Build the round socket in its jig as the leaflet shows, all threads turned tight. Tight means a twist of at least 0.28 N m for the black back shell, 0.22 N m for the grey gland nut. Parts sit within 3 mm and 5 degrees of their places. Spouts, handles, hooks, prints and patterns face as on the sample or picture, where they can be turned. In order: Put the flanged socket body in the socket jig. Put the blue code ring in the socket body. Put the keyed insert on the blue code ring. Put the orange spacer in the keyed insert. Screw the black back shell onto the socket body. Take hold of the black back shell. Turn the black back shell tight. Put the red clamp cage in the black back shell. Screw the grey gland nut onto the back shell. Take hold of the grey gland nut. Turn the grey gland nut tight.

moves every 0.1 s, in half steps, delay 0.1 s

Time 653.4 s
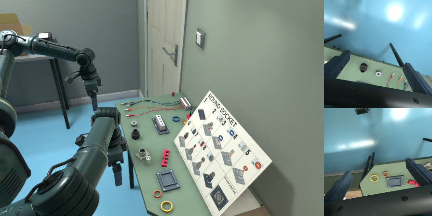C535 R468665387500600500461500592110e464595313 L429664481499600500461500592110e355599486

hold
B500501499
B501504496
B503507493
B504511489
B505514486
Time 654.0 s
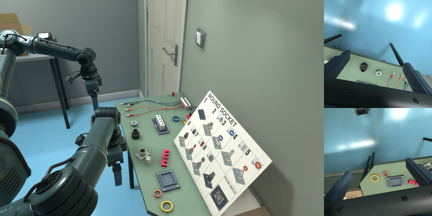C535 R468665387500600500462500593110e464595314 L430664481500600500462500592110e356599488

B506518483
B507521480
B508524476
B509526473
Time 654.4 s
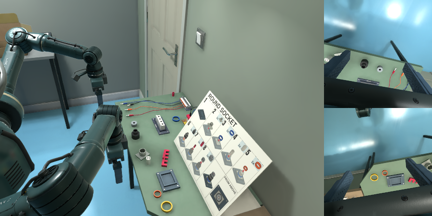C535 R469665390500600500467500594110e461595317 L435664486499600500467500594110e362599496

B510529471
B511531469
B512533467
B512535466
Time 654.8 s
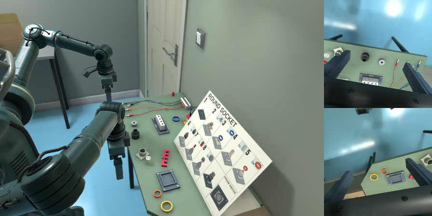C535 R470665394500600500476500597110e456595322 L445664493499600500475500597110e373599510

B513536465
B513537463
B514537462
B514537462
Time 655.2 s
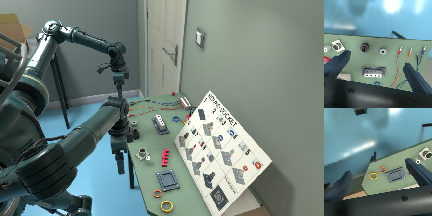C535 R472665400500600500486500599110e450595329 L459664500499600500486500599110e389599525

B514537463
B513538463
B513537463
B513536464
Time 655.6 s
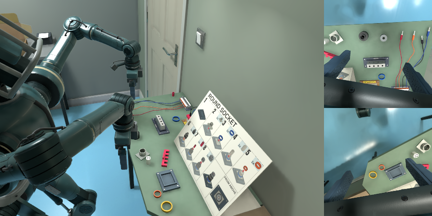C535 R476665405500600500498500600110e446595337 L474664506499600500497500600110e407599539

B512534466
B511532468
B511530470
B510528472
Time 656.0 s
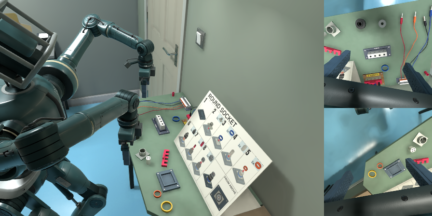C535 R479665409500600500509500600110e442595345 L488664510499600500508500600110e425599549

B509526474
B508523477
B507520480
B506517483
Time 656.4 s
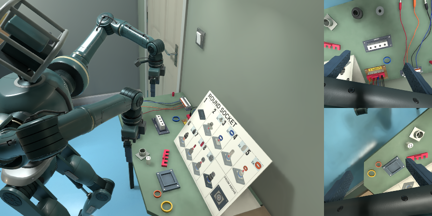C535 R482665412500600500517500599110e440595351 L499664512499600500516500599110e439599556

B505513487
B503510490
B502506494
B501503497
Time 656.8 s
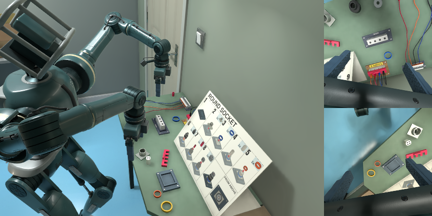C535 R484665413500600500521500598110e439595355 L505664513499600500520500598110e447599559

hold
hold
hold
hold
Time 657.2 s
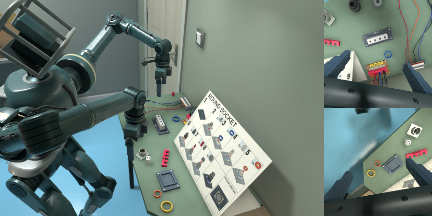C535 R484665414500600500521500598110e439595355 L505664513499600500521500598110e448599560

hold
L499500503
L498500508500498500500
L496500516
L493500525502496499500
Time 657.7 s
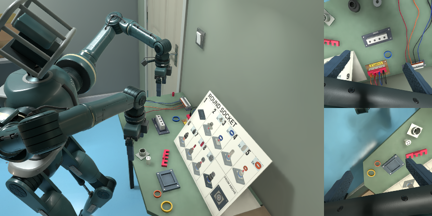C535 R484665414500600500521500598110e439595355 L505664513499600500520500598110e448599560

L489500534502494499500e478504517
L484502541502492499500e471506521
L482504545500492500500e467512526
L478508547498490501500e466520529
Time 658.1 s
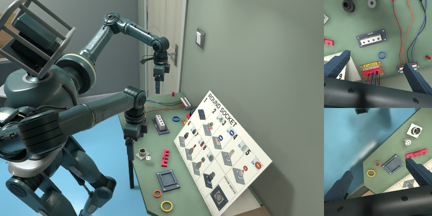C535 R484665414500600500521500598110e439595355 L503664520500600501516499599110e443601564

L474514547499490503500e464526530
L470520545499492503500e464532530
L469524538498494504500e465538532
L467528531495496503500e467546531
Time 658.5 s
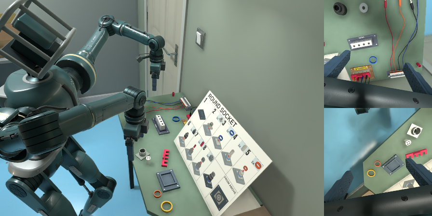C535 R484665414500600500521500598110e439595355 L497667530499600500509501600110e435607571

L465534520493498504500
L467538507492502507500
L470540496492506507500e488558519
L472542484493508504500e495566515
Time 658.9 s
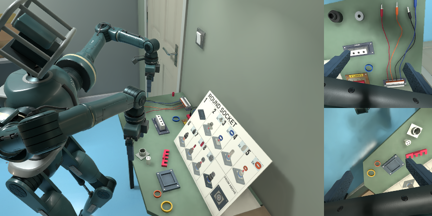C535 R484665414500600500521500598110e439595355 L490674535496600494508506599110e428618577

L476540470493512504500e504570511
L479536459493516504500e515568505
L484534452492520502500
Re500504500 L487530445494524501500e530560492
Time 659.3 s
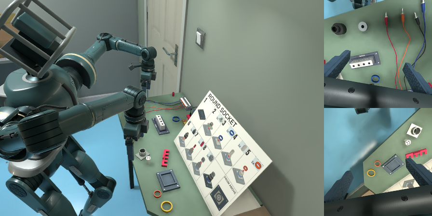C535 R484665414500600500521500598110e439595355 L485683528492599489517512598110e429633580

L490520441497526499500e540552489
L493514439498528497500e543544482
L491510440500528496500e544536480
L493506444502526496500e547528478
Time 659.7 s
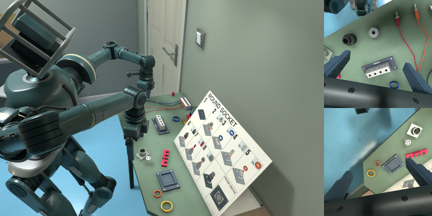C535 R484665414500600500521500598110e439595355 L482688516490599488536515592110e437644577

L495502447503526494500e548516475
L495500455505526493500e543512475
L495498459505524493500e541510474
L496496465505522493500e538502474
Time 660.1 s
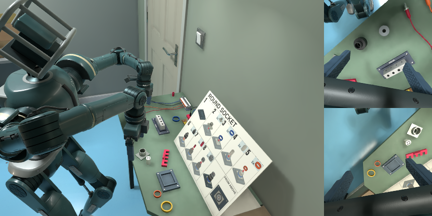C535 R484665414500600500521500598110e439595355 L481689504493599493555510583110e447649572

L497496471507518492500e532496479
L498496476506516494500e529496481
L499496482504512495500e522498485
L499496487504510495500e516498491
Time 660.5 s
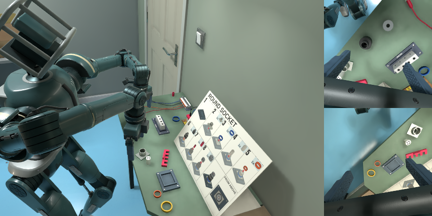C535 R484665414500600500521500598110e439595355 L480688497498600498567503574110e455649567

Le509492495
L500498496
L499498498500500500500
L500500500
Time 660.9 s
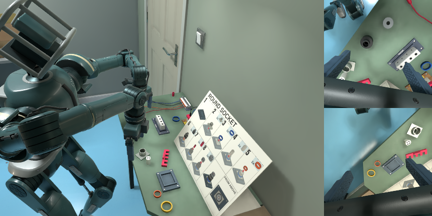C535 R484665414500600500521500598110e439595355 L480687496500600500570500571110e457648566

hold
hold
R493500483 L502510483500498500460
R485500465 L506520462500496500460
R473500441 L510530437500492500460
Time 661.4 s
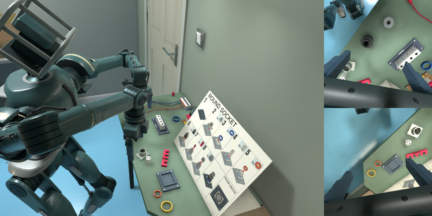C535 R483665412500600500521500598110e438595354 L480688494500600500570500571105e458649564

R465500423e446506439 L512538420500488500460
R460500414e434508434 L513544410500488500465
R457500409e429516432 L514546404500488500500
R458500407e426526434 L514546407499488498500
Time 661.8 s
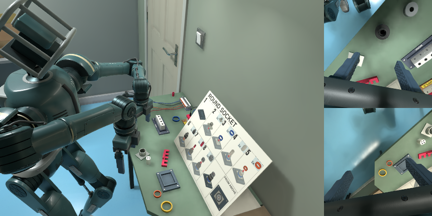C535 R476665397500600501521499598110e427597341 L483696478500600500564500577069e470656550

R458500407e424532440 L513542414499488498500
R459500408e423536445 L510534437
R457500409e421542451 L506524462498496501500
R460500414e425546458 L502514483
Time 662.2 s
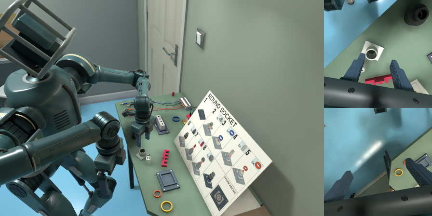C535 R467665376500600501521499598110e410604327 L486705460500600501558500581052e478662534

R464500421e433546467 L501504495
R474498439e448536477 L503500501499500498500
R482500460
R492500482
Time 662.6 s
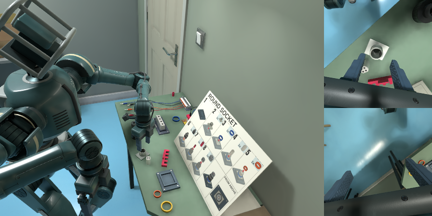C535 R459665360500600501521499598110e395614319 L486707457500600500557500582052e478664532

R499500494
hold
hold
L496512498500500500494
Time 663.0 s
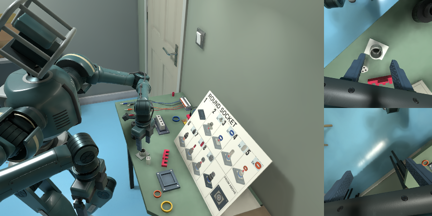C535 R458665357500600500521500598110e393615319 L486707458500600500557500582052e478663532

L494528497
L494540497
L494544497500498500500
L496538498
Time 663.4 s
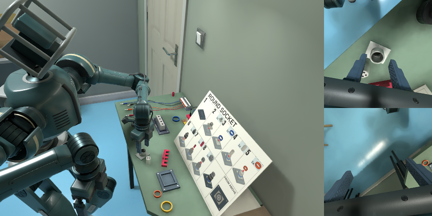C535 R458665357500600500521500598110e393615319 L485712457500600500557500582046e477666532

L499528498500500500500
L500514500
hold
L500500500
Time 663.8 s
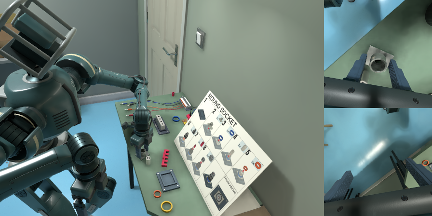C535 R458665357500600500521500598110e393615319 L485718457500600500557500582046e476669532

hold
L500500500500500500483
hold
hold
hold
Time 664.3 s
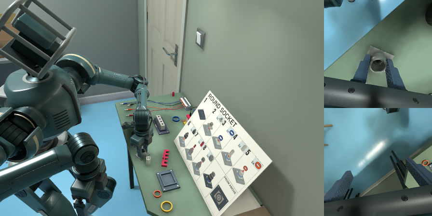C535 R458665357500600500521500598110e393615319 L485718457500600500557500582031e476669532

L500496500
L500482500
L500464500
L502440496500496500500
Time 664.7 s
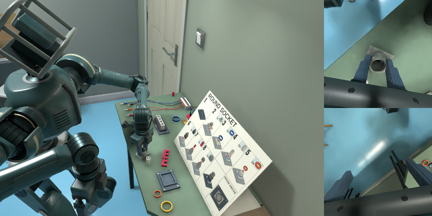C535 R458665357500600500521500598110e393615319 L485715457500600500557500582031e476668532

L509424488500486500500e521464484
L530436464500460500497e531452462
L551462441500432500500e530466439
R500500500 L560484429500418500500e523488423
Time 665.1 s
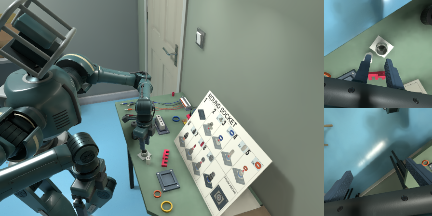C535 R458665357500600500521500598110e393615319 L489702451500600500537500593028e481661527

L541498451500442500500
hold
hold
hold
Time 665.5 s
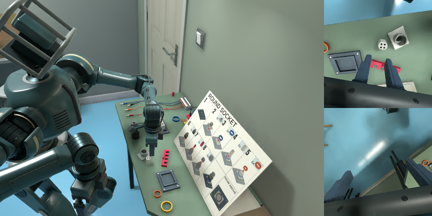C535 R458665357500600500521500598110e393615319 L496701443500600500505500600028e484659516

hold
L489504513500512500524
L476510530500526500500
L465516548500540500500
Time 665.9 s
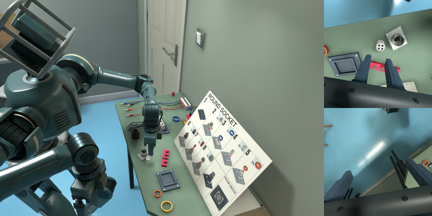C535 R458665357500600500521500598110e393615319 L495702445500600500511500599034e483659518

L458522556500546500500
L466526545501534502500
L480526525501516502500
L492516509500506500500
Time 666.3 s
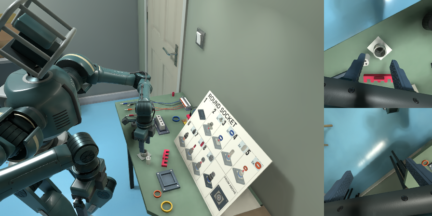C535 R458665357500600500521500598110e393615319 L487706455500600500538500593052e480661529

hold
L500500500
hold
L500502500500500500494
L500512500
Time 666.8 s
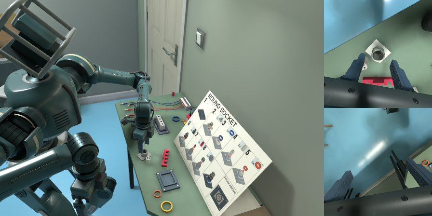C535 R458665357500600500521500598110e393615319 L486708456500600500539500592052e479662530

L500526500
L502536499501498502500
L502540499
L500532500
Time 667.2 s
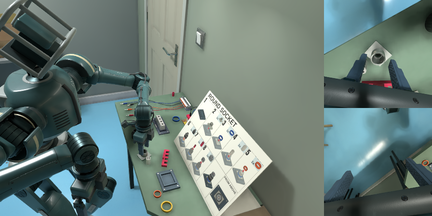C535 R458665357500600500521500598110e393615319 L487713456500600500538500592046e478664530

L498524501
L500512500
L500504500
hold
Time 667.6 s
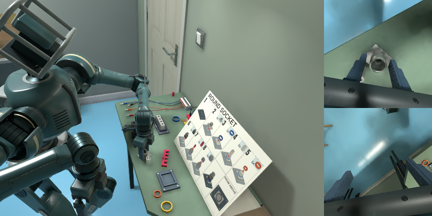C535 R458665357500600500521500598110e393615319 L486718456500600500538500592046e477667530

hold
L500500500500500500482
hold
hold
hold
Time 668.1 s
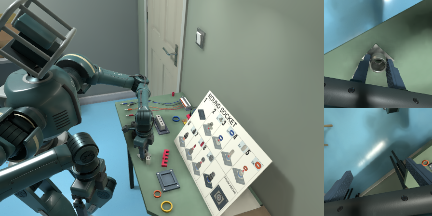C535 R458665357500600500521500598110e393615319 L486718456500600500538500592031e477667530

L500490500
L500474500
L501452497499498498496
L504430495499494498500e515466494
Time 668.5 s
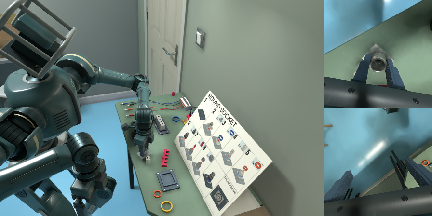C535 R458665357500600500521500598110e393615319 L486714456500600500538500593031e478666530

L516428479500472500500
L538446453501438502500
L553472435501414502500
L560492429500404500500
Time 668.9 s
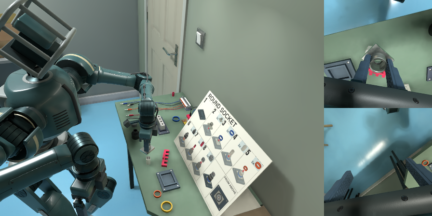C535 R458665357500600500521500598110e393615319 L492701449500600500506500600031e482660524

L562504428499402498500
L561506426499402498500e506496418
L560512429499420498500
L558524432498450497500
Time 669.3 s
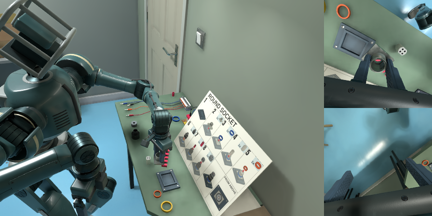C535 R458665357500600500521500598110e393615319 L505702433499600501438499579031e484660506

L547528445498476497500
L534522462499492498500
L519514477499498498500
hold
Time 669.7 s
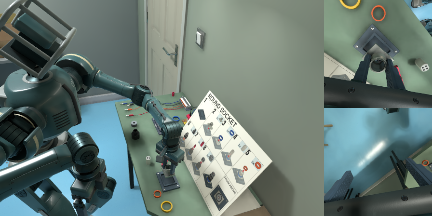C535 R458665357500600500521500598110e393615319 L514706422499600500426499567031e483659491

hold
hold
L498514497498502492500
L497526495495502487500
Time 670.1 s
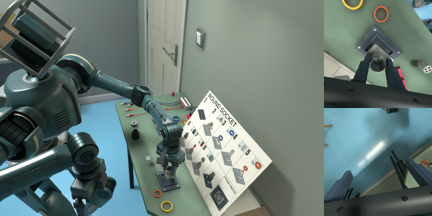C535 R458665357500600500521500598110e393615319 L515707422501600500426501567031e483659490

L498528497496500489500
L499522498496500493500
L497518499498500497500
L499512503
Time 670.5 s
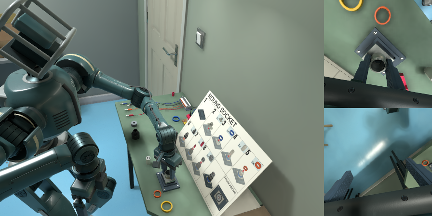C535 R458665357500600500521500598110e393615319 L514713421508600496427509567031e482663493

L497508502
L493506504
L495506503503500510500
L501508502508500518500
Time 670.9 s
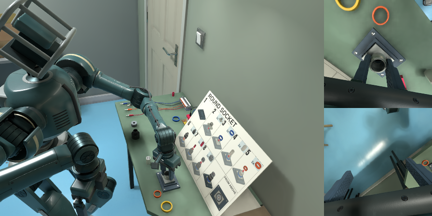C535 R458665357500600500521500598110e393615319 L513714421508600496426509567031e482664494

L503512501508500514500
L503512501503500505500
hold
hold
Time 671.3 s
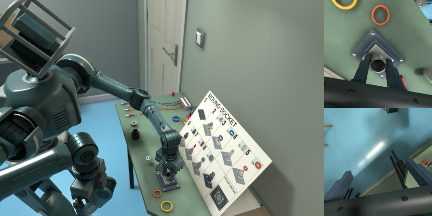C535 R457665357500600500521500598110e393615319 L514716421500600500426500567031e481664489

hold
L501508502500500500513
hold
hold
hold
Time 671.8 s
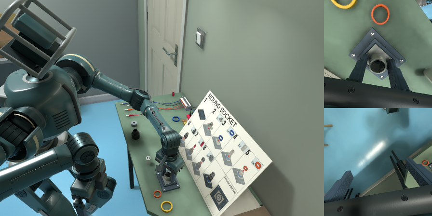C535 R458665357500600500521500598110e393615319 L514717421499600500426500567044e481664489

L500490500
L500472500
L501452509500502500500e512472514
L502436527500506500500e515470531
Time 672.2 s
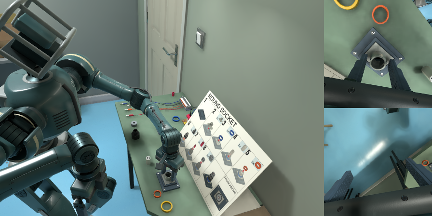C535 R458665357500600500521500598110e393615319 L514713421500600500426500567044e482663489

L501442555500512500518e514482557
L501466582500520500500e510494582
L502486600500522500500
L502490605500522500500
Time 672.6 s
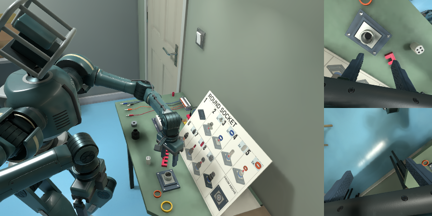C535 R458665357500600500521500598110e393615319 L514703435500600500434500575062e485659501

L502492605501522502500
L504494604501524502500
L507496604500524500500
L508498606502522499500e475488588
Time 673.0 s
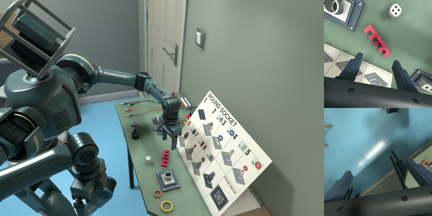C535 R458665357500600500521500598110e393615319 L515701459500600499449501586062e482659523

L510498605503522501500e472484580
L513500603501522502500e468486573
L516504604500522500500
L517506603500524500500
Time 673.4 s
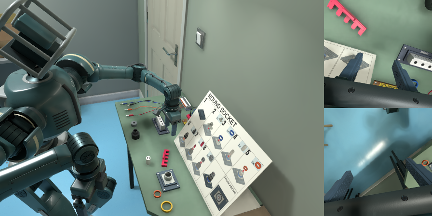C535 R458665357500600500521500598110e393615319 L517701479500600500462500592062e476657541

L519508602501524502500
L522510603500522500500
L524510602502522499500
L524510602502524499500
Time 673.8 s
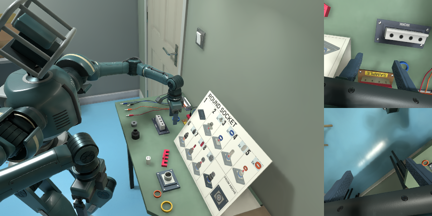C535 R458665357500600500521500598110e393615319 L522703505500600499481501598062e467655554

L521520594500522500500
L516534581500516500500
L510542559502510499500
L505540534
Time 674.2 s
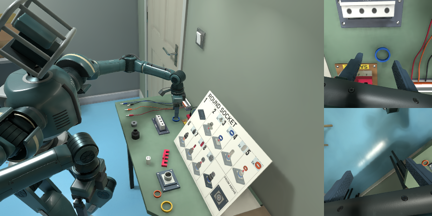C535 R458665357500600500521500598110e393615319 L526709524500600499495501600062e461654561

L502528512
L500514504
hold
hold
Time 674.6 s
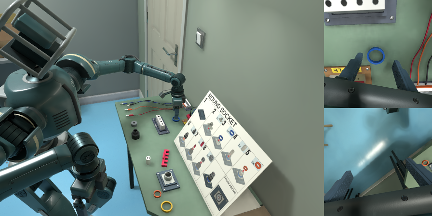C535 R458665357500600500521500598110e393615319 L526714527500600500496500600062e460655562

hold
L504516495500516500494e505496497
L507532492500530500500e508506491
L505534493500524500500e507508492
L501530497500512500500e503512494
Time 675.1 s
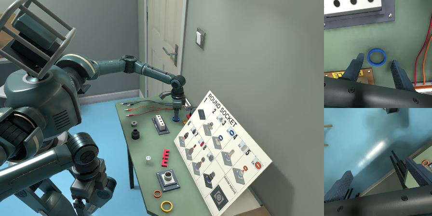C535 R458665357500600500521500598110e393615319 L527717526500600500507500600056e460655561

L500516500e501508497
hold
L500500500500500500500
hold
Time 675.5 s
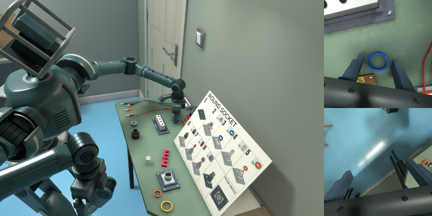C535 R458665357500600500521500598110e393615319 L527721525500600500512500599056e461657560

L500500500500500500483
hold
hold
hold
L500496500500500500497
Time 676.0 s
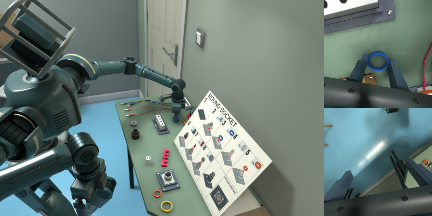C535 R458665357500600500521500598110e393615319 L527721525500600500512500599040e461657560

L500482500
L500462500
L500438496500500500496
L497420483500498500508
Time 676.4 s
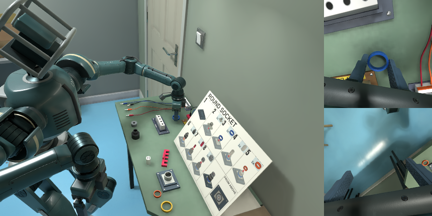C535 R458665357500600500521500598110e393615319 L527717525500600500513500599040e461655561

L489432453500494500500
L484454424501490502500
L481474407501488502500
L478488402498488501500e531504466
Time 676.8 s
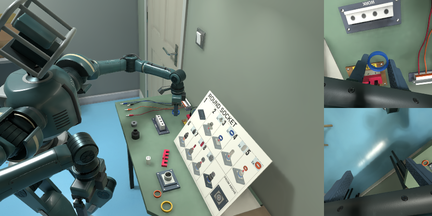C535 R458665357500600500521500598110e393615319 L525703516500600500508500600040e463653559

L479494399498488501500e533504461
L479494399500488500500
L481494398500488500500
L483496397498488501500
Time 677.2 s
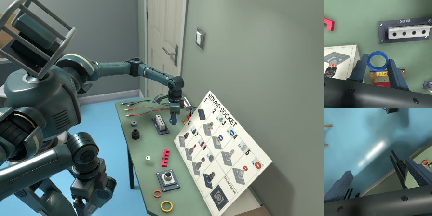C535 R458665357500600500521500598110e393615319 L521701494500600501499499600040e471654550

L485498398498488501500
L488502399499488498500
L490504398499488498500
L491504397500488500500e528504417
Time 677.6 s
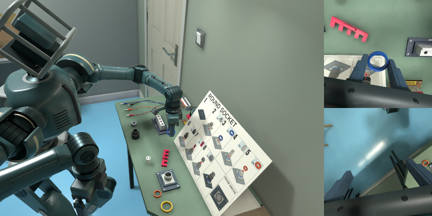C535 R458665357500600500521500598110e393615319 L517700471500600500490500599040e479657535

L494506397498488501500e525500414
L497508398498488501500e518502411
L497512398500488500500e512502408
L498512400499488498500e507498408
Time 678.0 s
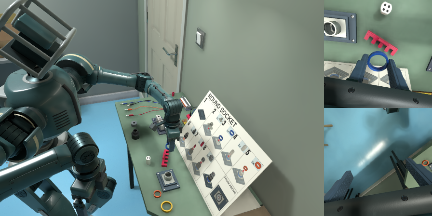C535 R458665357500600500521500598110e393615319 L516701449499600500480500598040e484658516

L500510403499488498500
L499508410499490498500
L498508432500492500500
L498506457
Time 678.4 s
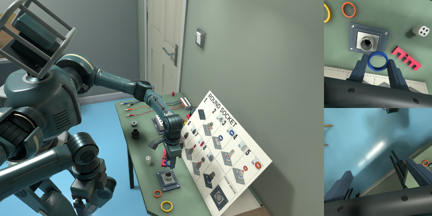C535 R458665357500600500521500598110e393615319 L516704427500600500472500596040e485657495

L500502479499498498500
hold
L500500500
hold
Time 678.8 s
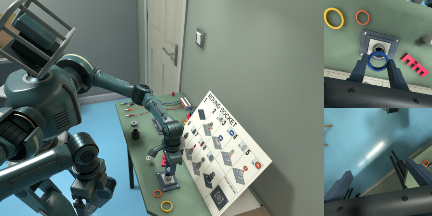C535 R458665357500600500521500598110e393615319 L515705421500600500469500595040e484657489

L500502500
L494510497
L486518496
L489524497
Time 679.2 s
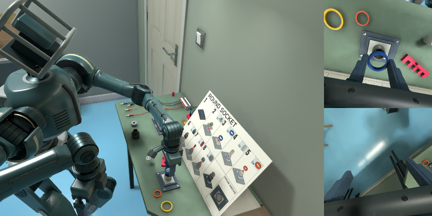C535 R458665357500600500521500598110e393615319 L514706421500600500469500595040e483657489

L497526499
L500526500
L500526500
L500526500
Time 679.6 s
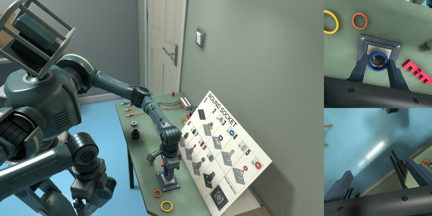C535 R458665357500600500521500598110e393615319 L513712421500600500469500595040e483660490

L500524500
L500520500
L500516500
hold
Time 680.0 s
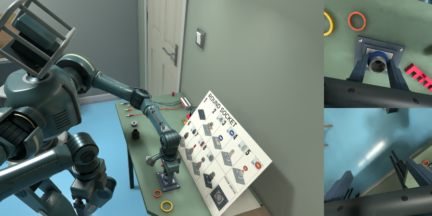C535 R458665357500600500521500598110e393615319 L513716421500600500470500595040e482663489

hold
hold
L501506502500500500514
hold
hold
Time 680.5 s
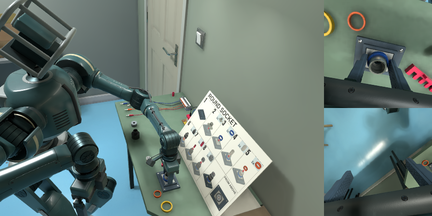C535 R458665357500600500521500598110e393615319 L513717421500600500470500595048e482663489

hold
L501494502
L501478502
L498454504500508500500
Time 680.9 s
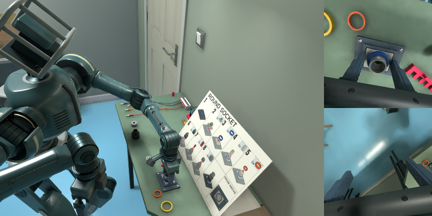C535 R458665357500600500521500598110e393615319 L514716421500600500470500595054e482663489

L488438511500526500500e514468520
L479446524500554500486
L468472537500580500500
L460492543500596500500
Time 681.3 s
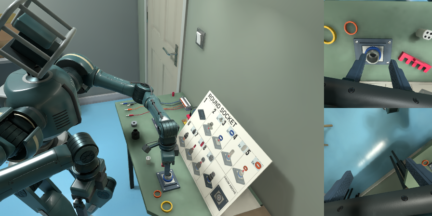C535 R458665357500600500521500598110e393615319 L510705425501600500499500600043e484658494

L459500544501602502500
L460502546501604502500e502496556
L460502546500604500500e502488556
L460502546502602499500
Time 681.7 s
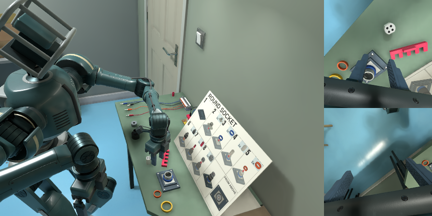C535 R458665357500600500521500598110e393615319 L501705435500600500569500572040e485658507

L459502544502602499500
L465508539501586502500
L476518527501552502500
L487518514501524502500
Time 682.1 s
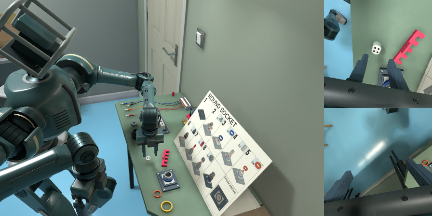C535 R458665357500600500521500598110e393615319 L493706444500600500599500513040e484657518

L494508506500508500500
hold
hold
hold
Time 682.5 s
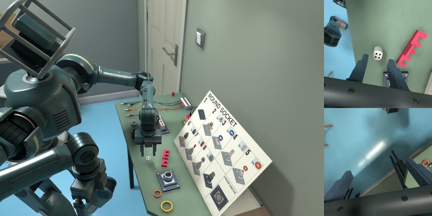C535 R458665357500600500521500598110e393615319 L492708445500600500600500506040e483658520

L500516500500500500494
L500532500
L498536501
L498528501
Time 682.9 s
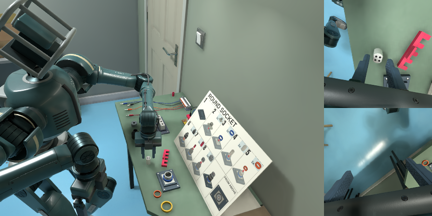C535 R458665357500600500521500598110e393615319 L492712445500600500600500506034e483659520

L500516500
hold
hold
hold
L500500500500500500483
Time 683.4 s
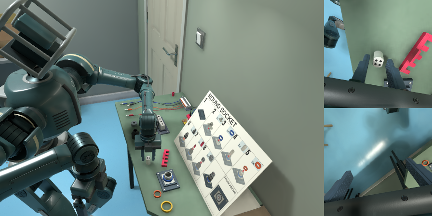C535 R458665357500600500521500598110e393615319 L492715445500600500600500506034e482661520

hold
hold
hold
L500490500500500500496
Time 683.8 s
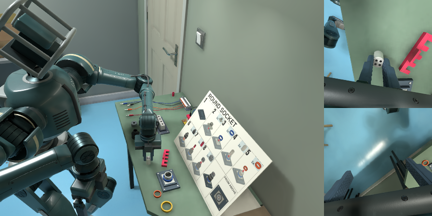C535 R458665357500600500521500598110e393615319 L492715445500600500600500506019e482661520

L500474500
L502450499500496500500
L504428495500490500500
L513428483501466502500
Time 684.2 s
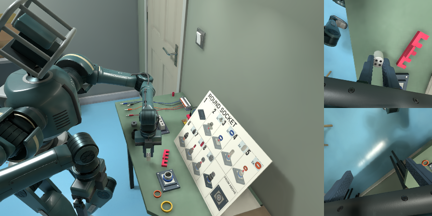C535 R458665357500600500521500598110e393615319 L492707445500600500600500508019e483659520

L530448469501432502500e512476461
L542472457500410500500e510484453
L546490455500400500500e507492448
L547500453500398500500
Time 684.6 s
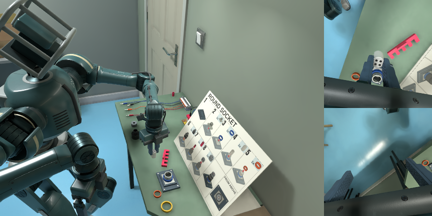C535 R458665357500600500521500598110e393615319 L499697438500600500581500558019e486653513

L547504453499396498500
L545504454499396498500
L546504455499396498500
L542502460499408498500
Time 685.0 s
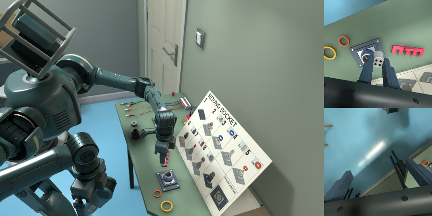C535 R458665357500600500521500598110e393615319 L509698427499600500516500599019e486654500

L534502467499428498500
L522502478499454498500
L508502491
L502500499500496500500
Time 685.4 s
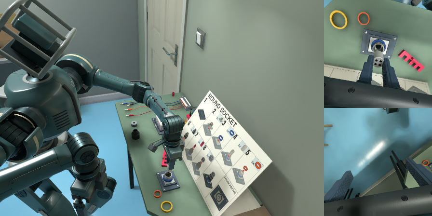C535 R458665357500600500521500598110e393615319 L515698421500600500470500595019e484653490

hold
L500500500
L497506499
L489514497500502500500
L489522497
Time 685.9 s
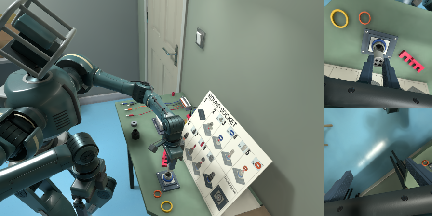C535 R458665357500600500521500598110e393615319 L515699421500600500469500595019e484654489

L495526499e499506505
L498526501
L500524500
L500526500
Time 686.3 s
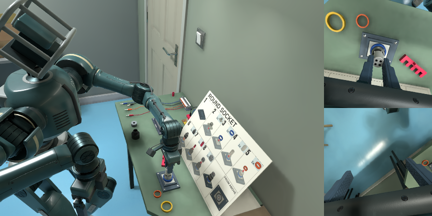C535 R458665357500600500521500598110e393615319 L514704421500600500470500595019e484656490

L500526500
L500524500
L500518500
L500512500
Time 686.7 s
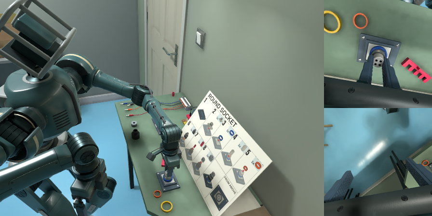C535 R458665357500600500521500598110e393615319 L514710421500600500470500595019e483658490

hold
hold
hold
L500504500500500500513
hold
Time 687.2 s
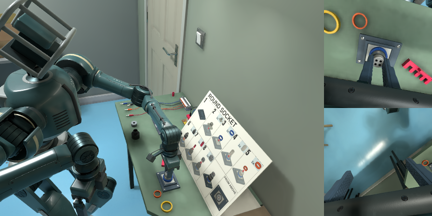C535 R458665357500600500521500598110e393615319 L514711421500600500470500595019e483659490

hold
hold
L500490500
L500472500
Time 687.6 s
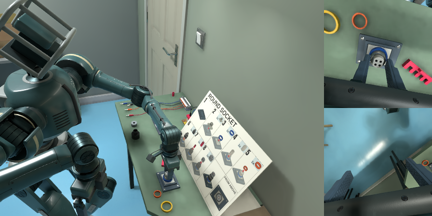C535 R458665357500600500521500598110e393615319 L514711421500600500470500595032e483659490

L491464480500494500519
L472474447500482500500
L460498426500476500500
L461524428500478500500
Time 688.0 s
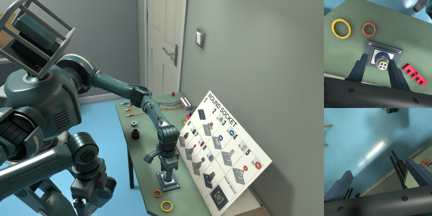C535 R458665357500600500521500598110e393615319 L510705413500600500462500592047e483657485

L469538446500486500500
L482540469
L492530486
hold
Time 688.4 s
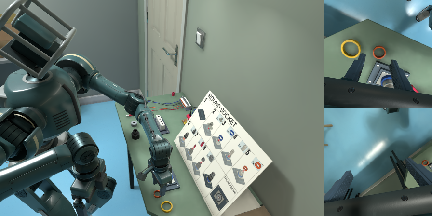C535 R458665357500600500521500598110e393615319 L504713403500600501454499589051e478659474

hold
L500500500
hold
L498508501500500500494
L494524501
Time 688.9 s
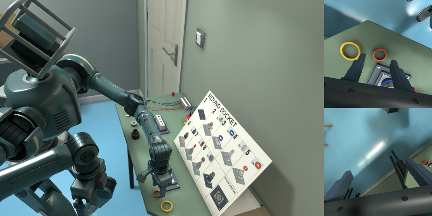C535 R458665357500600500521500598110e393615319 L504714403500600500454500589051e477660474

L494532501e498510504
L497532502
L499522503500498500500
L500512500
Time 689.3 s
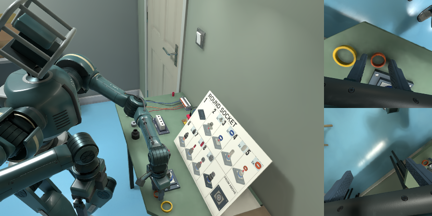C535 R458665357500600500521500598110e393615319 L503720403500600500454500589045e477662474

hold
hold
hold
L500498500500500500483
hold
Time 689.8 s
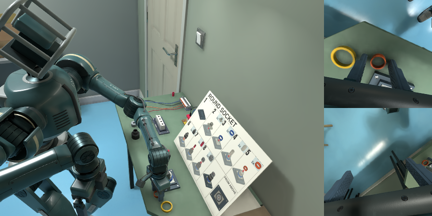C535 R458665357500600500521500598110e393615319 L503721403500600500453500588045e476663474

hold
hold
L500492500
L500476500500500500496
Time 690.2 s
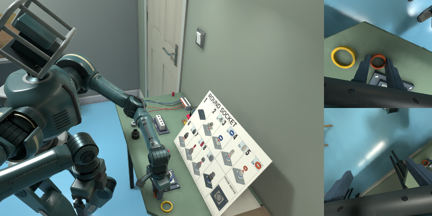C535 R458665357500600500521500598110e393615319 L503721403500600500453500588030e477663474

L501454502
L502434503
L513430518500504500500
L529440543500506500500
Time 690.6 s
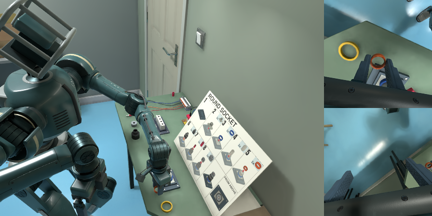C535 R458665357500600500521500598110e393615319 L503711404500600500453500588030e478659475

L542460561500508500500
L546482568500510500500e521488557
L540496558500508500500e516490548
L528500541501506502500
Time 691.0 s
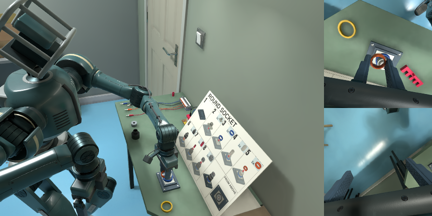C535 R458665357500600500521500598110e393615319 L511702416500600500459500591030e483655485

L516500523
hold
hold
hold
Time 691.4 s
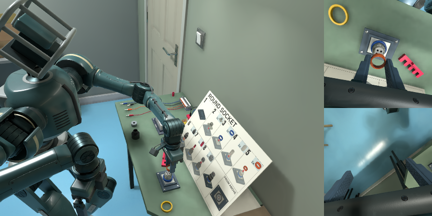C535 R458665357500600500521500598110e393615319 L515702422500600500461500592030e484655490

L494510497
L488518495
L491524496
L497524499
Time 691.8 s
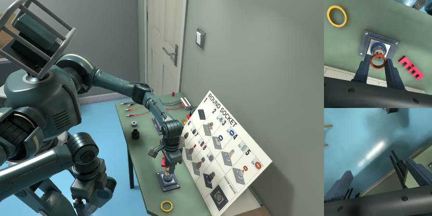C535 R458665357500600500521500598110e393615319 L514704421500600500461500592030e484656490

L500524500
L500522500
L500520500
L500514500
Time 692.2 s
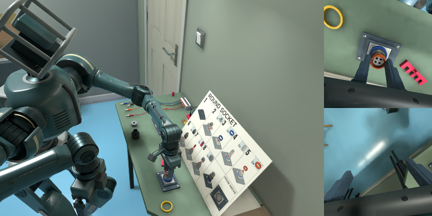C535 R458665357500600500521500598110e393615319 L514709421500600500461500592030e483658489

L500508500
hold
hold
L500506500500500500513
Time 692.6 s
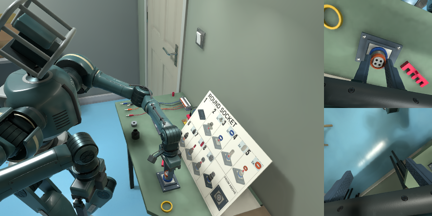C535 R457665357500600500521500598110e393615319 L514710421500600500461500592030e483659489

hold
hold
hold
L499488498
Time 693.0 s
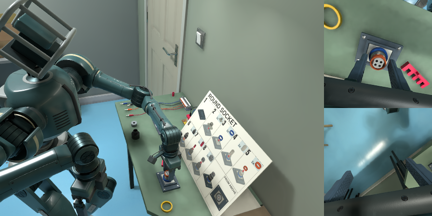C535 R458665357500600500521500598110e393615319 L514711421500600500461499592043e483660489

L500474500
L490466515500494500519
L475470544500482500500
L461482568500472500500
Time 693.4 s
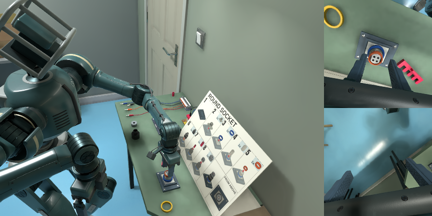C535 R458665357500600500521500598110e393615319 L512706423500600500458500591050e484658491

L453494582500468500500
L448500587500466500500e494516598
L447502588501464502500e486518596
L447502588501462502500e483504595
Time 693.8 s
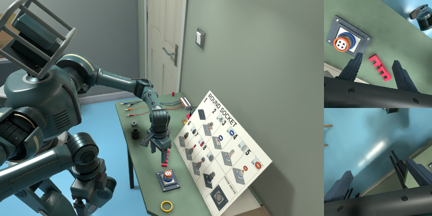C535 R458665357500600500521500598110e393615319 L502704441501600500437501578062e484662511

L448502590501462502500e480490599
L448502590501464502500e474492596
L447502588501464502500
L447502588501464502500
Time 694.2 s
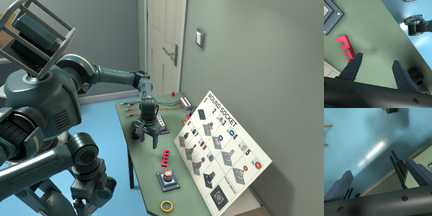C535 R458665357500600500521500598110e393615319 L490704460501600500418501558062e479662531

L447502588499464503500
L448502587499464503500
L453502582500466500500
L460502567502474499500
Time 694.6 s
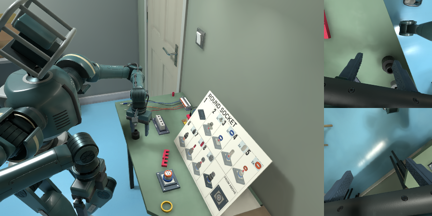C535 R458665357500600500521500598110e393615319 L479705480500600499406500533062e468661551

L471500546501482502500
L485500527501488502500
L494500510
hold
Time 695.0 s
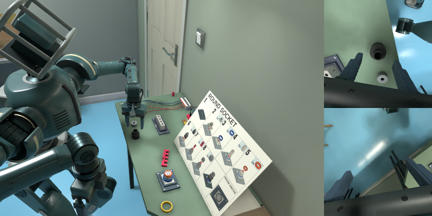C535 R458665357500600500521500598110e393615319 L474705489500600500402500521062e459658562

hold
hold
L502510499500526500494
L502522499500550500500
L502534499500556500500
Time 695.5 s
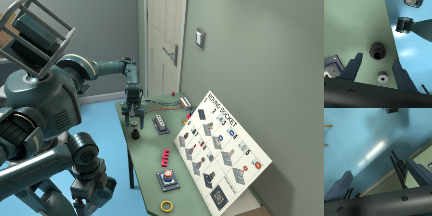C535 R458665357500600500521500598110e393615319 L474705488500600500404500529061e458658562

L502542499500552500500
L500546500500532500500
L500544500
L500534500
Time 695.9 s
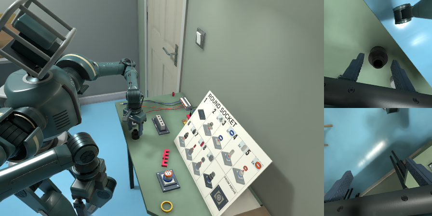C535 R458665357500600500521500598110e393615319 L474714488500600500420500560056e457660562

L500524500500500500500
L500514500
hold
hold
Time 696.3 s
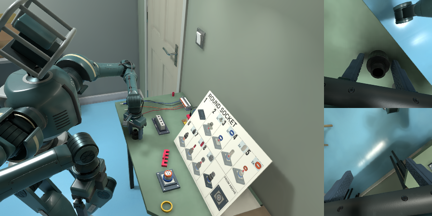C535 R458665357500600500521500598110e393615319 L474720488500600500420500561056e456663562

hold
L500498500500500500482
Le503492501
hold
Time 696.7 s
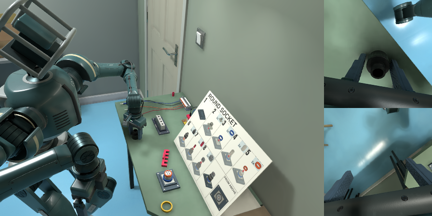C535 R458665357500600500521500598110e393615319 L474720488500600500420500560045e456663562

hold
L500490500
L500472500500500500495
L502446496500498500500
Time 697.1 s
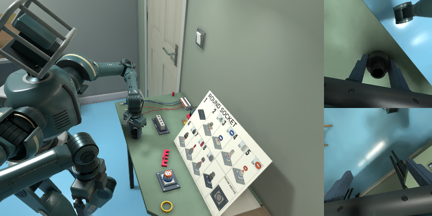C535 R458665357500600500521500598110e393615319 L474718488500600500420500560041e457661562

L506422490500496500500
L519424468500490500500
L538450437500482500500
L553478415501476502500
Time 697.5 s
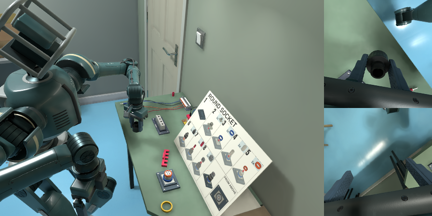C535 R457665357500600500521500598110e393615319 L477703483500600500417500556041e462658559

L556492408500472500500
L556498408499472498500e553508407
L557500407499472498500e546502407
L556500405499470498500
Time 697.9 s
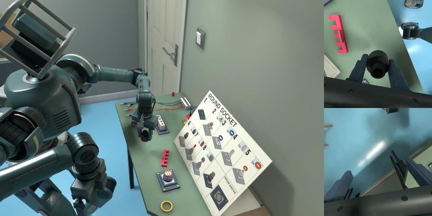C535 R458665357500600500521500598110e393615319 L489701463500600500407499537041e476662539

L556500405499470498500
L557500407499472498500
L557500407499472498500
L558500409499472498500
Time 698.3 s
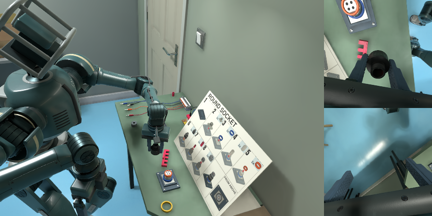C535 R458665357500600500521500598110e393615319 L501701443499600501401499516041e483662517

L556500413499474498500
L546500428499478498500
L533500449499484498500
L523500471498490497500
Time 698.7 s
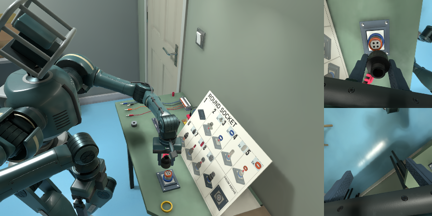C535 R458665357500600500521500598110e393615319 L512701425499600501400499498041e484658495

hold
L503502498
hold
hold
hold
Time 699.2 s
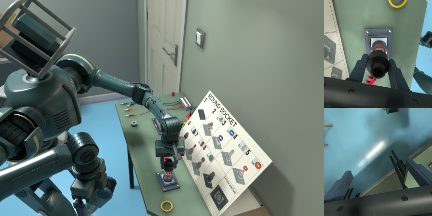C535 R458665357500600500521500598110e393615319 L514701423500600500400500495041e484657491

L499508494
L499518489
L499522491
L501520497e499504498
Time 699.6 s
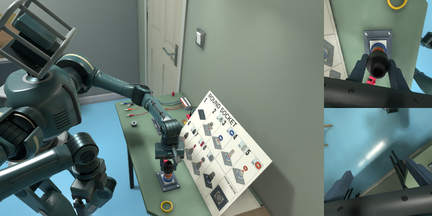C535 R458665357500600500521500598110e393615319 L513704421500600500400500495041e483658490

L500520500e500502500
L500520500
L500520500
L500520500
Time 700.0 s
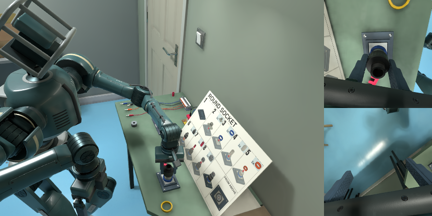C535 R458665357500600500521500598110e393615319 L514708421500600500400500495041e483659490

L500518500
L500514500
hold
hold
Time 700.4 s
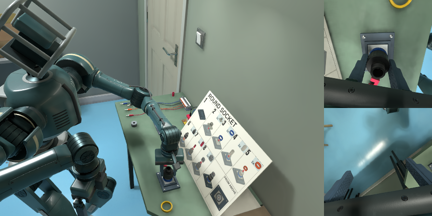C535 R457665357500600500521500598110e393615319 L514711421500600500400500495041e482661490

hold
L500506500500534500500
L500506500500570500500
L500506500500594500500
L500506500500608500500e506486506
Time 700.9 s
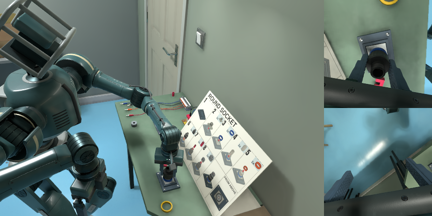C535 R457665357500600500521500598110e393615319 L514711421500600500402500520041e483660489

L501506502500614500500
L501506502500614500500
L501504502500614500500
L500504500500616500500
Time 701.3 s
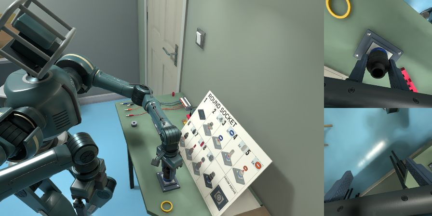C535 R457665357500600500521500598110e393615319 L514711421500600500449500586041e484658490

L500504500500616500500e504488502
L501504502500614500500
L501504502502614499500
L501504502502616499500
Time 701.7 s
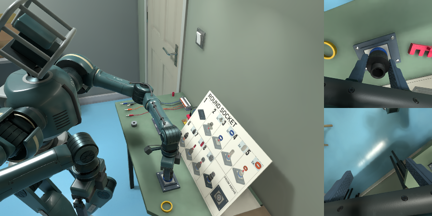C535 R458665357500600500521500598110e393615319 L514711421500600500532500595041e484656491

L501504502500616500500e503488501
L501504502500614500500
L501504502502614499500
L501504502502614499500
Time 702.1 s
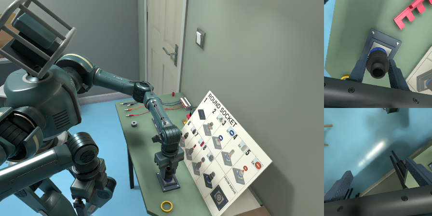C535 R458665357500600500521500598110e393615319 L514711421500600500588501547041e485653491

L501504502501614497500
L501504502499614498500e504490502
L501504502500616500500
L501504502502614499500
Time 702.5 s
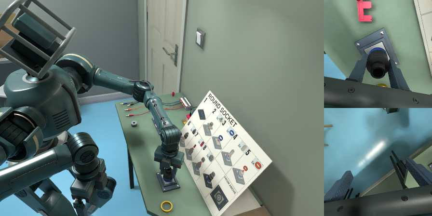C535 R457665357500600500521500598110e393615319 L513711421500600500589500454041e485652491

L500504500501614497500
L500504500499614498500e503492501
L501504502500614500500
L500504500500614500500
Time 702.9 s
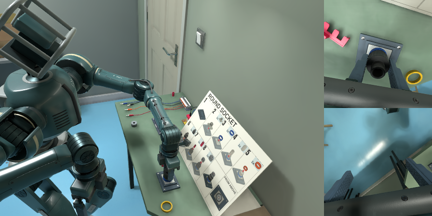C535 R458665357500600500521500598110e393615319 L513711421500600500523500403041e485651490

L500504500499616498500
L500504500499612498500
L500504500500594500500e501492502
L500504500500572500500
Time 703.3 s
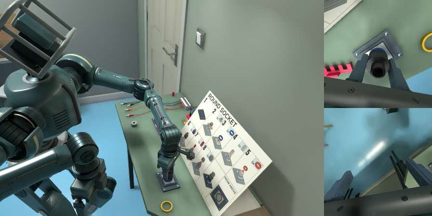C535 R458665357500600500521500598110e393615319 L514711421500600500441500419041e485650490

L500504500500542500500
hold
hold
hold
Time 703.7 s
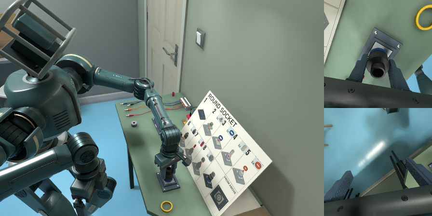C535 R458665357500600500521500598110e393615319 L514711421500600501417500444041e485649490

L500504500500500500510
hold
hold
hold
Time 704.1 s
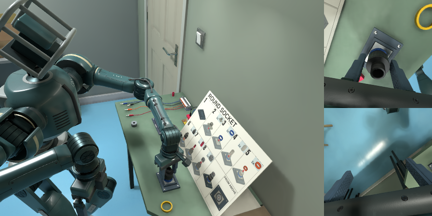C535 R458665357500600500521500598110e393615319 L514712421500600501417500444051e485649490

L500498500497482499500
L500496500498450501500
L500496500500422500500
L500498500500402500500
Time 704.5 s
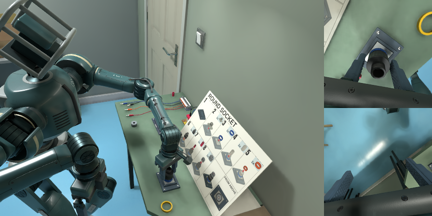C535 R458665357500600500521500598110e393615319 L514712421500600500428500430051e485649491

L498500501500394500500e500500500
L501500502500390500500
L500500500500390500500
L500500500498390501500
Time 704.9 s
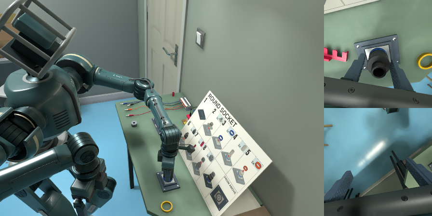C535 R458665357500600500521500598110e393615319 L514711421500600500498500400051e485650491

L500500500498390501500e501500502
L500500500500390500500
L500500500500390500500
L500500500501390502500
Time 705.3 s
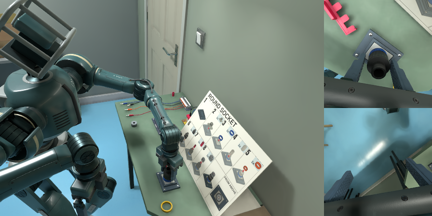C535 R458665357500600500521500598110e393615319 L514711421500600500573500431051e485651491

L500500500499388503500
L499500498500388500500e499502498
L500500500500390500500
L500500500500390500500
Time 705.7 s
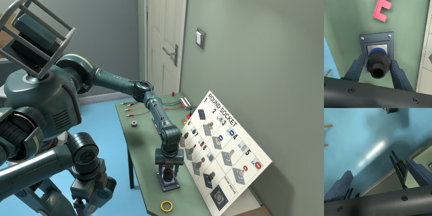C535 R458665357500600500521500598110e393615319 L513711421500600500600500509051e485653491

L501502502500390500500
L500500500500390500500
L500500500498390501500e500504500
L500500500498390501500
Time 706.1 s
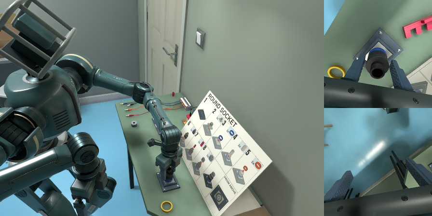C535 R458665357500600500521500598110e393615319 L514711421500600500561500580051e484655490

L500500500500390500500
L500500500500390500500
L500500500500406500500
L500500500500432500500e500500500
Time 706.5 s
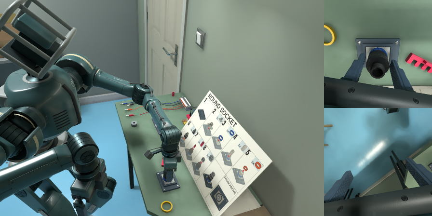C535 R458665357500600500521500598110e393615319 L514711421500600500482500598051e484657490

L500500500500460500487
L500500500500484500500
hold
hold
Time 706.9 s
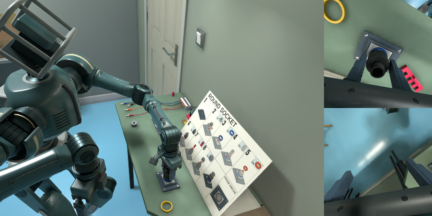C535 R458665357500600500521500598110e393615319 L514711421500600500450500586042e484657490

L500502500500518500500
L500504500500548500496
L500506500500576500500
L500506500500596500500
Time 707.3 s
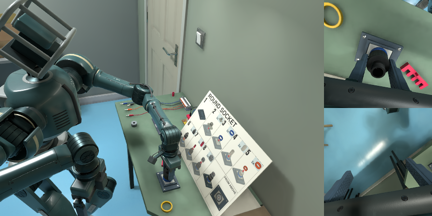C535 R458665357500600500521500598110e393615319 L514711421500600500465500593041e484657490

L500506500500606500500
L500506500500610500500e502492503
L500506500500610500500
L501506502500610500500
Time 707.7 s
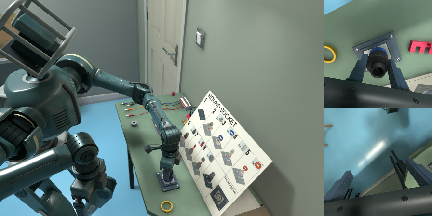C535 R457665357500600500521500598110e393615319 L514711421500600500539500592041e484655490

L501506502502610499500e502488503
L501506502502610499500
L501506502500610500500
L501506502500610500500
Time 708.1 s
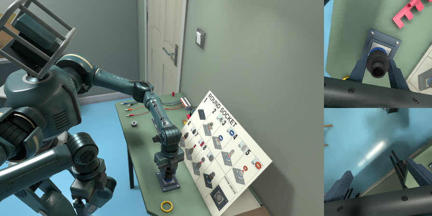C535 R457665357500600500521500598110e393615319 L513711421500600500594500534041e485653490

L501506502501610497500
L501506502501608497500e502490503
L501506502500608500500
L501506502500610500500
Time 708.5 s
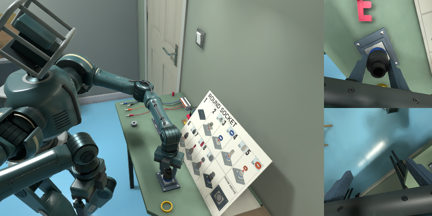C535 R458665357500600500521500598110e393615319 L513711421500600500589500454041e485652491

L501506502501610497500
L501506502501610497500
L503506501500610500500e501490502
L503506501500610500500
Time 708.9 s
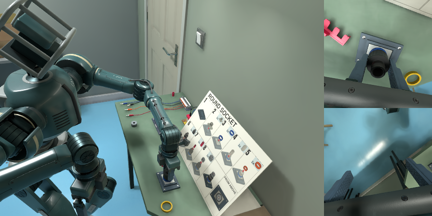C535 R457665357500600500521500598110e393615319 L513712421500600500527500404041e485651491

L501506502499610498500
L500504500499610498500
L500506500500600500500
L500506500500582500500
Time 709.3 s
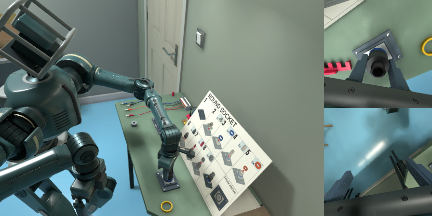C535 R458665357500600500521500598110e393615319 L513712421500600500448500415041e485650491

L500504500500554500500
L500504500500524500500
hold
hold
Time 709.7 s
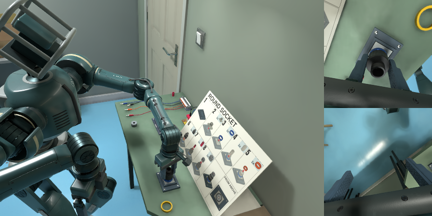C535 R458665357500600500521500598110e393615319 L514712421500600500418500443041e485650490

L500504500500502500510
hold
hold
L500502500
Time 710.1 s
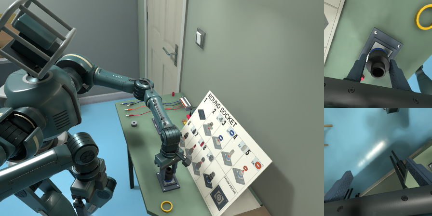C535 R458665357500600500521500598110e393615319 L514712421500600501417500444050e485650490

L500500500499494498500
L500498500499466498500e501496502
L500496500498436501500
L500496500498412501500
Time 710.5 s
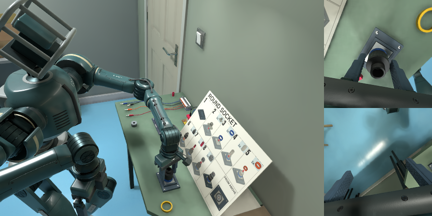C535 R458665357500600500521500598110e393615319 L513712421500600500424501435051e485650491

L500500500500396500500e500500500
L500500500500390500500
L500498500500390500500
L500500500499390503500
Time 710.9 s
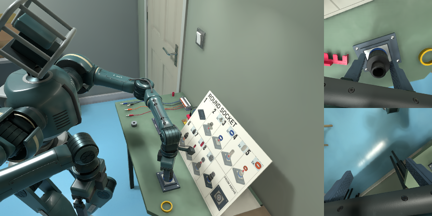C535 R458665357500600500521500598110e393615319 L514712421500600500488500401051e485650491

L500500500498390501500e501504497
L500502500500390500500
L500500500500390500500
L500500500500388500500e499504498
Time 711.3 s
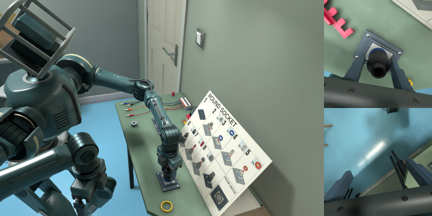C535 R458665357500600500521500598110e393615319 L514712421500600500565500424051e485651491

L500500500500390500500
L500500500500390500500
L500500500498390501500e500504500
L500500500498390501500
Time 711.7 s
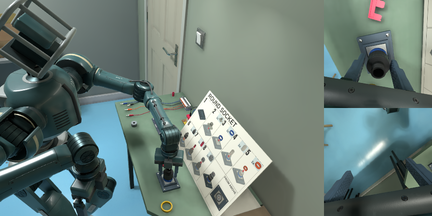C535 R458665357500600500521500598110e393615319 L514712421501600500600499498051e485653491

L500500500500390500500
L500500500501390502500
L500500500498390501500e500506500
L500502500498388501500
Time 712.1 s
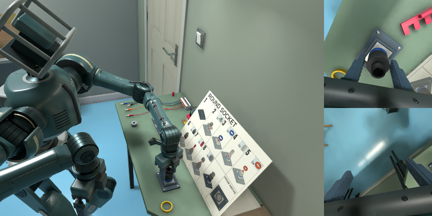C535 R458665357500600500521500598110e393615319 L514711421500600500569500572051e484655490

L500500500500388500500
L500500500500390500500
L500500500500396500500e498504501
L500500500500420500500
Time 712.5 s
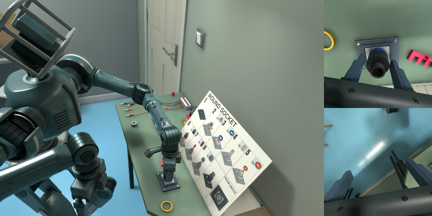C535 R458665357500600500521500598110e393615319 L514712421500600500492500600051e484657490

L500500500500446500487
L500500500500472500500
L500500500
hold
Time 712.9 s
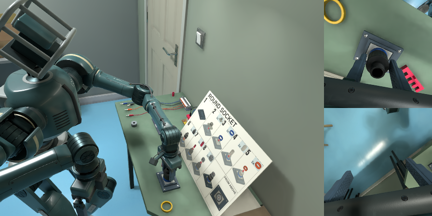C535 R458665357500600500521500598110e393615319 L514712421500600500450500586042e484657490

L500500500500506500500
L500502500500532500496
L500504500500564500500
L500506500500588500500
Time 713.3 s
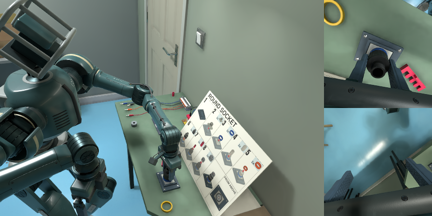C535 R458665357500600500521500598110e393615319 L514712421500600500459500591041e484657490

L500506500500602500500e502490503
L500506500500608500500
L500506500500610500500
L501504502500610500500
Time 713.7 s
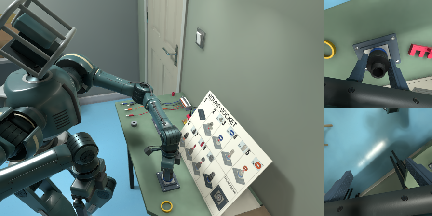C535 R458665357500600500521500598110e393615319 L514712421500600500530500596041e484655490

L501504502500608500500e504490502
L501504502500608500500
L500504500502610499500
L500504500502610499500
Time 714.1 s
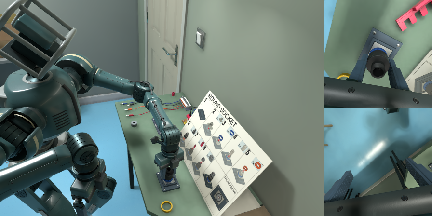C535 R457665357500600500521500598110e393615319 L514712421500600500590500543041e485653491

L501504502500610500500
L501504502500608500500e502488503
L501504502502608499500
L501504502502610499500
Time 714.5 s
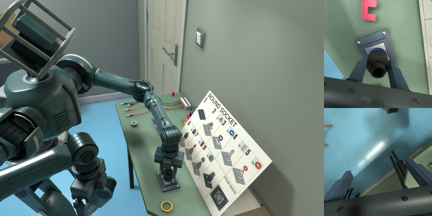C535 R458665357500600500521500598110e393615319 L514712421500600500593500463041e485652490

L501504502499610498500
L501504502499608498500
L500504500502608499500e500492500
L500504500502608499500
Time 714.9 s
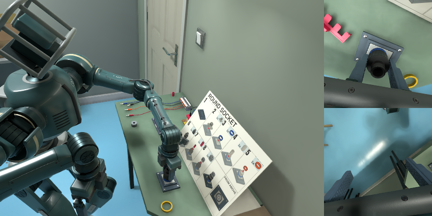C535 R457665357500600500521500598110e393615319 L514712421500600500536500407041e485651491

L500504500499608498500
L501504502499608498500
L501504502500606500500e501492502
L500504500500590500500
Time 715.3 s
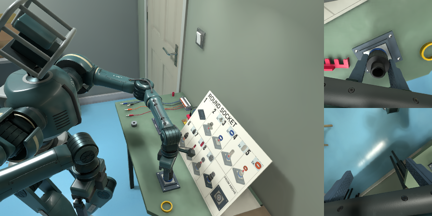C535 R458665357500600500521500598110e393615319 L513712421500600500457500410041e485650491

L500504500500568500500
L500504500500538500500
L500504500500514500500
hold
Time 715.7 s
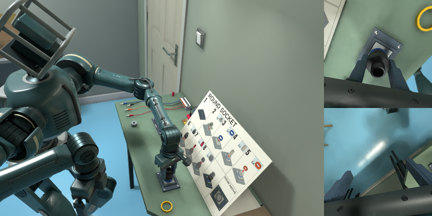C535 R458665357500600500521500598110e393615319 L514712421500600500418500443041e485649490

hold
L500504500499498498510
hold
hold
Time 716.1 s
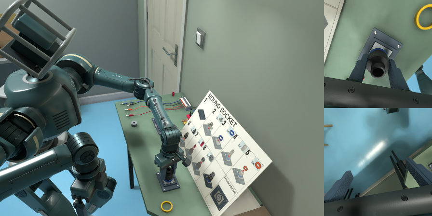C535 R458665357500600500521500598110e393615319 L514712421500600500417500444041e485649490

hold
hold
hold
L500500500500494500500
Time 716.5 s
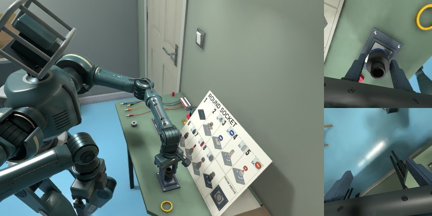C535 R458665357500600500521500598110e393615319 L514713421500600500417500444051e485649491

L500498500500468500500
L500496500500436500500
L500496500498410501500
L500498500498396501500e500502500
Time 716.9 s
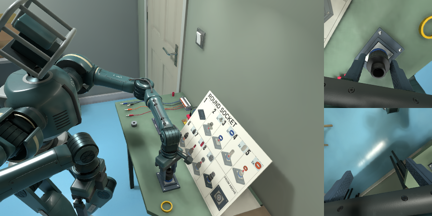C535 R458665357500600500521500598110e393615319 L514712421500600500434500425051e485650491

L500500500501390502500
L500500500500390500500
L500500500500390500500e500502500
L500500500500388500500
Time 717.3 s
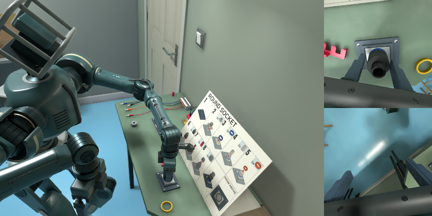C535 R458665357500600500521500598110e393615319 L514712421500600500509500400051e485651491

L500500500500388500500
L500500500498390501500
L500500500498390501500e501500502
L500500500501390502500
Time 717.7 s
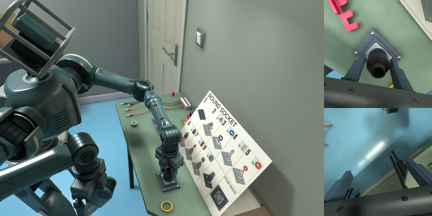C535 R458665357500600500521500598110e393615319 L514712421500600500580500440051e485652491

L500500500500390500500
L499502498500388500500
L498500501500388500500
L500500500500390500500e498504501
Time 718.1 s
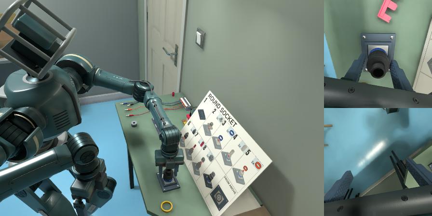C535 R458665357500600500521500598110e393615319 L514712421500600500598500520051e485653491

L501500502498390501500
L500500500498388501500
L500502500500388500500
L500500500500390500500e499504498
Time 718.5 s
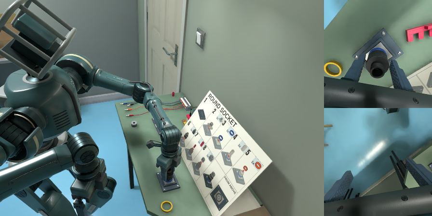C535 R458665357500600500521500598110e393615319 L514712421500600500551500586051e484655491

L500500500498390501500
L500500500498390501500
L500500500500390500500
L500500500500396500500e499504498
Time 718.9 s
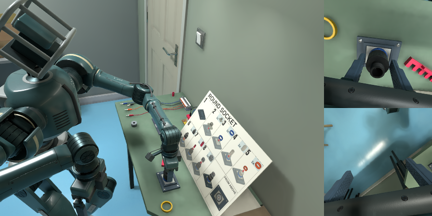C535 R458665357500600500521500598110e393615319 L513712421500600500470500595051e484657491

L500500500500418500500
L500500500500446500488
L500500500500472500500
hold
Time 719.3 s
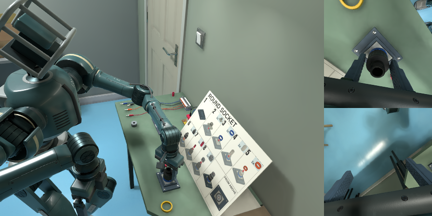C535 R458665357500600500521500598110e393615319 L513712421500600500420500560050e483658490

hold
L500500500500502500496
hold
L500500500500506500500
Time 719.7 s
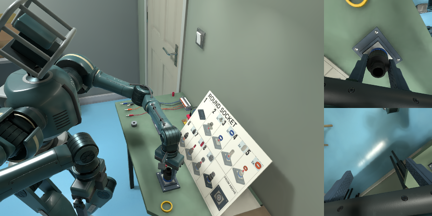C535 R458665357500600500521500598110e393615319 L514712421500600500418500557041e483658490

L500502500500532500500
L500504500500564500500
L500506500500590500500
L500506500500604500500e504488502
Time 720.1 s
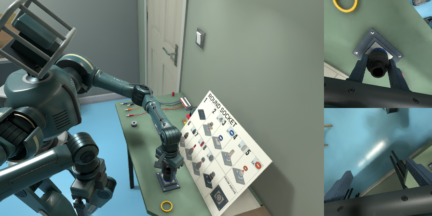C535 R458665357500600500521500598110e393615319 L514712421500600500435500576041e483658490

L498506501500608500500
L498506501500610500500
L498506501502612499500
L498506501502610499500
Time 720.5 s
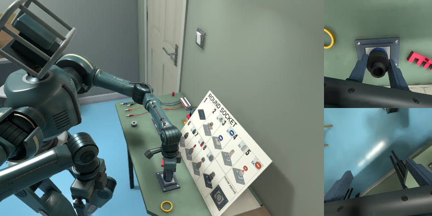C535 R458665357500600500521500598110e393615319 L514712421500600500509500600041e484656491

L498506501502610499500e503490501
L499506503500612500500
L499506503501612502500
L499506503502610499500
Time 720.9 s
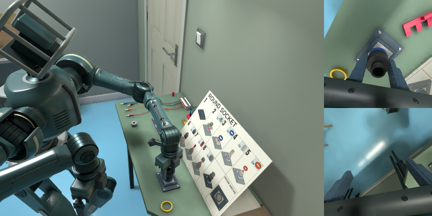C535 R457665357500600500521500598110e393615319 L514712421500600499580500560041e485654491

L499506503502610499500
L501506502502610499500e502490499
L501506502502610499500
L501504502501610497500
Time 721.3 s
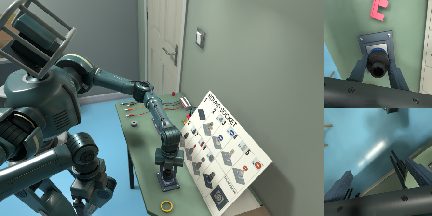C535 R457665357500600500521500598110e393615319 L513712421499600500598500481041e485652490

L501504502499612498500
L501504502500610500500e501492502
L501504502502606499500
L501504502501600497500
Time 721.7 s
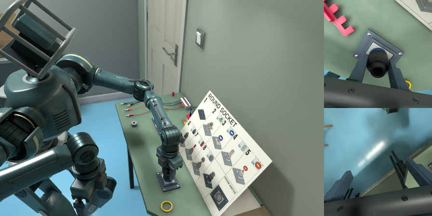C535 R458665357500600500521500598110e393615319 L513712421499600500553500415041e485651490

L501504502499582498500
L501504502500564500500
L501504502500558500500
L501504502500556500500e502492499
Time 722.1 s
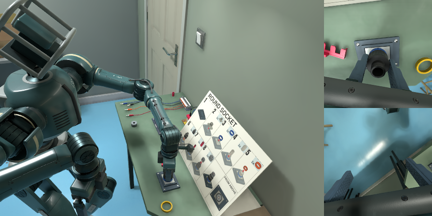C535 R458665357500600500521500598110e393615319 L513712421500600500493500400041e485651490

L501504502500556500500
L500504500500554500500
L500504500500534500500
L500504500500516500500
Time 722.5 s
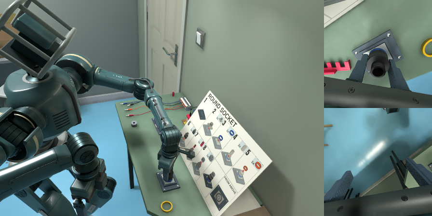C535 R457665357500600500521500598110e393615319 L513712421500600500455500411041e485649490

hold
hold
L498504501500502500513
hold
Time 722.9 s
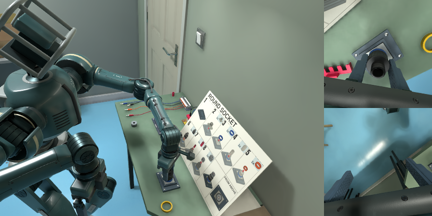C535 R458665357500600500521500598110e393615319 L514712421500600500450500413041e485649490

hold
L500500500
L500496500
L500480500
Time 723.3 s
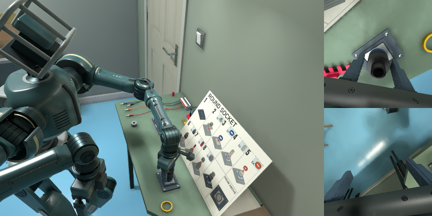C535 R458665357500600500521500598110e393615319 L513713421500600500449500414054e485650491

L501460502
L501436509500496500500
L500422521500486500482
L501440555500462500500
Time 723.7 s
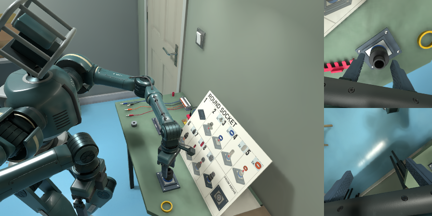C535 R458665357500600500521500598110e393615319 L514704422500600500450500413054e486646492

L503472586500438500500e507486588
L504494604500428500500e502490600
L503504606501426502500
L503506606499426503500
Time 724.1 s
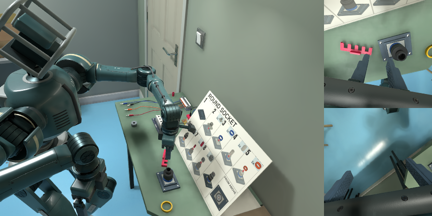C535 R458665357500600500521500598110e393615319 L514696438501600500488500401036e487642509

L503506606499424503500
L503508606501424502500
L503506606501426502500
L503506606501426502500
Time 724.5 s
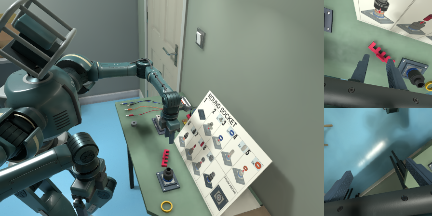C535 R458665357500600500521500598110e393615319 L515698462500600500544500410036e483643531

L503506606500426500500e460496578
L505506605500426500500e457492573
L505506605500426500500
L502508605501426502500
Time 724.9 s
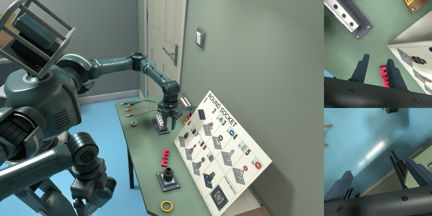C535 R458665357500600500521500598110e393615319 L516699485500600499586499448036e474643549

L503506606501424502500
L503506606501424502500
L503506606500426500500
L503506606500426500500
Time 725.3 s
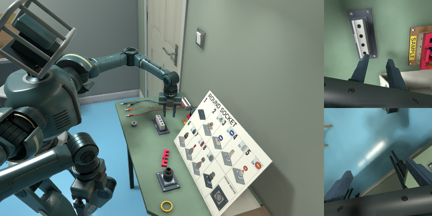C535 R458665357500600500521500598110e393615319 L516700509500600500600500503036e462643562

L503506606500426500500
L505506605500426500500
L502506605500426500500
L502506605500426500500
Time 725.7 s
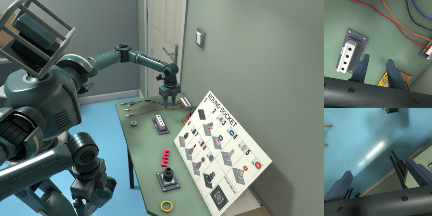C535 R458665357500600500521500598110e393615319 L517702532500600499582500557036e452643570

L505506605500426500500
L510506605501426502500
L512506606501426502500e490494506
L518506605500426500500e502494499
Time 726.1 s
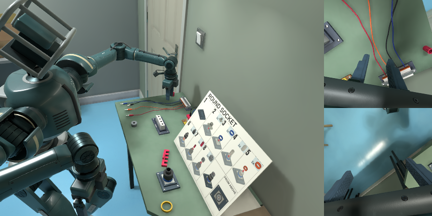C535 R458665357500600500521500598110e393615319 L518703556500600499538501592036e445642574

L523504604502426499500
L523508597502432499500
L524514586500440500500
L517522557500462500500
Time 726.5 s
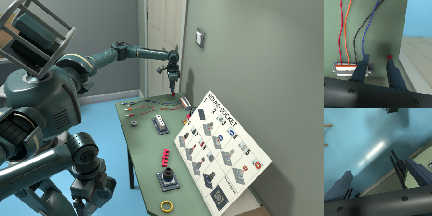C535 R458665357500600500521500598110e393615319 L523704578500600500484500599036e448642572

L507528528
L501520511502500499500
hold
hold
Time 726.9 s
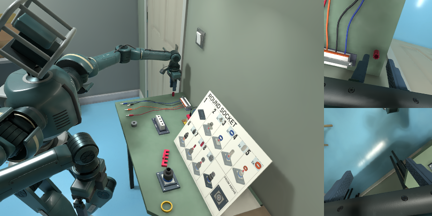C535 R458665357500600500521500598110e393615319 L525709587500600499467500594036e452644570

hold
L503516498500500500494
L507532496
L507534496
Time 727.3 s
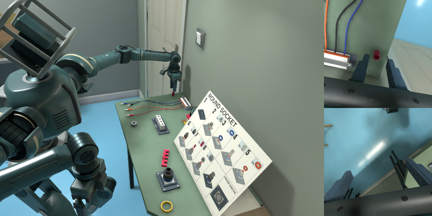C535 R458665357500600500521500598110e393615319 L525711587500600500467500594032e452644569

L503528498
L502516499
hold
hold
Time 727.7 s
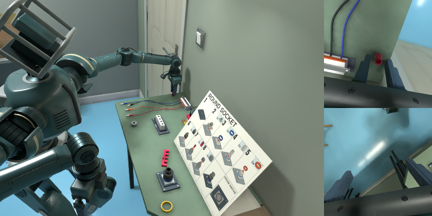C535 R458665357500600500521500598110e393615319 L526716586500600500467500594030e454647568

hold
L498500501500500500483
hold
L500500500
hold
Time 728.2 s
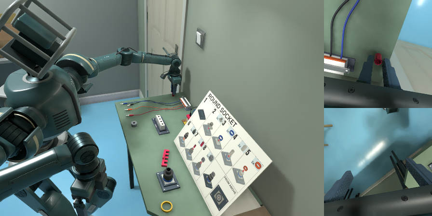C535 R458665357500600500521500598110e393615319 L526716586500600500467500594016e454647568

L500490500500500500496
L500472500
L500448496
L499426491
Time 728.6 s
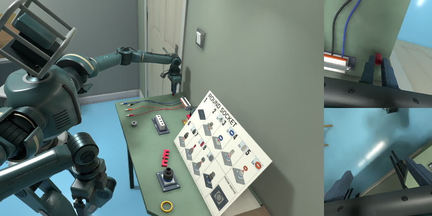C535 R458665357500600500521500598110e393615319 L526714586500600500467500594015e454646568

L498426469
L494446434e485480513
L494470409e485484511
L492486398
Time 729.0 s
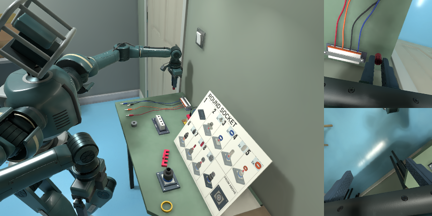C535 R458665357500600500521500598110e393615319 L525699579500600500467500594015e450641571

L493494396
L493498396
L495498395
L495496395
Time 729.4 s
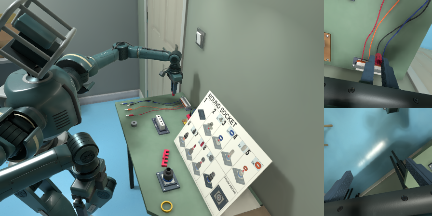C535 R458665357500600500521500598110e393615319 L524697556500600500467500594015e450641571

L493496396
L493496396e532496479
L493496396
L493494396
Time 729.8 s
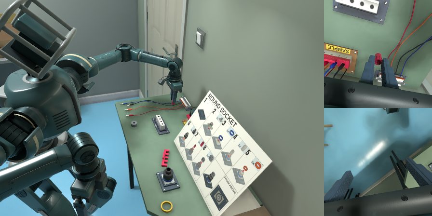C535 R458665357500600500521500598110e393615319 L522696533500600500467500594015e455641568

L493496396
L495496395
L493496396
L493496396
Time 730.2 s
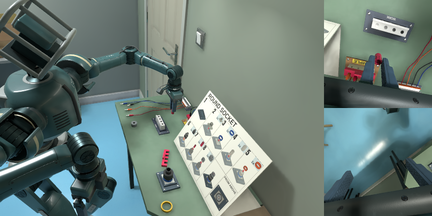C535 R458665357500600500521500598110e393615319 L521695510500600500467500594015e464641560

L493496396
L493496396e545498437
L493496396e543492434
L494496397498500501500
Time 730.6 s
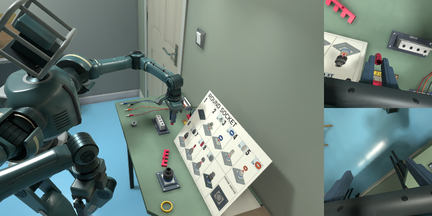C535 R458665357500600500521500598110e393615319 L519694487500600500467500594015e475642547

L494496397
L493494396
L493496396
L493496396
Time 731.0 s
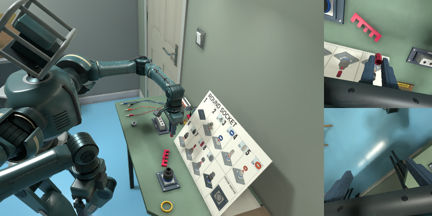C535 R458665357500600500521500598110e393615319 L518693464500600500467500594015e483642530

L493496396
L493496396e513490405
L495496399
L494496404
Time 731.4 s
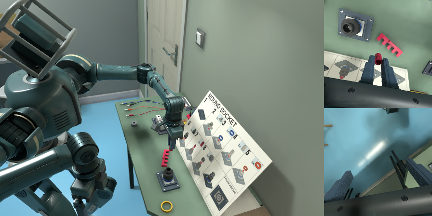C535 R458665357500600500521500598110e393615319 L516692440500600500467500594015e487641510

L495496420
L498496444
L498498469
L499500487
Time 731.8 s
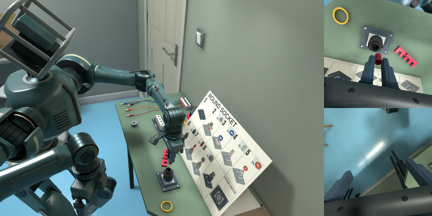C535 R458665357500600500521500598110e393615319 L515692423500600500467500594015e487640493

L501500497
hold
hold
L495508499
L489518497
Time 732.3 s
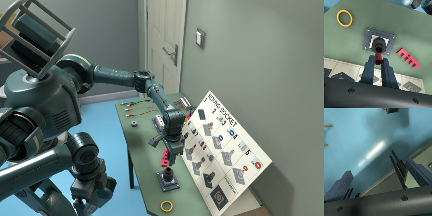C535 R458665357500600500521500598110e393615319 L515691421500600500467500594015e486640491

L492522498
L497522499
L500522500
L500522500
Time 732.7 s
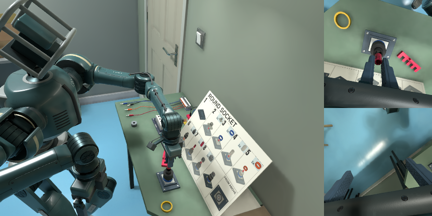C535 R458665357500600500521500598110e393615319 L514696421500600500467500594015e486643491

L500522500
L501524502
L503528501
L502516499
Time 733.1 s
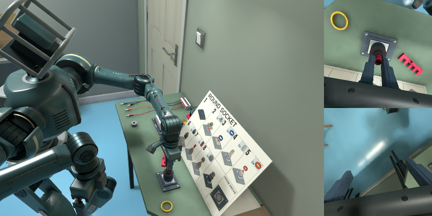C535 R457665357500600500521500598110e393615319 L514700421500600500467500594015e486645491

L500506500
hold
hold
L500502500500500500513
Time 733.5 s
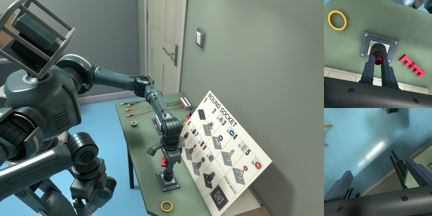C535 R457665357500600500521500598110e393615319 L514702421500600500467500594015e486646491

hold
hold
hold
L498490501e502488499
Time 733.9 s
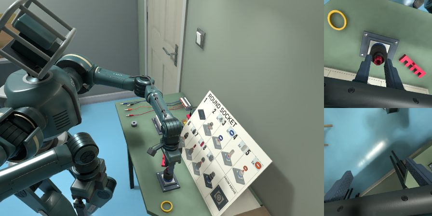C535 R458665357500600500521500598110e393615319 L514702421500600499467500594028e486647491

L499474503e503480501
L491470521500496500525e506482527
L474482552500490500500
L461494577500484500500
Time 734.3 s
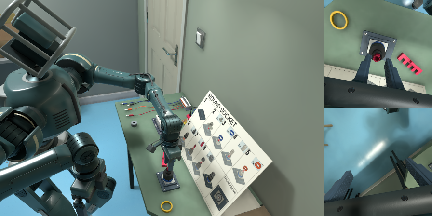C535 R458665357500600500521500598110e393615319 L513698423500600500466500594033e486643494

L457502589500482500500
L454508593501482502500
L454510593501482502500
L454510593501480502500
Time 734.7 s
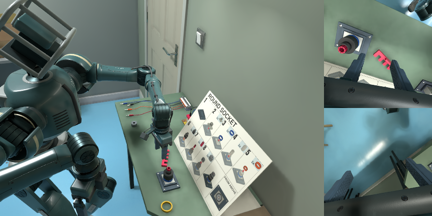C535 R458665357500600500521500598110e393615319 L504698441501600500454501589053e486645515

L452510594501480502500e473500594
L452510594501482502500
L454508593501482502500
L454508593501482502500
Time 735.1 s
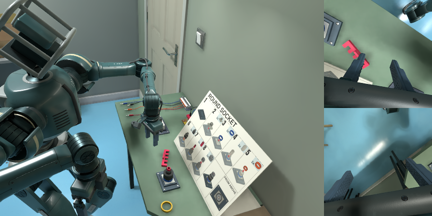C535 R458665357500600500521500598110e393615319 L494700461500600500442500582053e480646536

L454508593500480500500
L454510593500480500500
L454510593501482502500
L456510592501482502500
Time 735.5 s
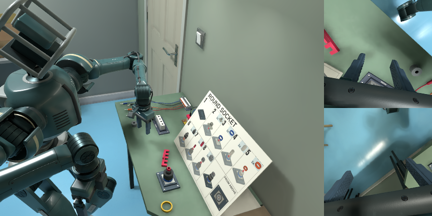C535 R458665357500600500521500598110e393615319 L484702482501600499431501572053e468646556

L455508590500482500500
L456512588500484500500
L461520580501484502500
L470528561501490502500
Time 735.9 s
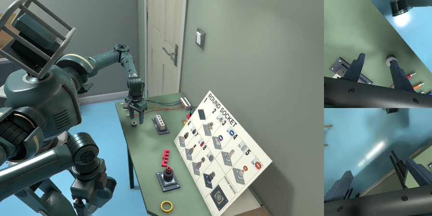C535 R458665357500600500521500598110e393615319 L474704502501600499422501562053e447643573

L483532535
L493526516
hold
L500504500502498499500
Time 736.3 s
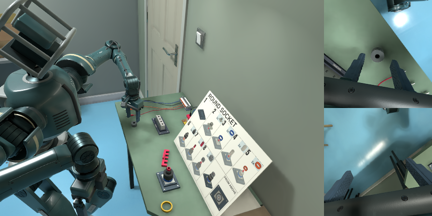C535 R458665357500600500521500598110e393615319 L469710511500600499419500559053e436641578

hold
L500500500
L502500499500518500494
L503504501500548500500
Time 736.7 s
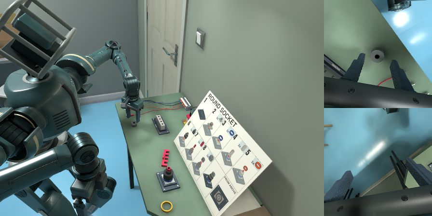C535 R458665357500600500521500598110e393615319 L469711511500600500419500558053e437641577

L503508501500574500500
L503510501500592500500
L503518501500588500500
L503530501500570500500
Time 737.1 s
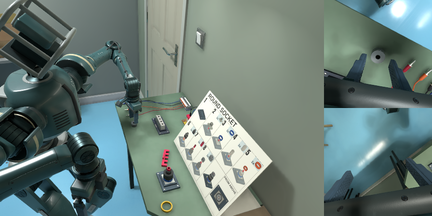C535 R458665357500600500521500598110e393615319 L470712511500600500458500591047e437642577

L500536500500544500500
L500534500500520500500
L500522500
L500510500
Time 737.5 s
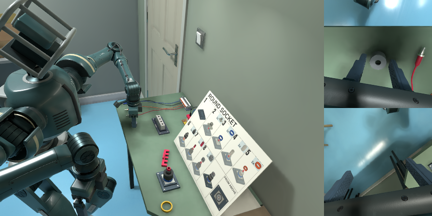C535 R458665357500600500521500598110e393615319 L470719511500600500493500600047e438644577

hold
hold
hold
L500500500500500500483
hold
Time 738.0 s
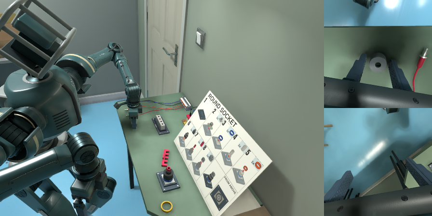C535 R458665357500600500521500598110e393615319 L470721511500600500493500600047e439644577

hold
hold
L500500500500500500496
hold
L500490500
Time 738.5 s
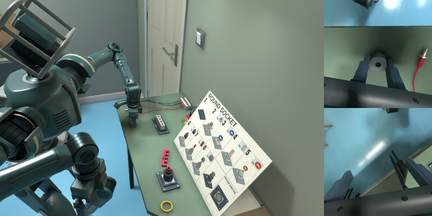C535 R458665357500600500521500598110e393615319 L470721511500600500493500600032e439644577

L500470500
L501446497500498500500
L504422491500494500500
L514424469500484500500e533492486
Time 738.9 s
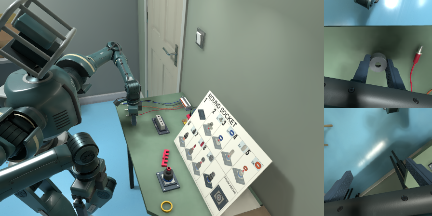C535 R458665357500600500521500598110e393615319 L470714511500600499492500600032e437643577

L530446436500470500500e579500461
L544468415501460502500
L548482406501456502500
L548488403500454500500
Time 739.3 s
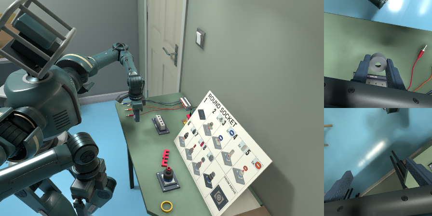C535 R458665357500600500521500598110e393615319 L476701499500600500472500596032e452642570

L548490403499454498500
L547492404499454498500
L547492404499452498500
L547490404497452499500
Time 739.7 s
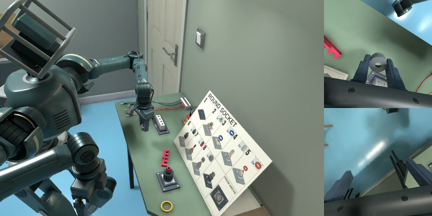C535 R458665357500600500521500598110e393615319 L487699478500600501441499581032e472645551

L548490403497454499500e549494408
L548490403499454498500
L548490406500454500500
L548490406499454498500
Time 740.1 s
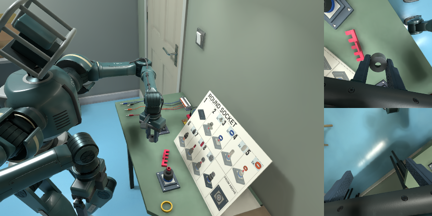C535 R458665357500600500521500598110e393615319 L497697456500600500416499555032e483645530

L549492405499454498500
L548492406499454498500
L546492411499456498500
L539492427499464498500
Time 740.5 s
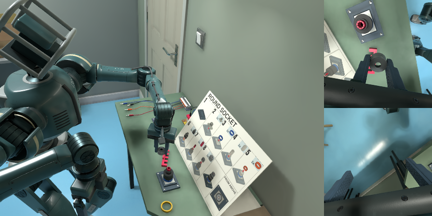C535 R458665357500600500521500598110e393615319 L507695435499600501403499522032e487644508

L527494447499474498500
L517496469499484498500
L509498488
hold
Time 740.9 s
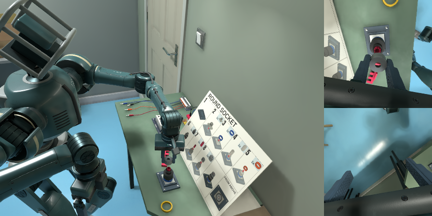C535 R458665357500600500521500598110e393615319 L513694423500600501400500501032e486643493

hold
hold
L500510496
L501520490
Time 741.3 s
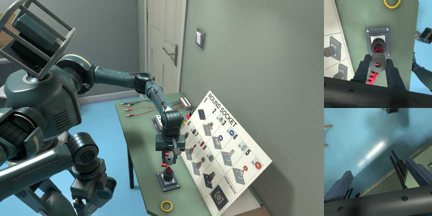C535 R458665357500600500521500598110e393615319 L514694423500600500400500501032e486643493

L500526493e498508492
L501526497e499504498
L500524500
L500524500
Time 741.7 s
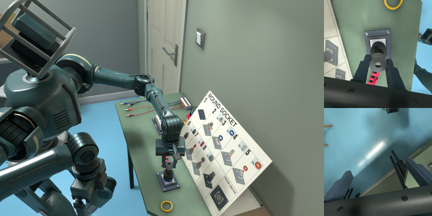C535 R458665357500600500521500598110e393615319 L514700421500600500400500501032e486645491

L500520500
L500514500
L500508500
hold
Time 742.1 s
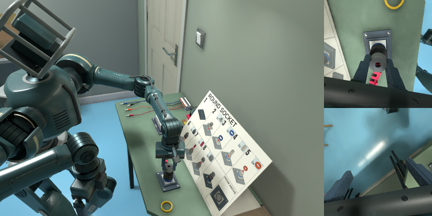C535 R457665357500600500521500598110e393615319 L514703421500600500400500501032e486647491

hold
hold
L500504500500534500500
L500504500500570500500
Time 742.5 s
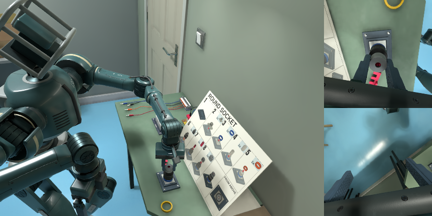C535 R457665357500600500521500598110e393615319 L514703421500600500400500504032e486647491

L501504502500594500500
L501504502500608500500e501494502
L501504502500614500500
L501504502500614500500
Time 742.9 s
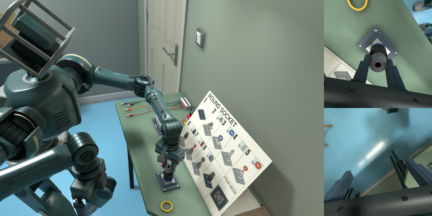C535 R458665357500600500521500598110e393615319 L514703421500600500428500570032e486646491

L501504502502614499500
L501504502502614499500e500496500
L501504502502616499500
L501504502502616499500
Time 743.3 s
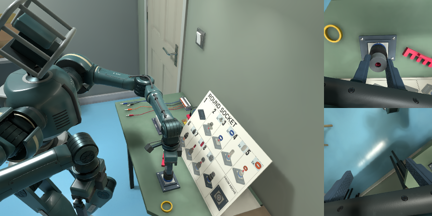C535 R457665357500600500521500598110e393615319 L514703421500600500506500600032e486646491

L501504502502614499500e500496500
L501504502502614499500
L501504502502616499500
L500504504502616499500e501496502
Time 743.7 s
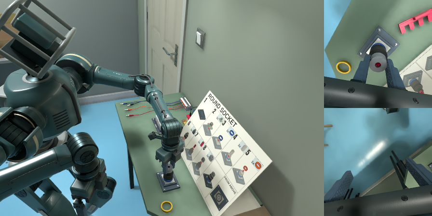C535 R457665357500600500521500598110e393615319 L514703421500600500580500561032e486645491

L502504503502614499500
L502504503502614499500
L502504503502616499500e500496500
L502504503502616499500
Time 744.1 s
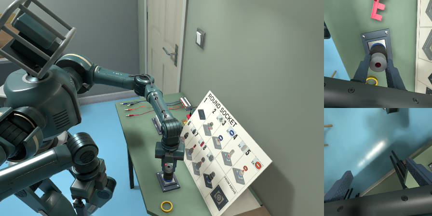C535 R457665357500600500521500598110e393615319 L514703421500600499598500479032e486645491

L502504503501614497500
L502504503501614497500
L502504503501614497500e502496499
L504504502501614497500
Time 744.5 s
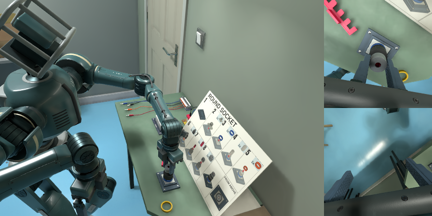C535 R457665357500600500521500598110e393615319 L513703421499600499548500412032e486644491

L504504502501616497500
L503504501501616497500e501494502
L503504501501616497500
L503504501502612499500
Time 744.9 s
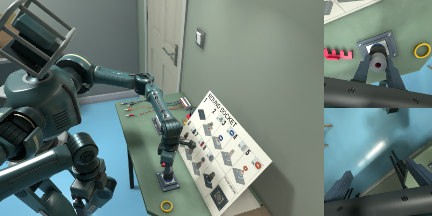C535 R457665357500600500521500598110e393615319 L514703421500600500464500407032e486643491

L503504501500594500500
L501504502500572500500
L501504502499542498500
hold
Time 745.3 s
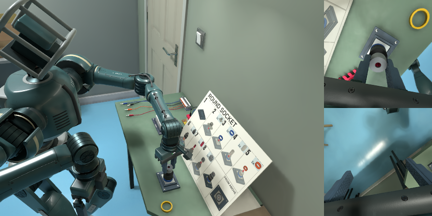C535 R458665357500600500521500598110e393616319 L514703421500600500416500446032e486644491

L503502501500504500500
hold
hold
L501504502500500500511
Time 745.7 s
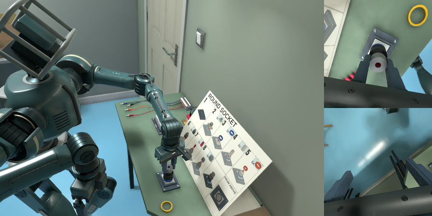C535 R458665357500600500521500598110e393616319 L514703421500600500414500448032e486644491

hold
hold
L502498499
L500498500500494500500
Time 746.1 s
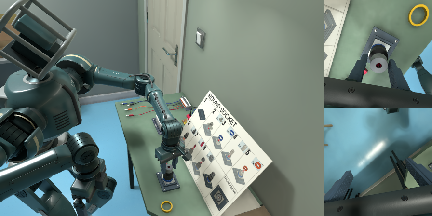C535 R458665357500600500521500598110e393616319 L514704421500600500414500448043e486644491

L500496500500468500500e500492500
L500496500500436500500
L500496500500410500500
L500500500500396500500e500502500
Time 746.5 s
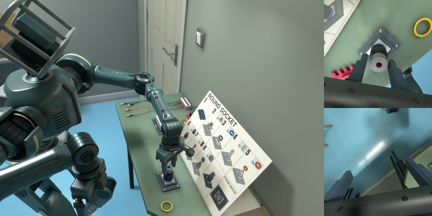C535 R458665357500600500521500598110e393615319 L514703421500600500436500423043e486643491

L500500500500392500500
L500500500500392500500e500498500
L500500500500390500500
L499500498500390500500
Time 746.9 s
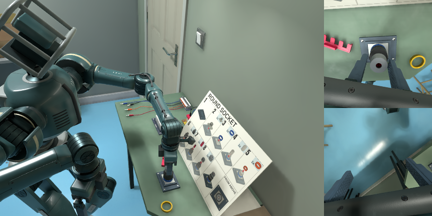C535 R458665357500600500521500598110e393615319 L514703421500600500513500401043e486643491

L499500498498390501500e500502500
L500500500498390501500
L501500502500390500500
L500502500501390502500e499502498
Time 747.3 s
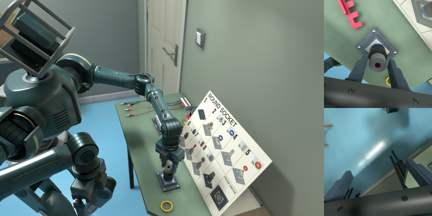C535 R458665357500600500521500598110e393615319 L514703421500600500582500443043e486644492

L500500500501390502500
L500500500500390500500
L500500500500390500500e499500503
L500500500498390501500
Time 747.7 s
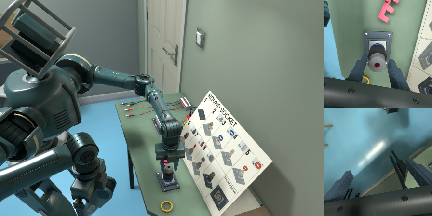C535 R458665357500600500521500598110e393615319 L514703421500600500597500522043e486645491

L500500500498390501500
L498500501500390500500e500502500
L500500500500390500500
L500500500500390500500e500498500
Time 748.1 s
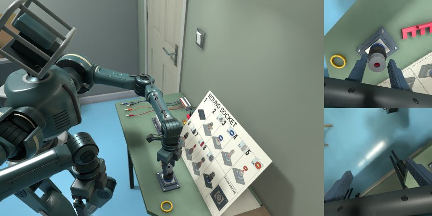C535 R458665357500600500521500598110e393615319 L514703421500600500549500587043e486645492

L500500500498390501500
L500498500498396501500
L500500500501420502500
L500502500500446500487
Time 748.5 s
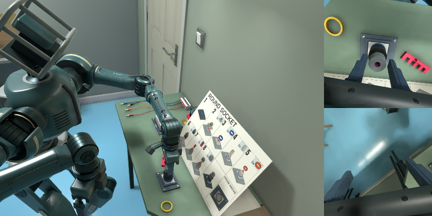C535 R458665357500600500521500598110e393615319 L514703421500600500473500596043e486646492

L500500500500472500500
hold
L500500500500500500496
L500500500500506500500
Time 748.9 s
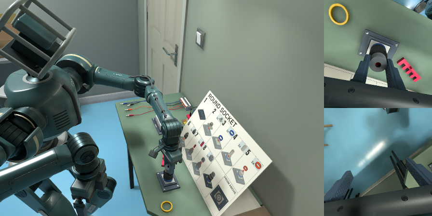C535 R458665357500600500521500598110e393615319 L514703421500600500456500590032e486646491

L500502500500534500500e500494500
L500504500500564500500
L500504500500586500500
L500504500500600500500
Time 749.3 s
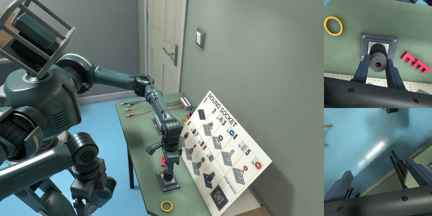C535 R458665357500600500521500598110e393615319 L514703421500600500487500599032e486646491

L500504500500608500500e501492502
L501504502500608500500
L501504502502608499500
L499504503502608499500
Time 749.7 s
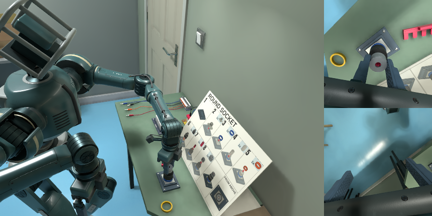C535 R457665357500600500521500598110e393615319 L514703421500600500563500578032e486645491

L499504503502608499500
L501504502500608500500e500496500
L501504502502608499500
L502504503502608499500
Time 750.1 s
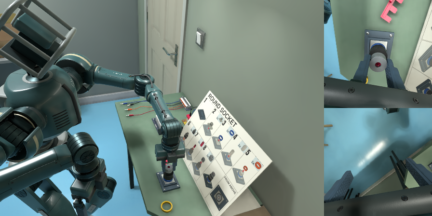C535 R458665357500600500521500598110e393615319 L514703421500600499600500507032e486645491

L502504503502608499500
L502504503502608499500e501492502
L502504503502608499500
L502504503502608499500
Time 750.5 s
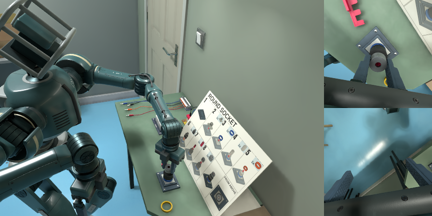C535 R457665357500600500521500598110e393615319 L514703421500600500573500432032e486644491

L502504503502608499500
L502504503499608498500e501500502
L504504502499608498500
L503504501502608499500
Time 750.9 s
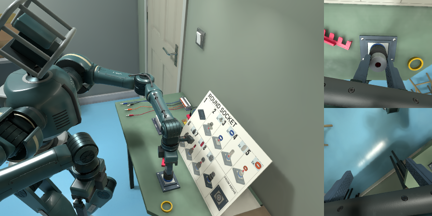C535 R458665357500600500521500598110e393615319 L514703421500600499500499400032e486644491

L501504502502608499500e501496497
L501504502502604499500
L503504501500588500500
L503504501500568500500
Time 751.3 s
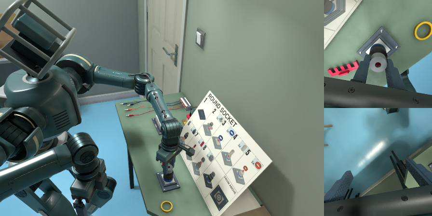C535 R457665357500600500521500598110e393615319 L514704421500600500429500429032e486643491

L501504502499538498500
L501504502501514497500
hold
L503504501
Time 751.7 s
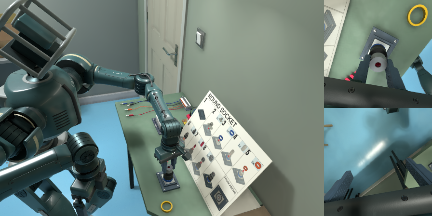C535 R458665357500600500521500598110e393615319 L514704421500600500414500449032e486644491

L503504501500498500500
hold
L503504501500498500510
hold
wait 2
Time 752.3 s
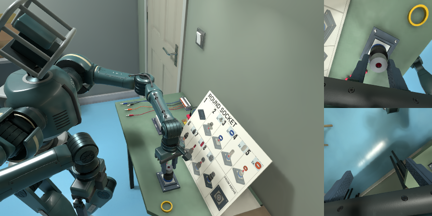C535 R458665357500600500521500598110e393615319 L514704421500600500414500449041e486644491

L500498500500494500500
L500496500500468500500
L500496500500436500500e500494500
L500498500500410500500
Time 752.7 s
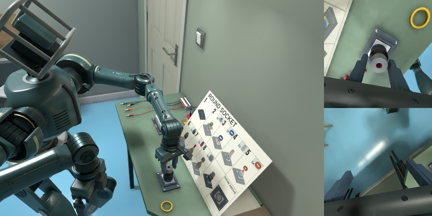C535 R458665357500600500521500598110e393615319 L514704421500600500420500440042e486644491

L500498500500396500500
L497500499500392500500e501500497
L499500498500390500500
L500500500498390501500
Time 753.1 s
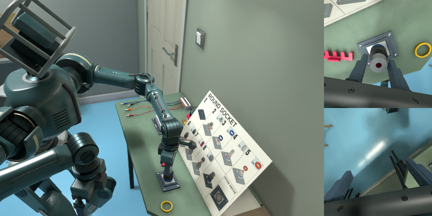C535 R458665357500600500521500598110e393615319 L514703421500600500482500402042e486643491

L500500500498390501500e501498502
L501500502500390500500
L500500500501390502500
L500500500501390502500
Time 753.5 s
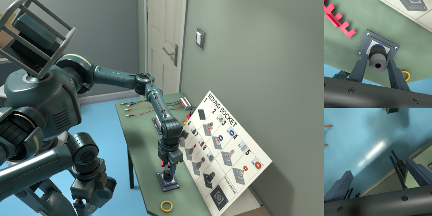C535 R458665357500600500521500598110e393615319 L514703421500600500561500421042e486643492

L500500500500390500500e500496500
L500500500500390500500
L500500500498390501500
L500500500498390501500
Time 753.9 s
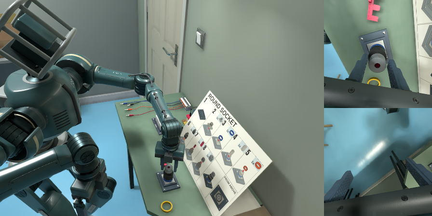C535 R458665357500600500521500598110e393615319 L514703421500600500600500492042e486644491

L500500500500390500500
L500502500500390500500e500498500
L500500500500390500500
L500500500500390500500
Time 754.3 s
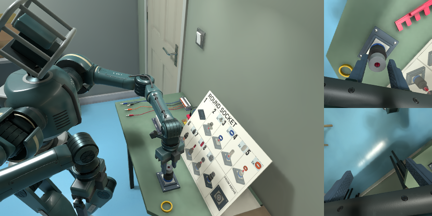C535 R458665357500600500521500598110e393615319 L514704421500600500573500568042e486645491

L498502501498390501500
L500500500498392501500e500502500
L500498500500396500500
L500500500500418500500
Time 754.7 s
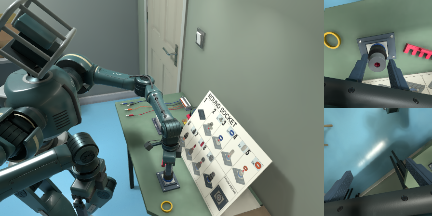C535 R458665357500600500521500598110e393615319 L514704421500600500499500600042e486646492

L500502500498446501488
L500500500498474501500
L500500500500492500500
L500500500
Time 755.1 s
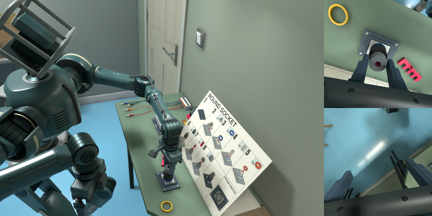C535 R458665357500600500521500598110e393615319 L514703421500600500456500590032e486646492

L500500500500506500495
L500502500500534500500e502492499
L500504500500564500500
L500504500502586499500
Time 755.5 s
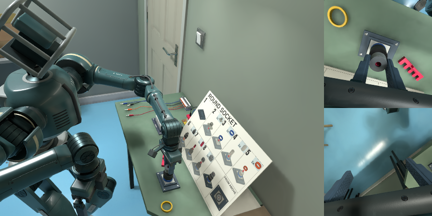C535 R458665357500600500521500598110e393615319 L514704421500600500466500594032e486646491

L500504500502602499500
L499504503500608500500e501498502
L499504503500608500500
L499506503502608499500
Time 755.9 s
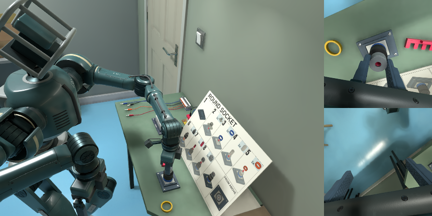C535 R458665357500600500521500598110e393615319 L514704421500600499536500593032e486645491

L499506503502608499500e501498497
L499506503503608501500
L500506504502608499500
L500506504502610499500
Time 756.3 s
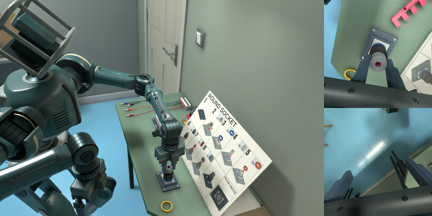C535 R458665357500600500521500598110e393615319 L514704421500600499593500537032e486645491

L502506503502610499500e501496497
L502506503502608499500
L502506503502608499500
L502506503502608499500
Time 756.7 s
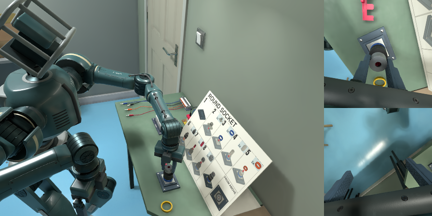C535 R457665357500600500521500598110e393615319 L514704421500600499590500457032e486644491

L502504503502608499500e500498500
L504504502501608497500
L504504502501608497500
L504504502501608497500e501494502
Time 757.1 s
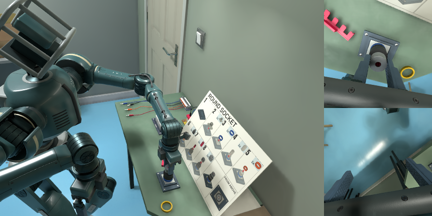C535 R457665357500600500521500598110e393615319 L513704421499600500531500405032e486644491

L504504502502608499500
L504504502502608499500
L504504502499606498500
L503504501499590498500e501494502
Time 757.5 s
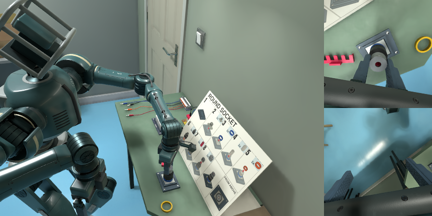C535 R457665357500600500521500598110e393615319 L513704421499600500452500412032e486643491

L503504501502568499500
L503504501502538499500
L503504501499514498500
hold
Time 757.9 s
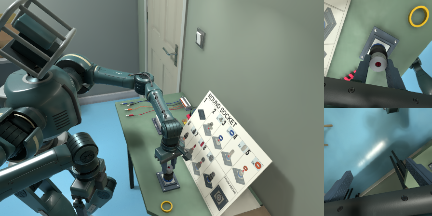C535 R457665357500600500521500598110e393615319 L514704421499600500415500447032e486643491

hold
L503504501502500499510
hold
hold
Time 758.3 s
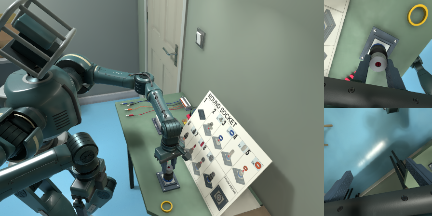C535 R457665357500600500521500598110e393615319 L514704421500600500414500449034e486643491

hold
L499500498500494500500
L500498500500466500500
L500496500500434500500
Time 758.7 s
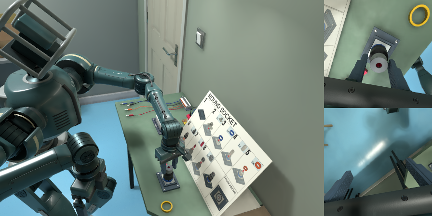C535 R458665357500600500521500598110e393615319 L514704421500600500415500447042e486643491

L500496500498412501500
L500498500498398501500
L500500500500390500500e501496497
L500500500500388500500
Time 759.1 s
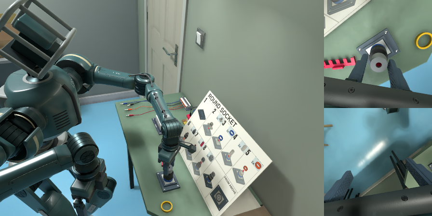C535 R458665357500600500521500598110e393615319 L514704421500600500462500408042e486644491

L500500500500390500500
L500502500500390500500
L500500500500390500500e500496500
L500500500498390501500
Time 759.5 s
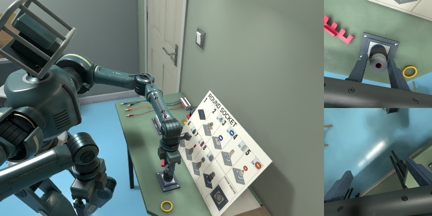C535 R458665357500600500521500598110e393615319 L514704421500600500543500410042e486644491

L500498500498390501500
L500500500501390502500
L500500500501388502500e499498498
L500502500500388500500
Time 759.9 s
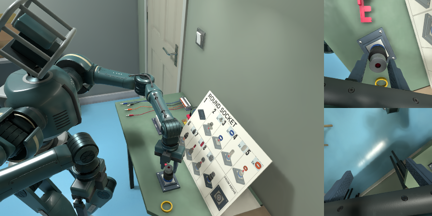C535 R458665357500600500521500598110e393615319 L514704421500600500596500472042e486644491

L500500500500390500500
L500500500498390501500
L500500500498390501500e501498502
L500500500500390500500
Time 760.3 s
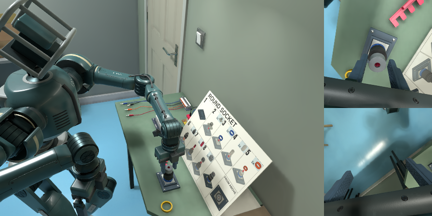C535 R458665357500600500521500598110e393615319 L514704421500600500585500553042e486645491

L500500500500390500500
L500500500498390501500
L501500502500390500500
L500500500501390502500e499496498
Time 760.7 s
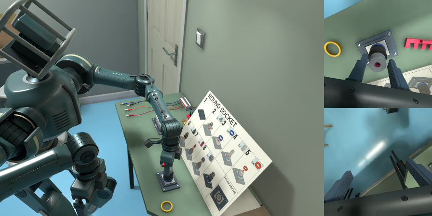C535 R458665357500600500521500598110e393615319 L514704421500600500518500598042e486645492

L499500498498390501500
L500500500498394501500
L501502502500418500500
L500500500500446500487
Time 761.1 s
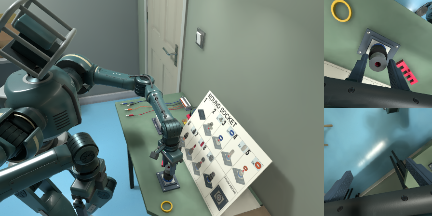C535 R458665357500600500521500598110e393615319 L514704421500600500440500580042e486646492

L499500498500474500500
L500500500500492500500
hold
L500500500500506500500
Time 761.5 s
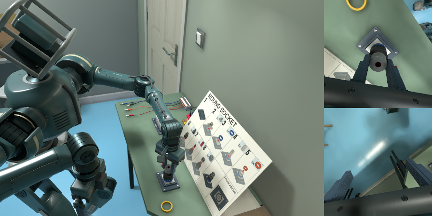C535 R458665357500600500521500598110e393615319 L514704421500600500422500563032e486646491

L500502500500534500495
L500504500500564500500
L500504500500588500500e500494500
L500504500500604500500
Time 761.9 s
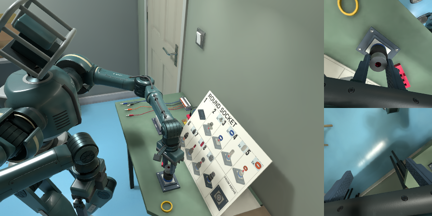C535 R458665357500600500521500598110e393615319 L514704421500600500440500580032e486647491

L500504500502610499500
L498504501502610499500
L499504503500608500500e502492503
L499504503500608500500
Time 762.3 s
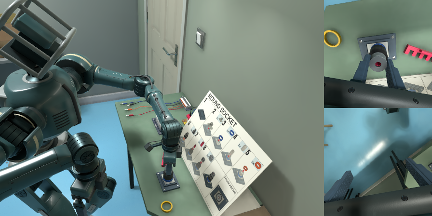C535 R458665357500600500521500598110e393615319 L514704421500600500516500599032e486646491

L499504503502610499500
L501506502502610499500
L501506502502610499500
L502506503502610499500e500492500
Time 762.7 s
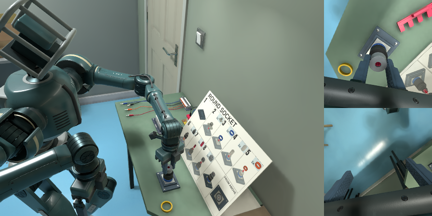C535 R458665357500600500521500598110e393615319 L514704421500600499583501555032e486645491

L502504503502610499500
L502504503502610499500
L502506503501610497500
L502504503501608497500
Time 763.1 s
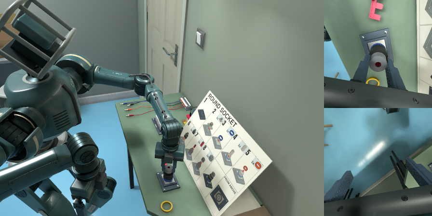C535 R457665357500600500521500598110e393615319 L514704421499600500597501475032e486644491

L502504503502608499500e500496500
L504506502502608499500
L504504502501606497500
L504504502499598498500e501498502
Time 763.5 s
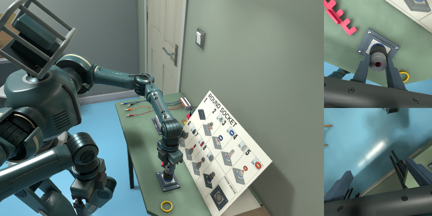C535 R457665357500600500521500598110e393615319 L513704421499600500547500412032e486644491

L504504502499580498500
L504504502499564498500
L504506502502558499500
L501504502502558499500
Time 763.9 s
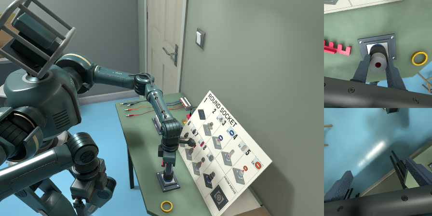C535 R457665357500600500521500598110e393615319 L514704421500600499488499401032e486644491

L499504503502556499500
L499504503500552500500
L499504503501534502500e500494500
hold
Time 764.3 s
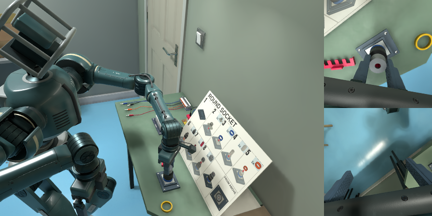C535 R458665357500600500521500598110e393615319 L514704421500600499450499414031e486644491

hold
hold
L499504503502502499514
hold
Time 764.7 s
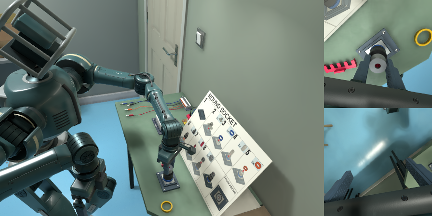C535 R458665357500600500521500598110e393615319 L514704421500600499445499416031e486643491

L499504503
hold
L500490500
L500472500
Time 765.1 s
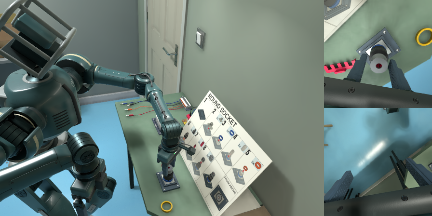C535 R458665357500600500521500598110e393615319 L514705421500600500445500417045e486643491

L500450500500500500525
L500432500
L500430500
L500446500
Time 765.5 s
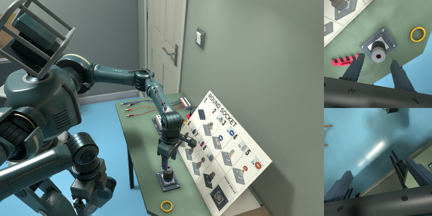C535 R458665357500600500521500598110e393615319 L514693421500600500444500417059e486638492

L500468500
L500486500
hold
hold
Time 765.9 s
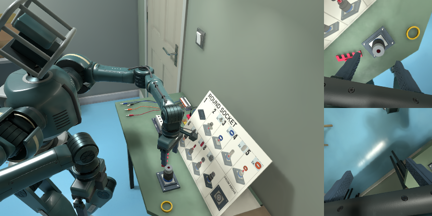C535 R458665357500600500521500598110e393615319 L514686421500600500445500417070e486635491

hold
hold
hold
hold
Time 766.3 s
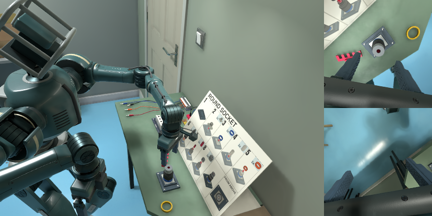C535 R458665357500600500521500598110e393615319 L514687421500600500445500417070e486635491

hold
hold
hold
hold
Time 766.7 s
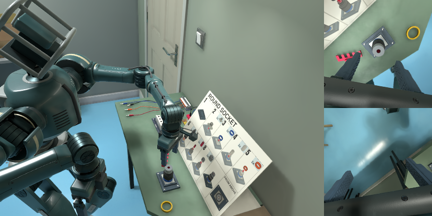C535 R458665357500600500521500598110e393615319 L514687421500600500445500417070e486635491

done
